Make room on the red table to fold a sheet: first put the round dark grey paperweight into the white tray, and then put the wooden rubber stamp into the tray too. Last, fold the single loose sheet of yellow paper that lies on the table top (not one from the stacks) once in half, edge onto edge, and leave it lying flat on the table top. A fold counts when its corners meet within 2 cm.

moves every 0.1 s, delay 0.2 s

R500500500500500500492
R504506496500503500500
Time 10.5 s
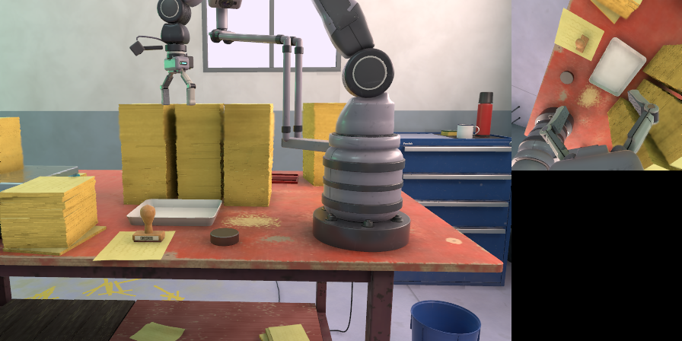C510 R456507469500600500432500573092

R510515491500509500500
R515522486500513500500
R518527483500516500500
R520529482500518500500
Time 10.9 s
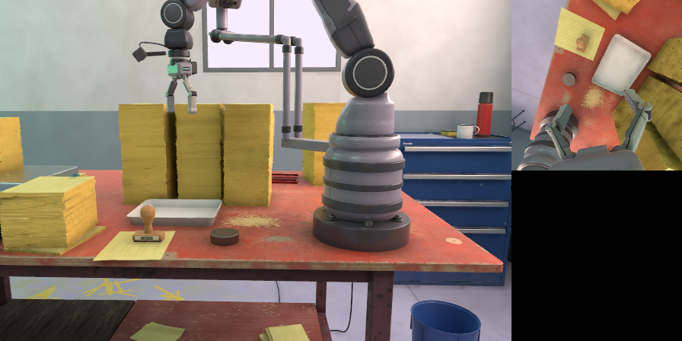C510 R459511467500600500439500579084

R520529482500518500500
R519528483500517500500
R518527485500517500500
R516526486500518500500
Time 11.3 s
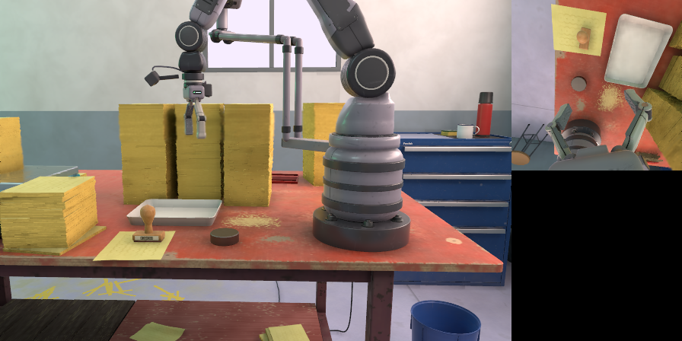C510 R468524459500600500461500592084

R514524487500518501500
R514528487499515501500
R516535485499512500500
R516539485500509499500
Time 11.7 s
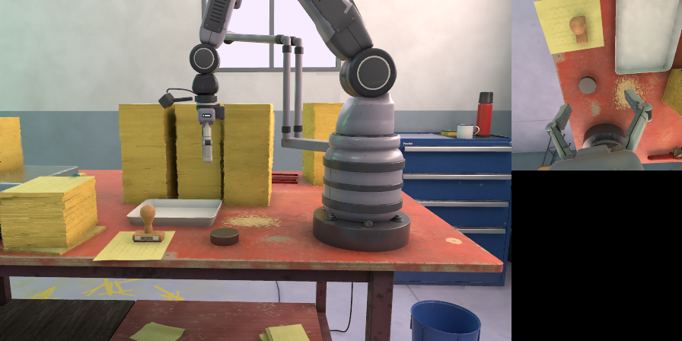C510 R475535453500600500487500599084

R515540487500507500500
R511534490500506500500
R507526493500504500500
R504515496500502500500
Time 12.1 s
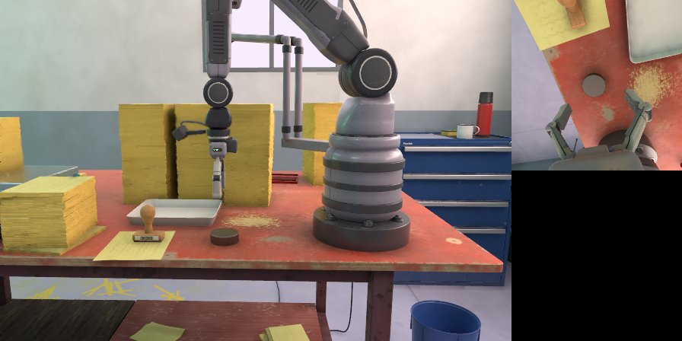C510 R482552447500600500500500600084

R502506498
R500501500
hold
hold
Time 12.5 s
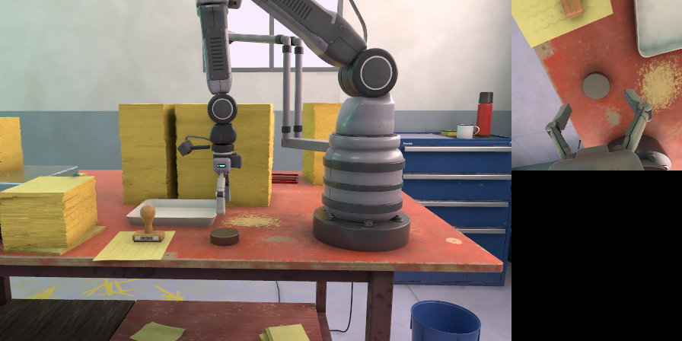C510 R483558445500600500503500600084

hold
R500509500
R500519499
R501526499
R501528499
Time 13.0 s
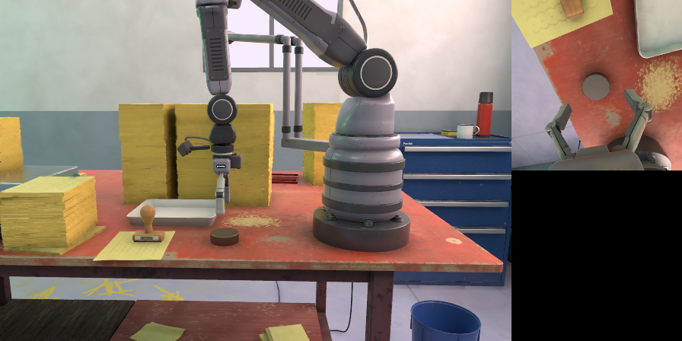C510 R483559446500600500503500600084

R501524499
R500517499
R500508500
R500502500
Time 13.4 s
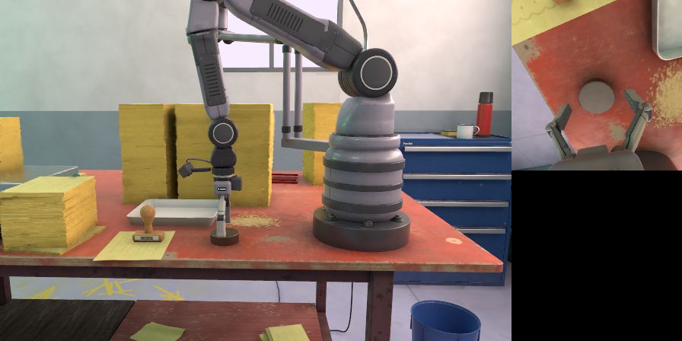C510 R484570445500600500503500600084

R500500500
R500500500500500500466
hold
hold
hold
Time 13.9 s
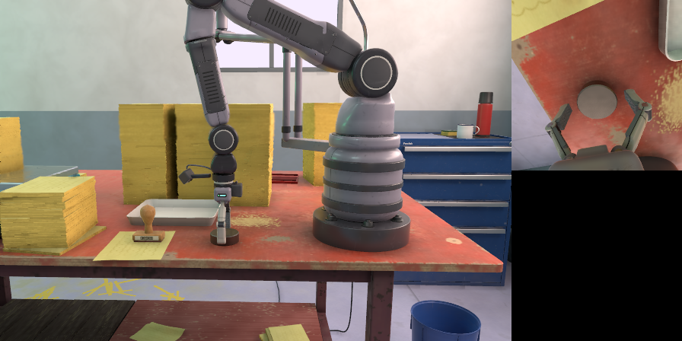C510 R484572445500600500503500600084

hold
hold
hold
hold
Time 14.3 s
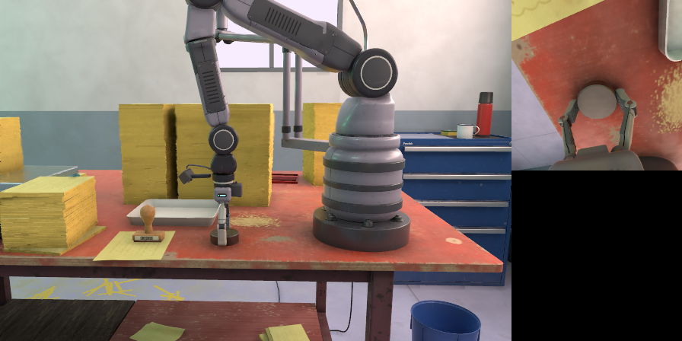C510 R484572445500600500503500600059

hold
hold
R500488500
R500474502
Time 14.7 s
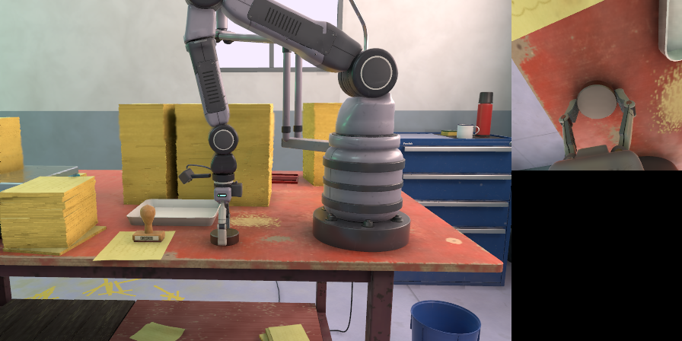C510 R484572445500600500503500600059

R496464508
R491461517
R484471531
R478485542
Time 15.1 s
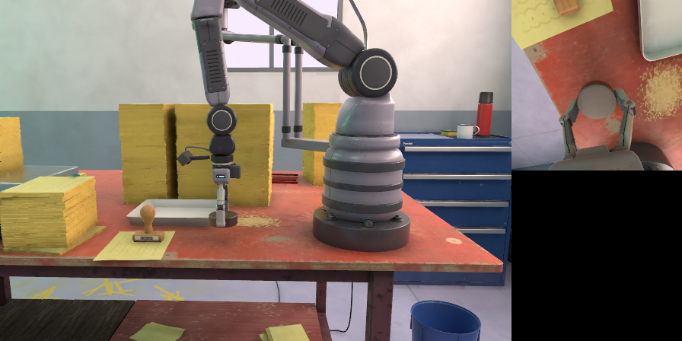C510 R482561448500600500503500600059

R475495547
R474498548
R474499548
R475501547
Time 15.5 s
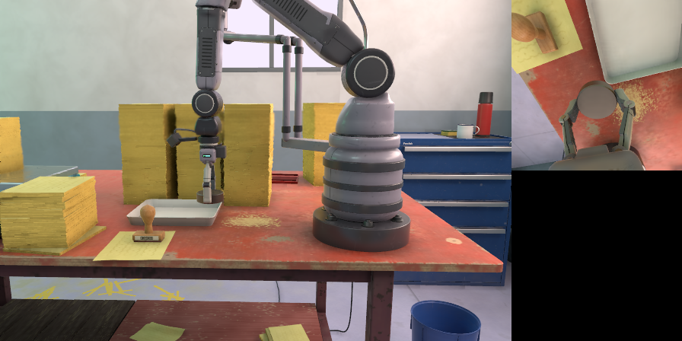C510 R473555466500600500503500600059

R477511544
R480521537
R487529523
R494532510
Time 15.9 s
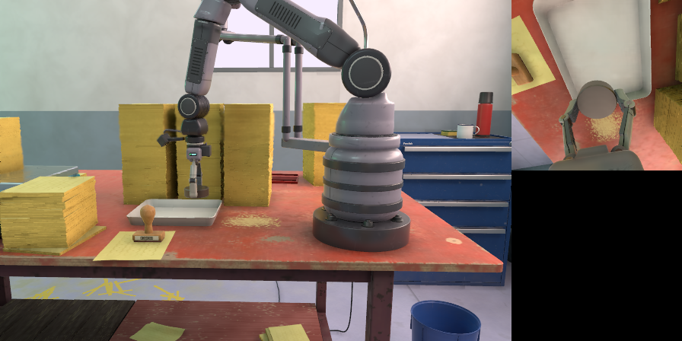C510 R462559485500600500503500600059

R498526502
R499516500
R499507499
hold
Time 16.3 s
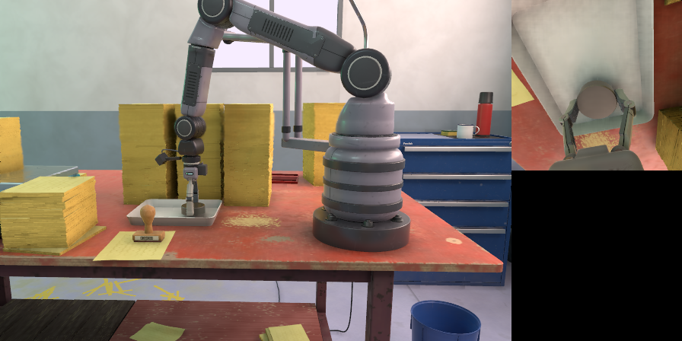C510 R460571490500600500503500600059

hold
hold
R500500500500500500517
hold
hold
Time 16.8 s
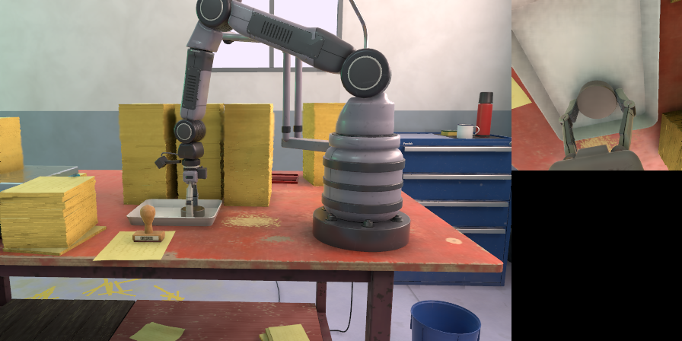C510 R460572489500600500503500600059

hold
hold
hold
R501493500
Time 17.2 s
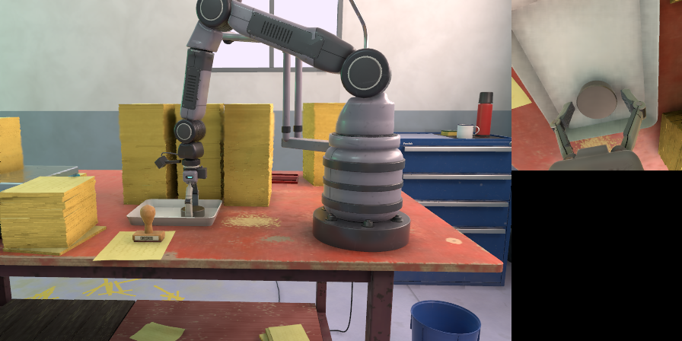C510 R460572489500600500503500600076

R501480500
R500467499
R499457497
R496454490500500500482
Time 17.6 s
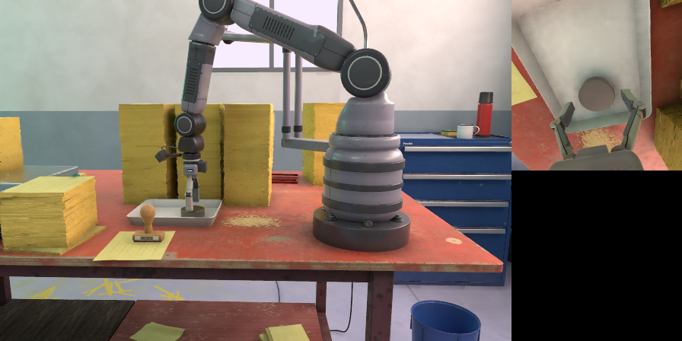C510 R460566489500600500503500600076

R492457479
R488468466
R484481457
R482492452
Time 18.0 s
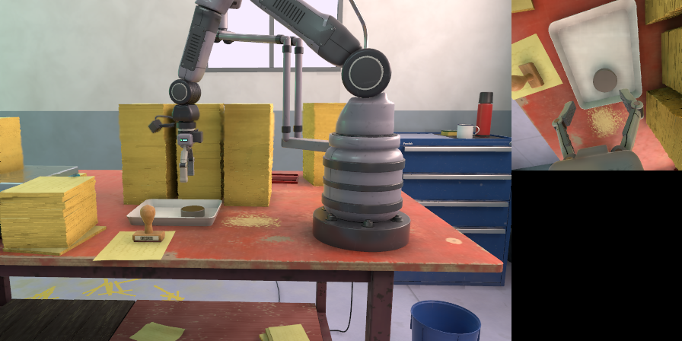C510 R457547483500600500503500600069

R481498451
R481501452
R483503454
R486506463
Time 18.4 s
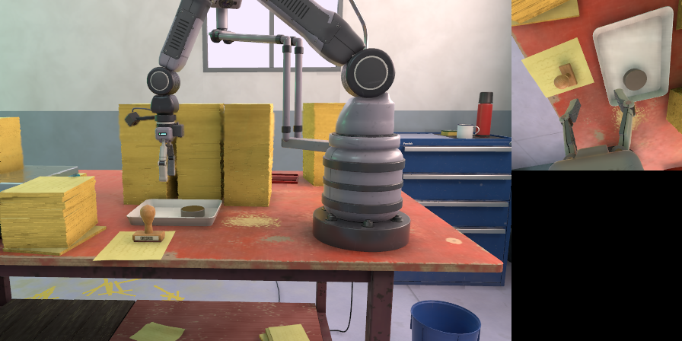C510 R449544462500600500503500600058

R490509476
R495509487
R498505495
hold
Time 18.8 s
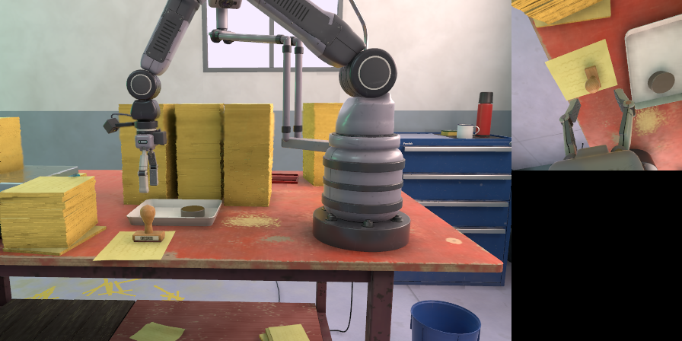C510 R444547448500600500503500600058

R500500500
hold
R500505500
R499513500
R498521499
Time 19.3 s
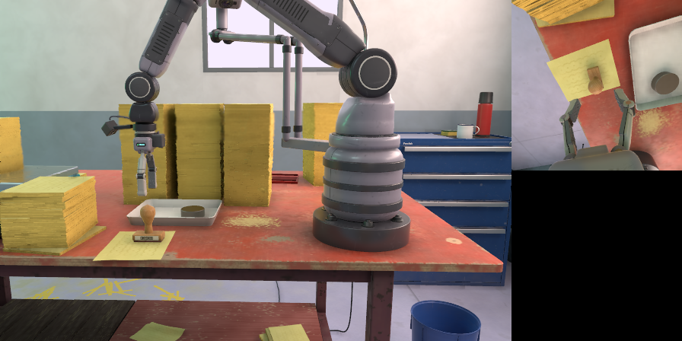C510 R444548447500600500503500600058

R498526499
R498525499
R499519499
R500512499
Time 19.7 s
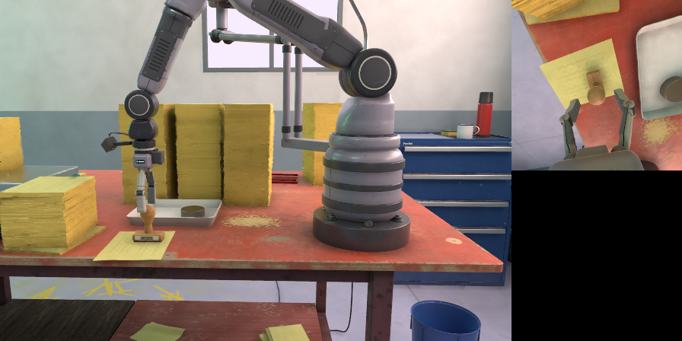C510 R443558447500600500503500600058

R500505500
hold
R500500500500500500463
R500500500
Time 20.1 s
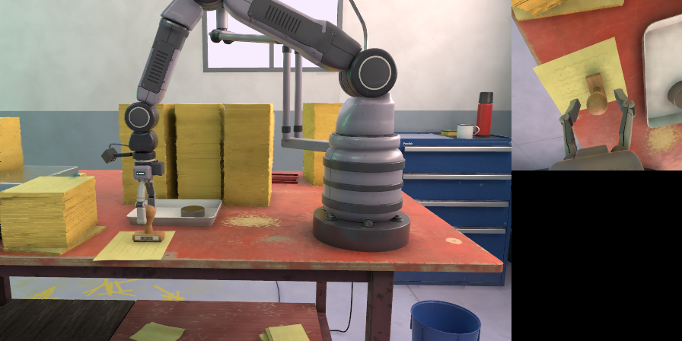C510 R443562447500600500503500600058

hold
hold
hold
hold
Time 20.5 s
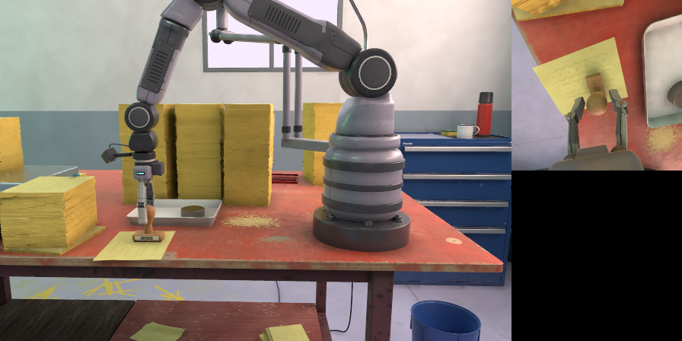C510 R443562447500600500503500600038

hold
hold
hold
hold
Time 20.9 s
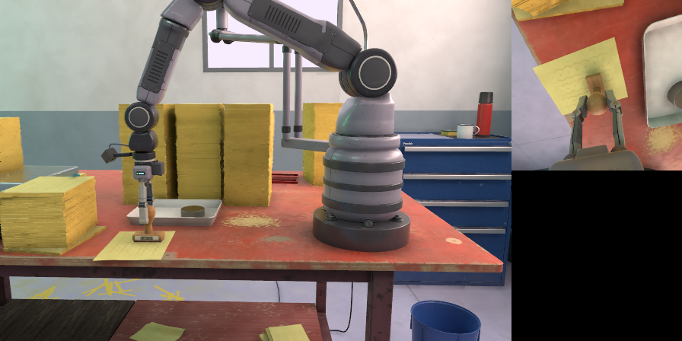C510 R443562447500600500503500600029

R500488500
R500476501
R500467507
R500464516
R499472530
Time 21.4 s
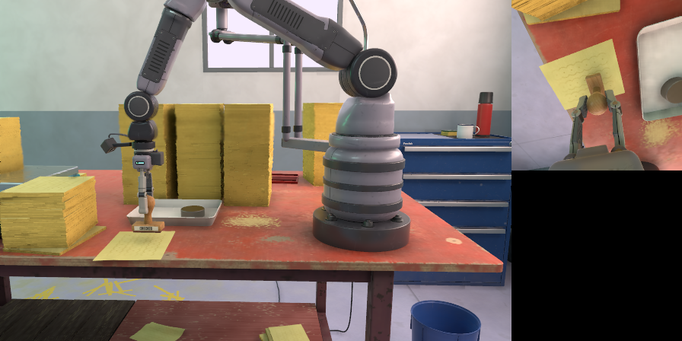C510 R443555447500600500503500600029

R497485542
R496494549
R497498551
R497501551
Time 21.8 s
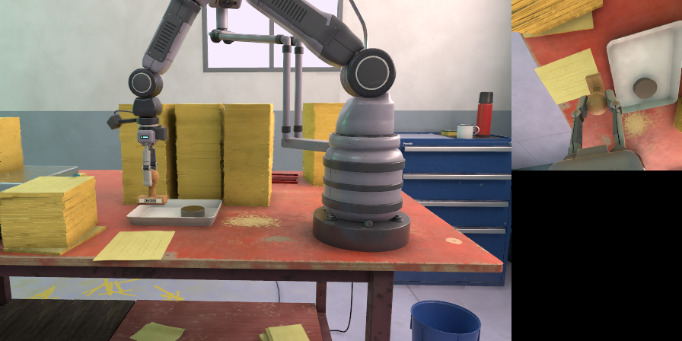C510 R442545462500600500503500600029

R497503549
R497513543
R497524536
R499531522
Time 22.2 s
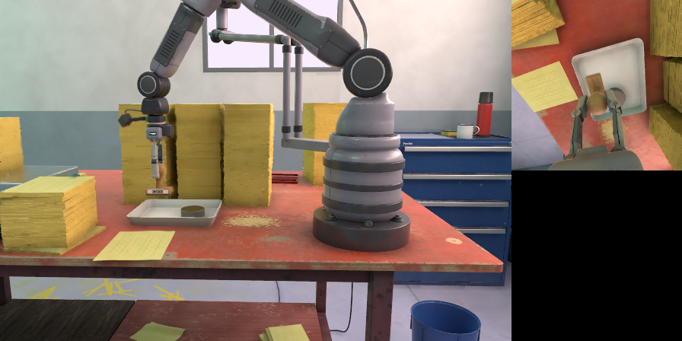C510 R441546483500600500503500600029

R500530508
R499523501
R500515500
R500507500
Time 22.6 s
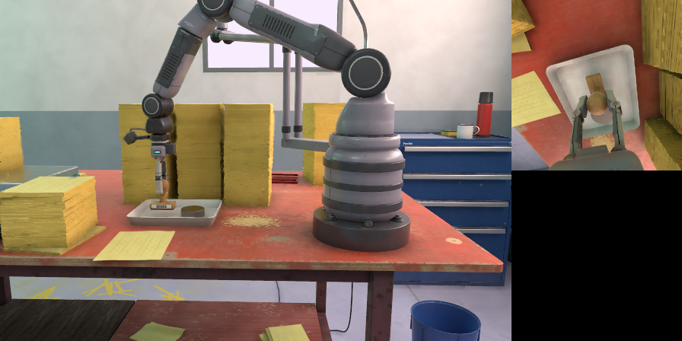C510 R440558491500600500503500600029

hold
R500500500
hold
R500500500500500500527
hold
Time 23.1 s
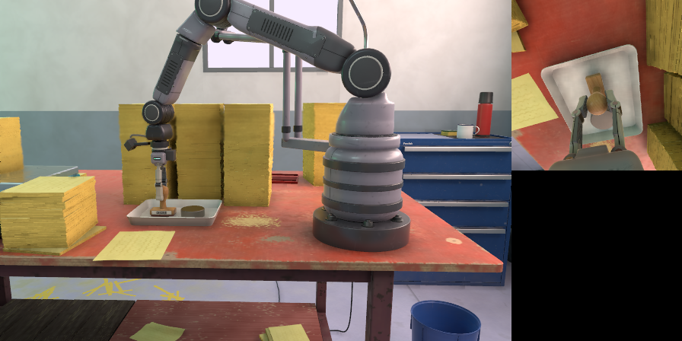C510 R440561491500600500503500600029

hold
hold
hold
hold
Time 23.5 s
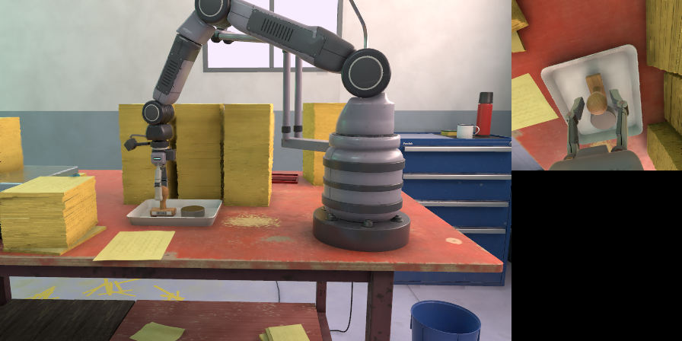C510 R440561491500600500503500600049

R500498500
R500489500
R500477498500500500536
R500469490
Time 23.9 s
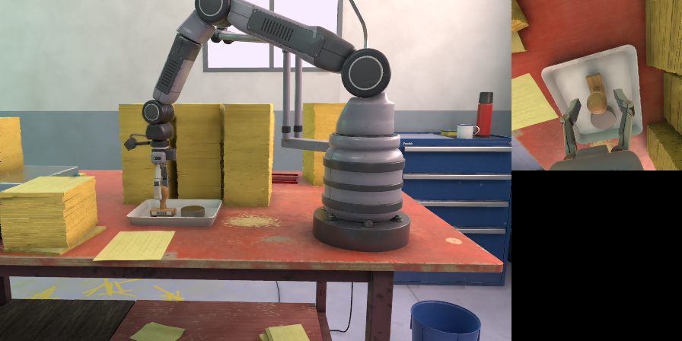C510 R440560491500600500503500600057

R500468479
R500478466500499500500
R500491456500498500500
R500500452500498500500
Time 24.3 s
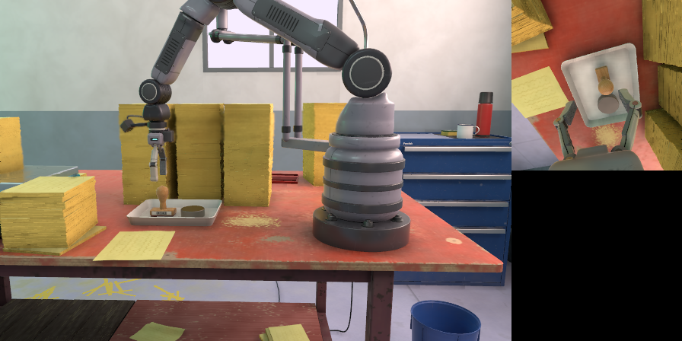C510 R440548485500600500503500600074

R500503452500498500500
R500503451500498500500
R499505452500498500500
R499512454499497500500
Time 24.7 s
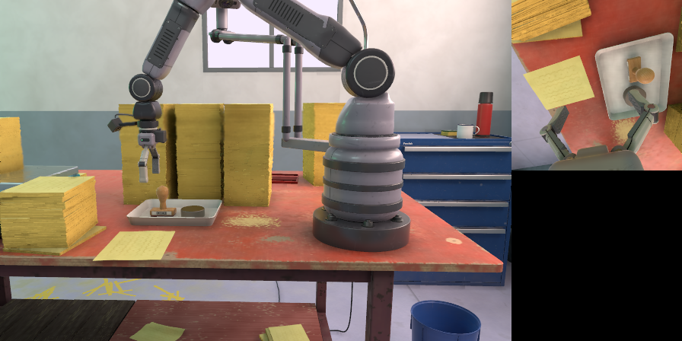C510 R440548464500600501500499600092

R499521458
R499532468500499500500
R499540478
R500541488
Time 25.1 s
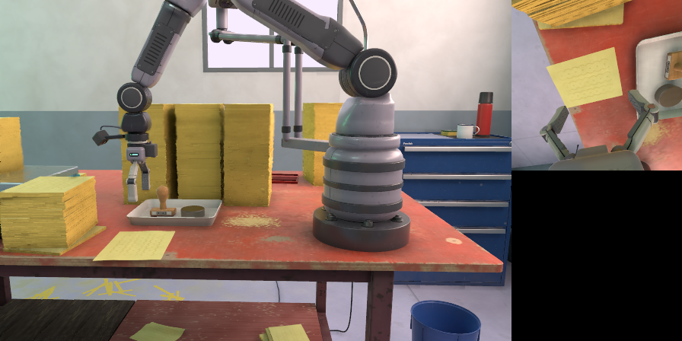C510 R440554445500600500497500600092

R500537496
R500527499
R499518500
R500509500
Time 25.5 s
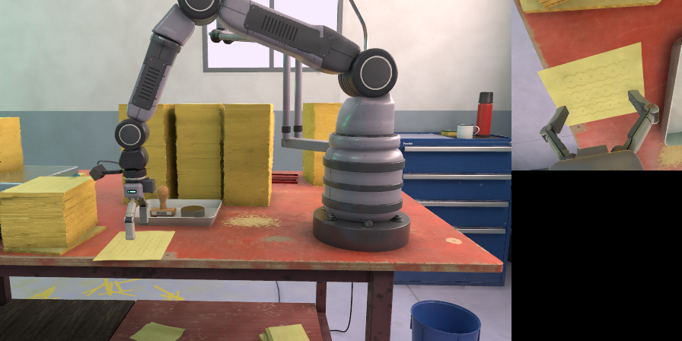C510 R440571440500600501496500600092

hold
hold
hold
R499502500
R499506500
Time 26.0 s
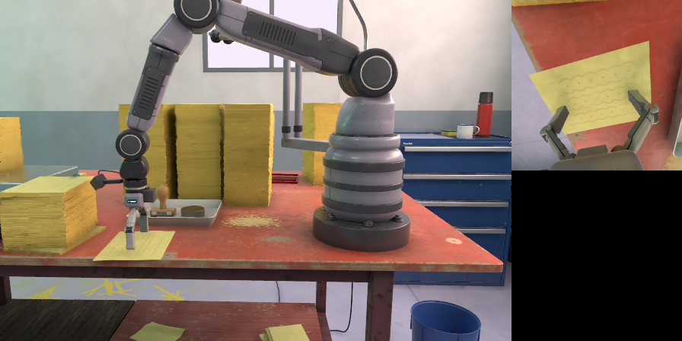C510 R440575440500600500496500600092

R500507500
R500505500
R500502500500500500494
hold
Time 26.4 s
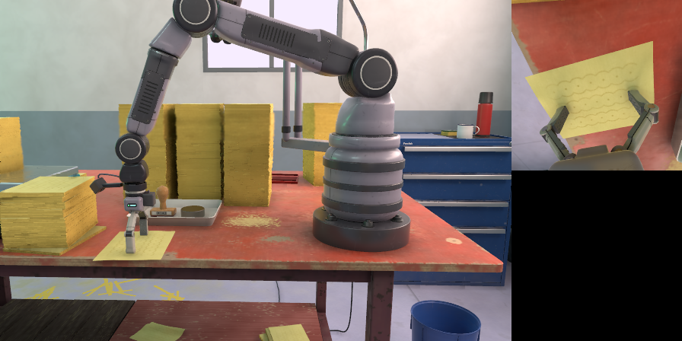C510 R440577440500600500496500600092

R500500501500500500490
hold
R501502500500500500490
R501501500
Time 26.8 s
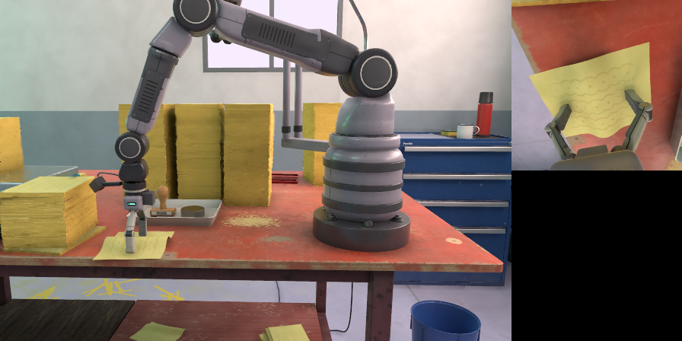C510 R439576440500600500496500600084

R501502500500500499490
R502502500500500499490
R502502500500500500490
R502503500500500500490
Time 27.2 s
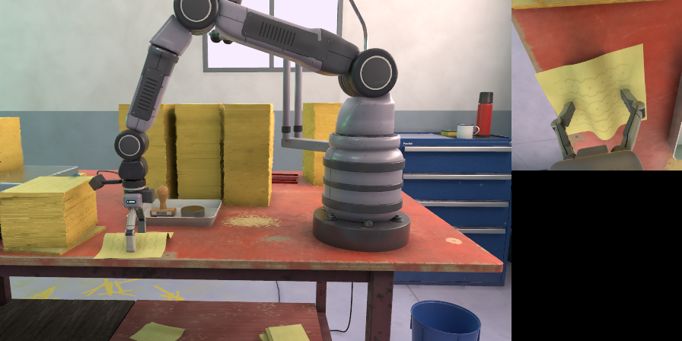C510 R439575440500600500496500600073

hold
R502504500500501499490
R502505500500501499505
hold
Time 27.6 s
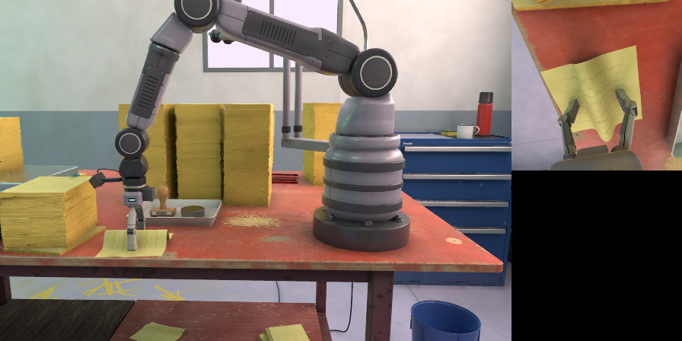C510 R439574440499600500496500600061

R502506500500500499506
hold
R501503500500500500500
hold
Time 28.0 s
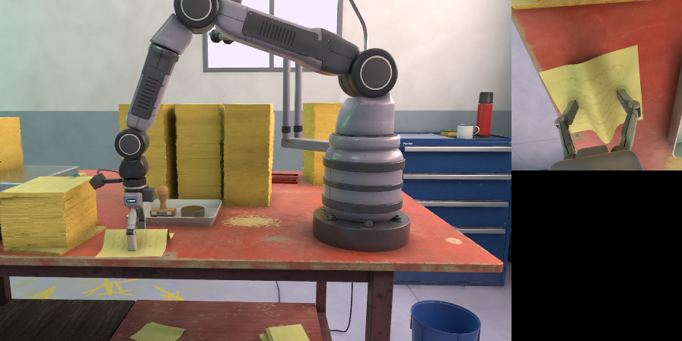C510 R439574440500600500496500600066

hold
R501497500500500500493
R501495500500500500490
R500495500
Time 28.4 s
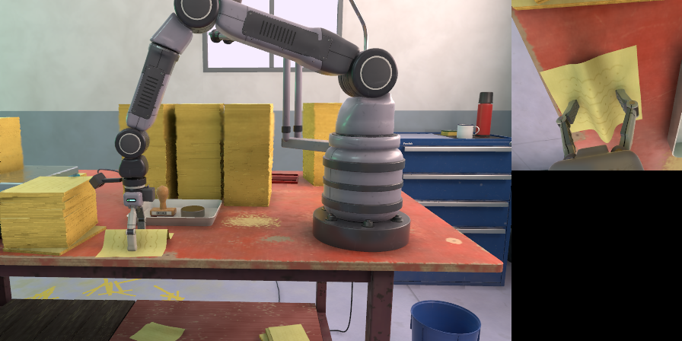C510 R440574440500600500496500600062

R500495500500500499490
R500495500500500499490
R500495500500500500490
R500495500500500500493
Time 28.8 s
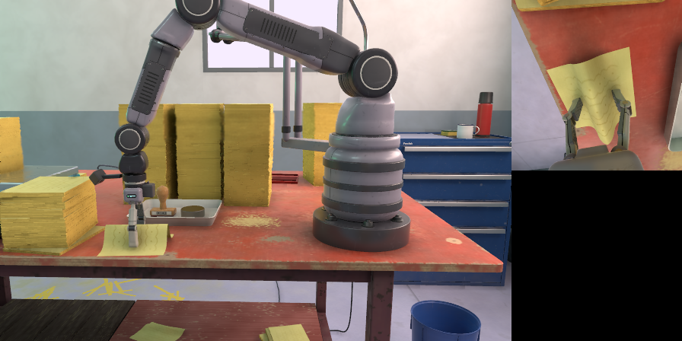C510 R440572440500600500496500600048

R500495500500500500490
R500496500500500500490
R500496500500500500490
R500496500
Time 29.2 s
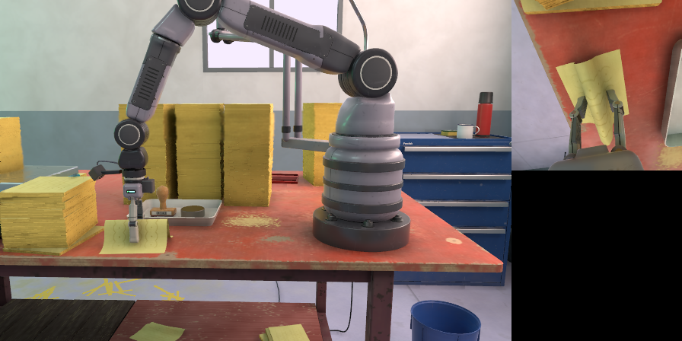C510 R440570440500600500496500600033

R500496500500500500490
R500496500
R501495500500500500490
R501495500500500500492
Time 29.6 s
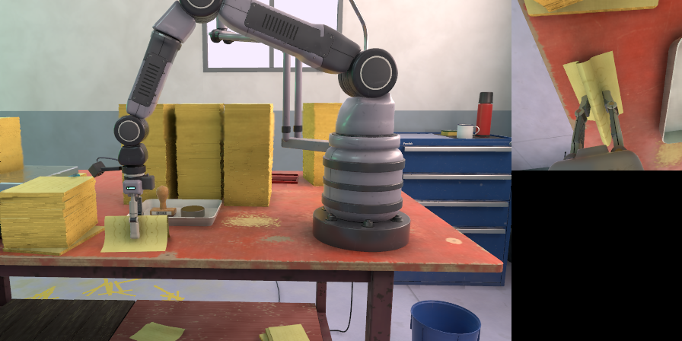C510 R440568440500600500496500600018

R500496500500500500494
R499496500
R500496500500500500495
R500496500
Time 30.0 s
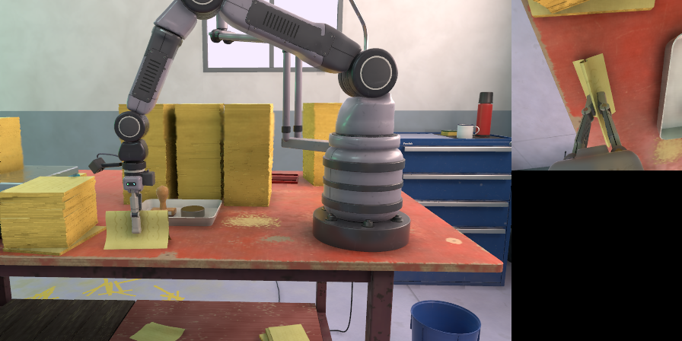C510 R440566440500600500496500600003

R500497500
hold
hold
hold
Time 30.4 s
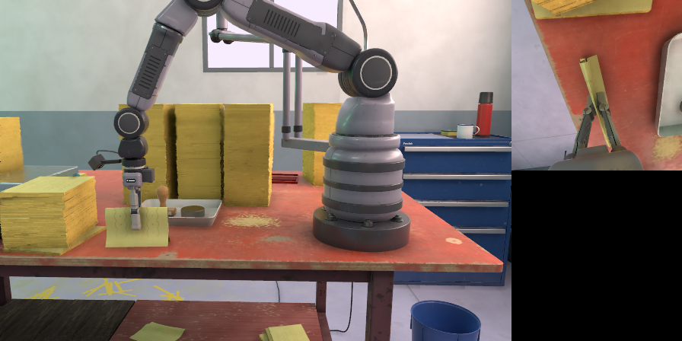C510 R440564440500600500496500600002

R500500500500500500540
hold
hold
hold
hold
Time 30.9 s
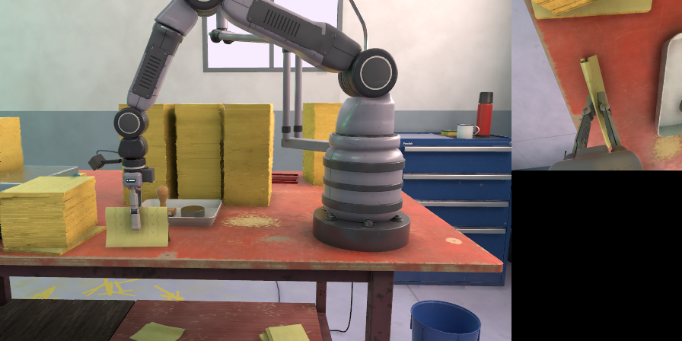C510 R440564440500600500496500600007

hold
hold
hold
R494499500
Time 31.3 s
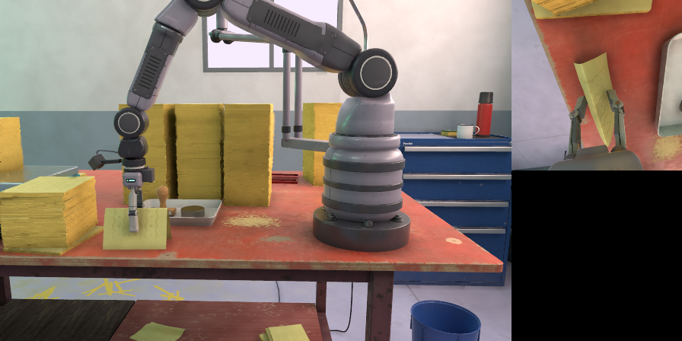C510 R440564440500600500496500600040

R482496499
R474494499
R472494499
R479496500
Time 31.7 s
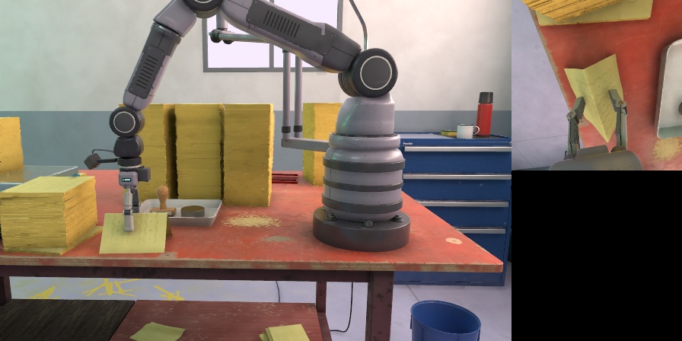C510 R436564440500600500496500600042

R490498500
hold
hold
R501500500500500500460
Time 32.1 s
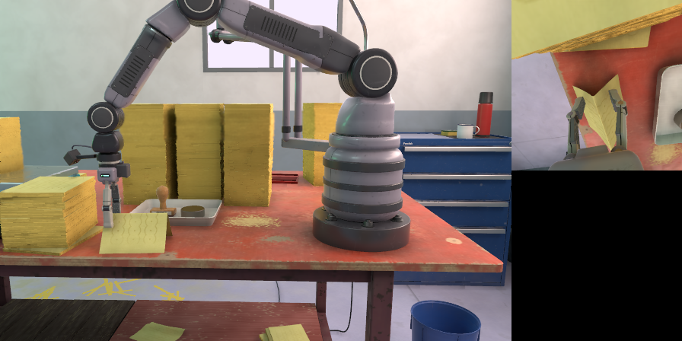C510 R427562440500600500496500600042

R500500500500500500460
R500500500500500500460
hold
hold
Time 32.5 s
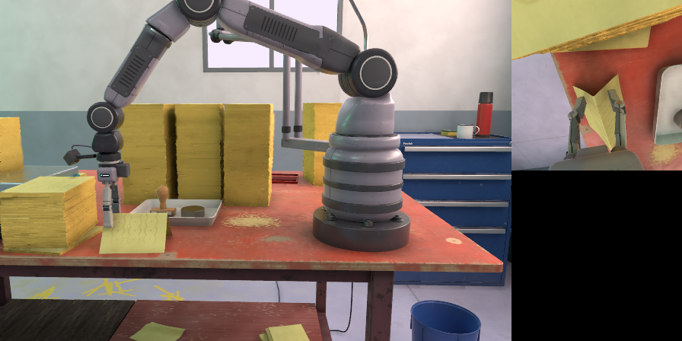C510 R427562440500600500496500600035

hold
hold
hold
hold
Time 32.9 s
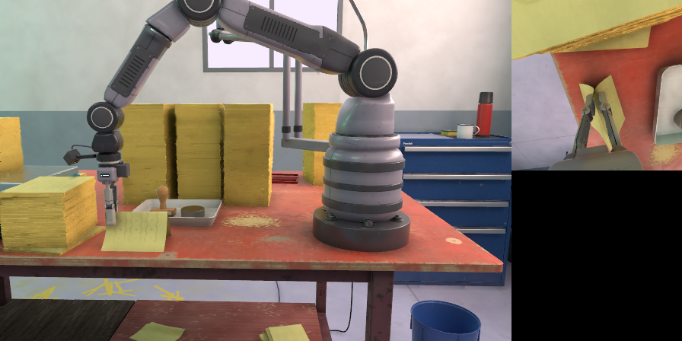C510 R428562440500600500496500600002

hold
R500495500
R500487500
R500486500500500500528
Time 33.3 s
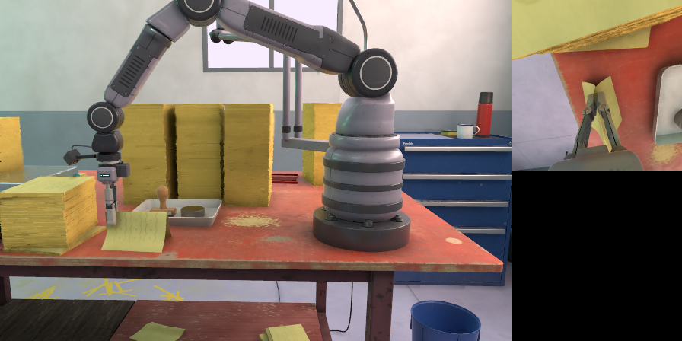C510 R428562440500600500496500600002

R500493500
hold
hold
hold
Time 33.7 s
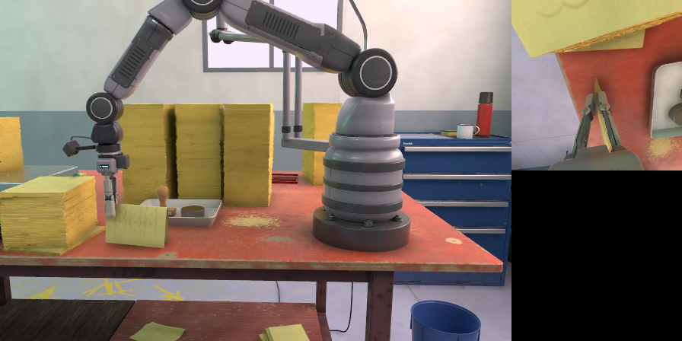C510 R427557440500600500496500600007

hold
hold
hold
R506501500
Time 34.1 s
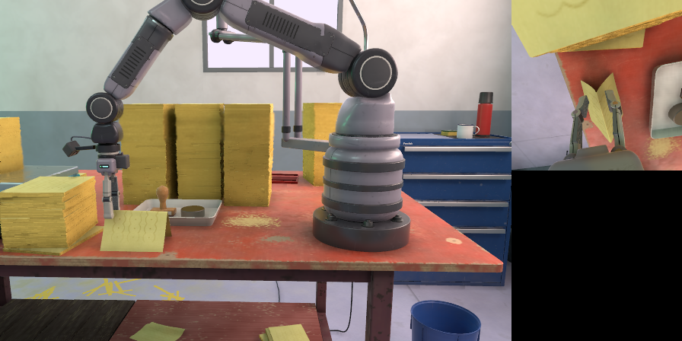C510 R428558440500600500496500600030

R518503500
R520504500500500501470
hold
R502500500
hold
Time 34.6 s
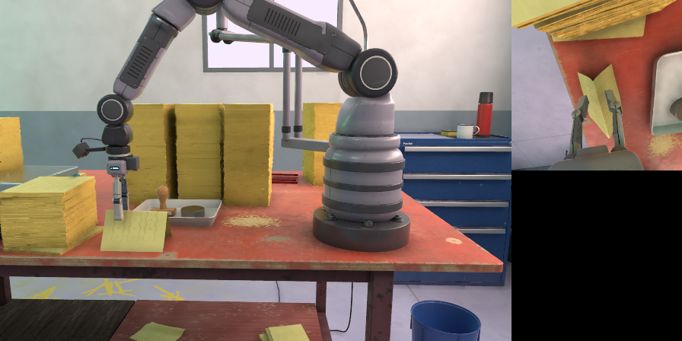C510 R433559440500600500496500600028

hold
hold
hold
hold
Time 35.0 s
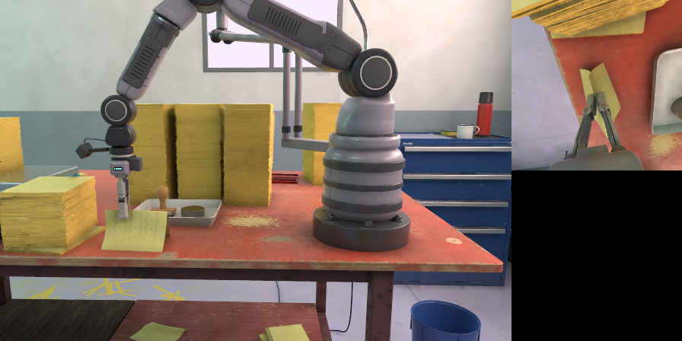C510 R434559440499600500496500600002

R500501500500500499526
hold
R500500500500500500500
hold
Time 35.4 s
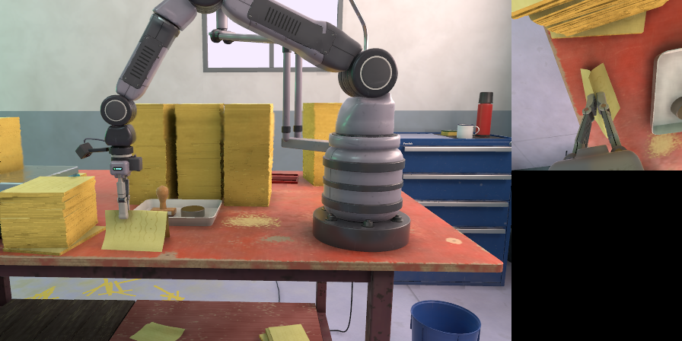C510 R434559440500600500496500600002

hold
hold
hold
hold
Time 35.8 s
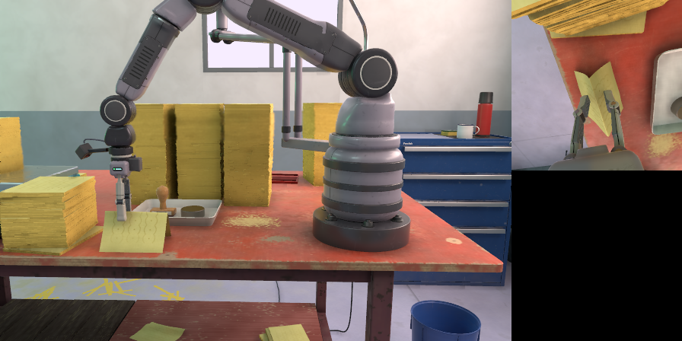C510 R434559440500600500496500600028

R510500501
R526500501
R538500501
R541499501
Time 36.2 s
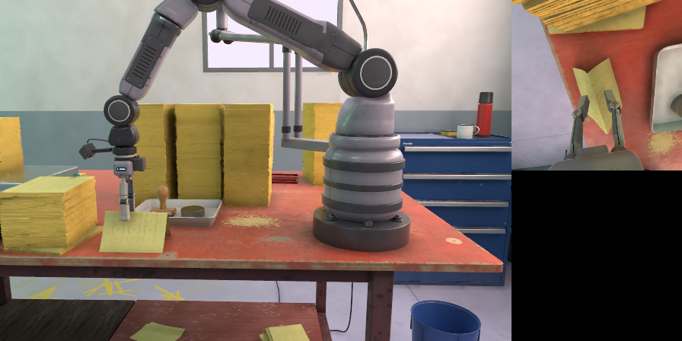C510 R437559440500600500496500600028

R532499501
R515500501
hold
hold
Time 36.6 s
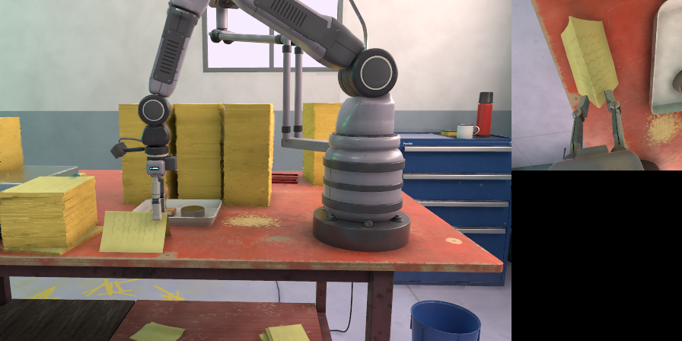C510 R452558441500600500496500600028

R500500500500500500472
hold
hold
hold
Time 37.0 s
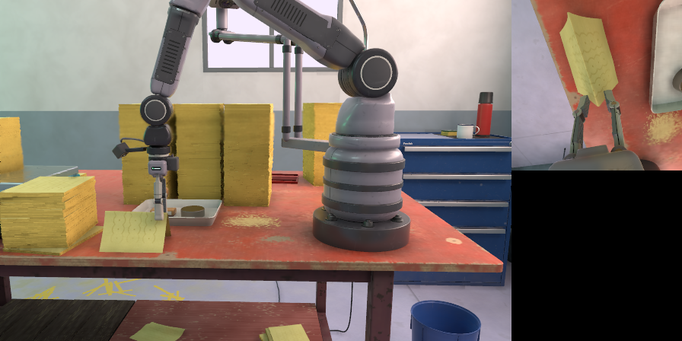C510 R452558441500600500496500600024

hold
hold
hold
hold
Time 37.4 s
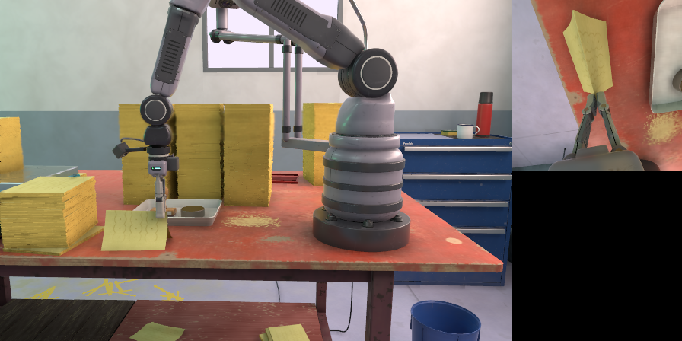C510 R452558441500600500496500600002

R500500500500500500526
hold
hold
hold
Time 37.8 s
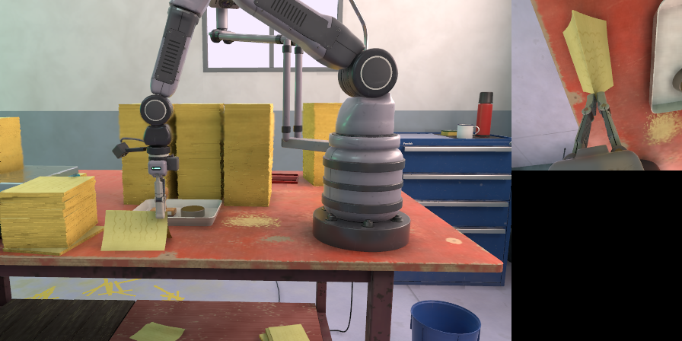C510 R452558441500600500496500600004

hold
hold
hold
hold
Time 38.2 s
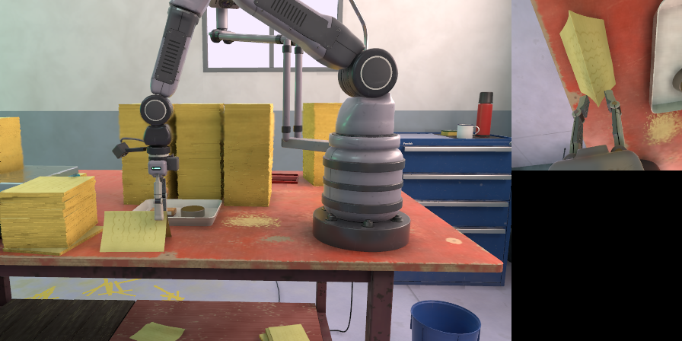C510 R452558441500600500496500600028

R494500500
R482500499
R480500499500500500472
hold
R498500500
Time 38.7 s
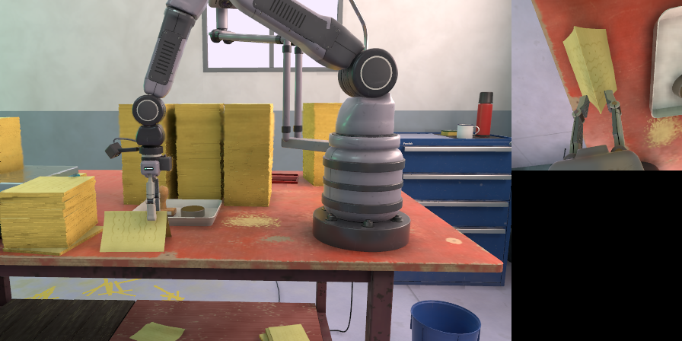C510 R447558441500600500496500600028

hold
hold
hold
hold
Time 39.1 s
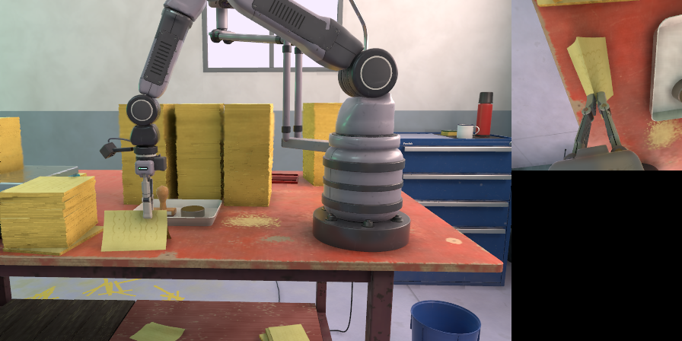C510 R446558441500600500496500600002

hold
R500500500500500500526
hold
hold
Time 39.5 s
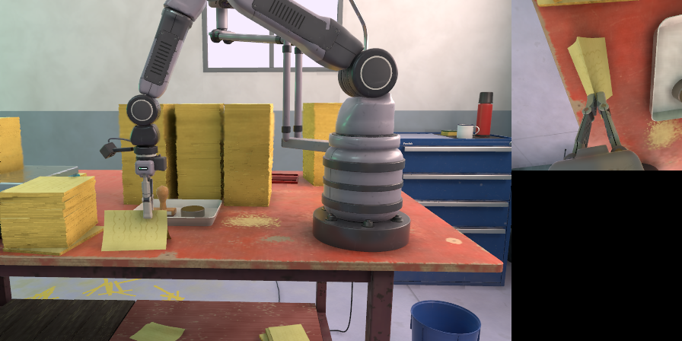C510 R446558441500600500496500600002

hold
hold
hold
hold
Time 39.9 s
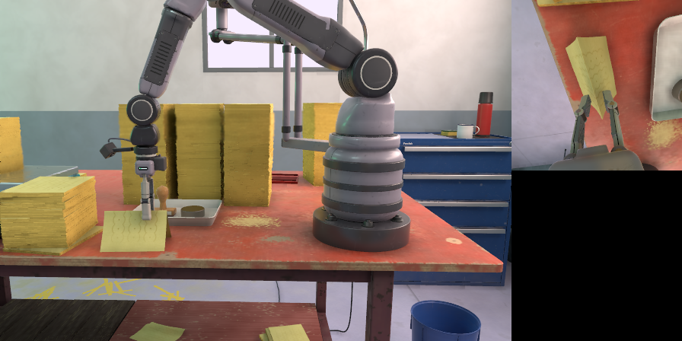C510 R446558441500600500496500600026

hold
R494500500
R483499500
R481499500500500500472
R489499500
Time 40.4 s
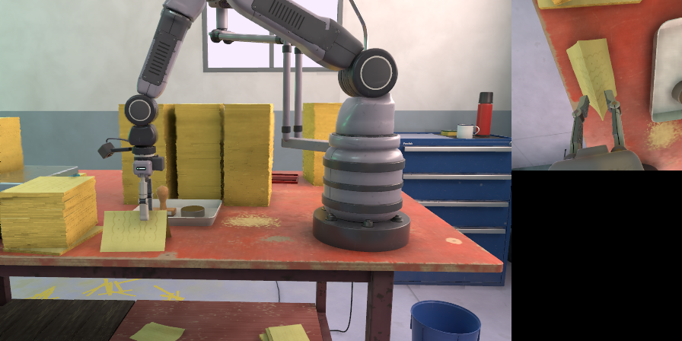C510 R444558440500600500496500600028

hold
hold
hold
hold
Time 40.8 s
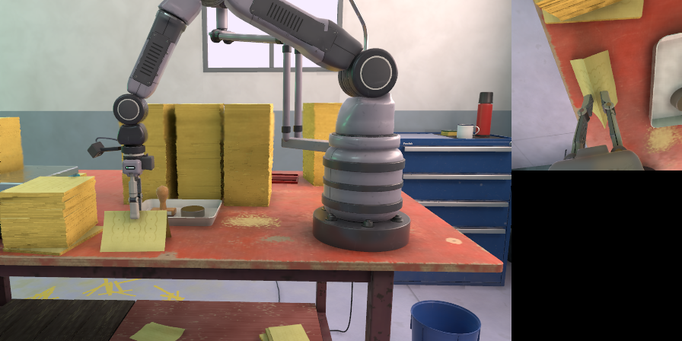C510 R440558441500600500496500600010

hold
hold
hold
hold
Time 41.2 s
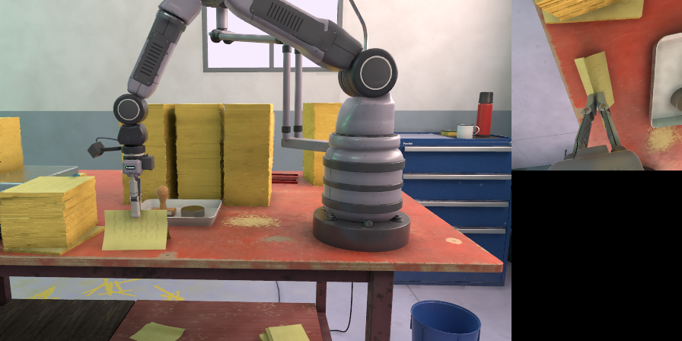C510 R440558440500600500496500600002

R501495501497500500500
R501491502493500499500
R500493503489500499500
R500498503486500499500
R500501503484500500500
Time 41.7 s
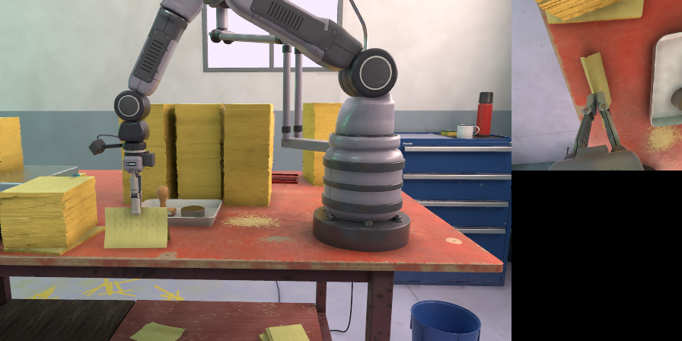C510 R440556441500600495496505600002

R500503503483500500500
R500504504483500500500
R499504504483499500500
R499505504483499499500
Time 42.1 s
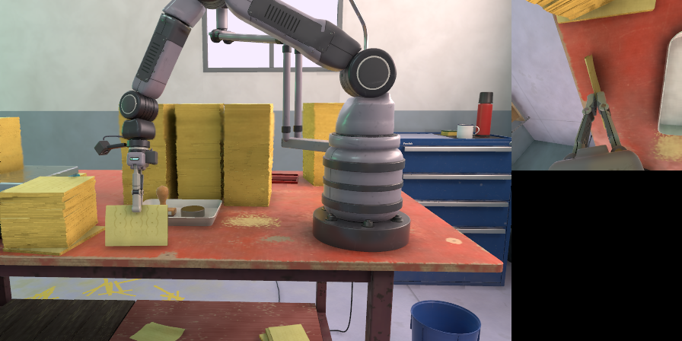C510 R440556442501596473497527596002

R499507505483500499500
R500508505484500500500
R500509505484500500500
R499510504485500500500
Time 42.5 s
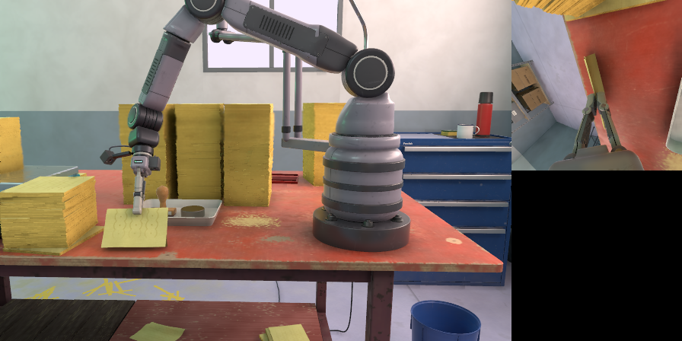C510 R440559444502586449497551586002

R500512504487500500500
R500515505492500499500
R500516505
R500510503
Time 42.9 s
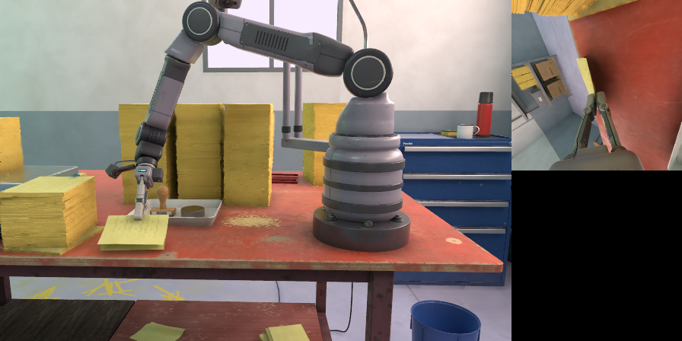C510 R440563446502573431497569573002

hold
hold
hold
R500500499500500500512
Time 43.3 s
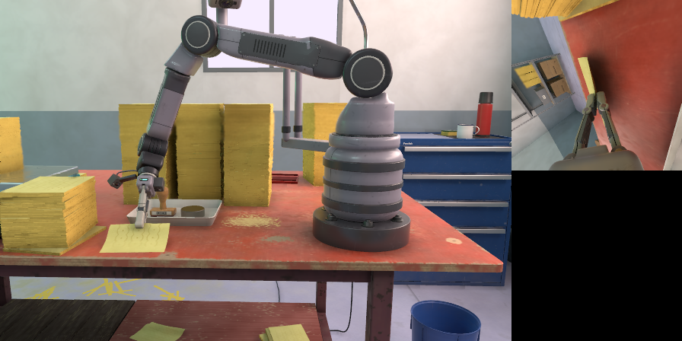C510 R440567448503571430498571571002

hold
hold
hold
R500500501500500500516
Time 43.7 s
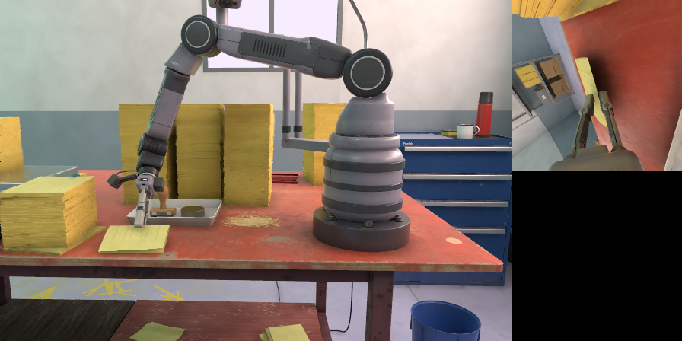C510 R440567447503571430498570571013

R500499503
R500497505500500500518
R500490512
R500484518500500500513
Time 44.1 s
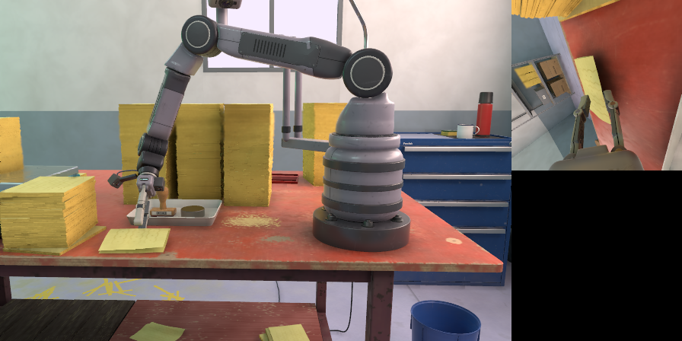C510 R440567448503571430498571571028

R499482516505500501500
R500482510511500501500
R500483504515500500500
R500484500517500500515
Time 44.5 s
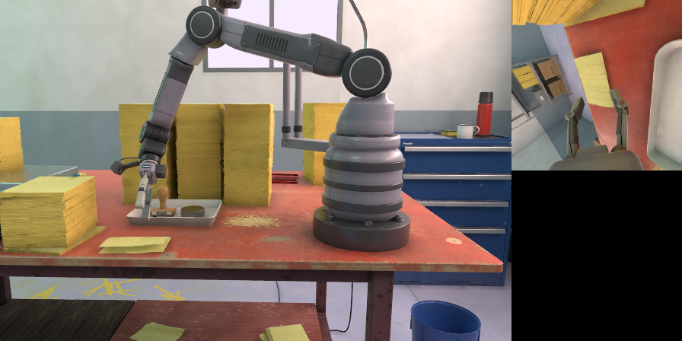C510 R439560454502575433497567574045

R500485497518500500500
R500484495518500500500
R501485494518500501500
R501486494518500501500
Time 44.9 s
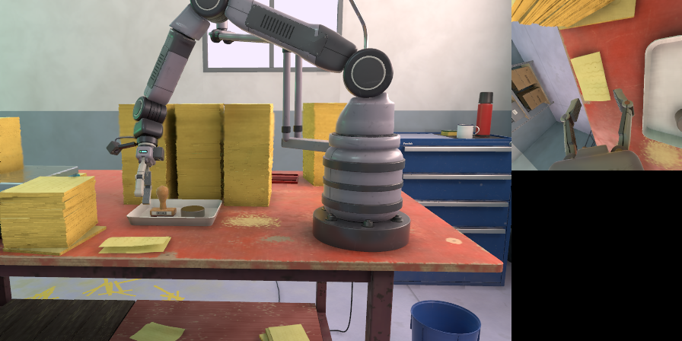C510 R439553454502589455497545589059

R500487494518500500500
R500487493518500500500
R501487493518500501500
R501487493517501501500
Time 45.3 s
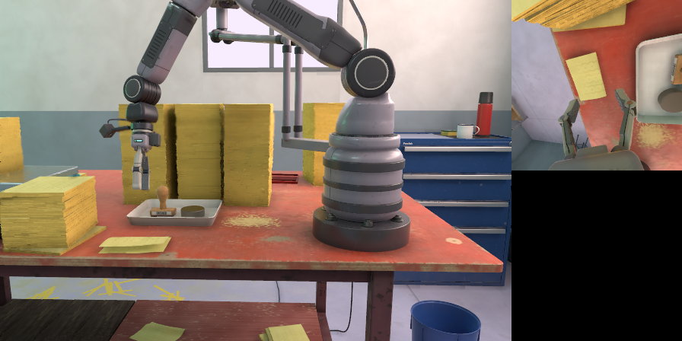C510 R439547451501598480496520598060

R500491495511501500500
hold
hold
R500500500500500500500
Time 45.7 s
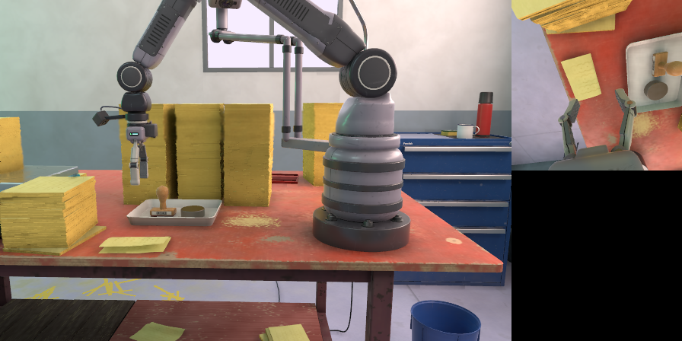C510 R440543449500600500496500600060

hold
hold
hold
hold
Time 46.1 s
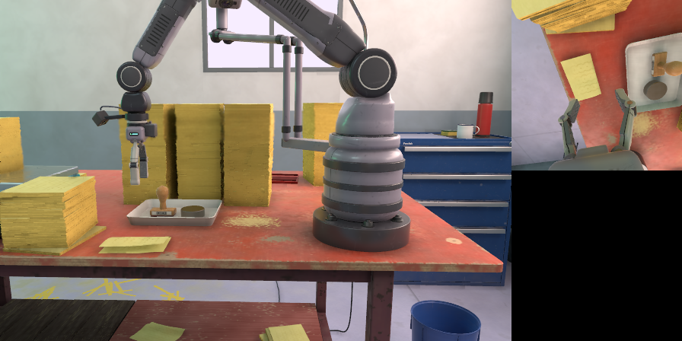C510 R440543449500600500496500600060

hold
hold
hold
hold
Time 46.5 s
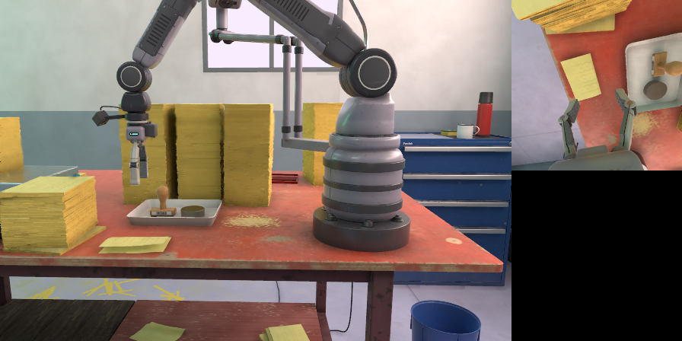C510 R440543449500600500496500600060

done
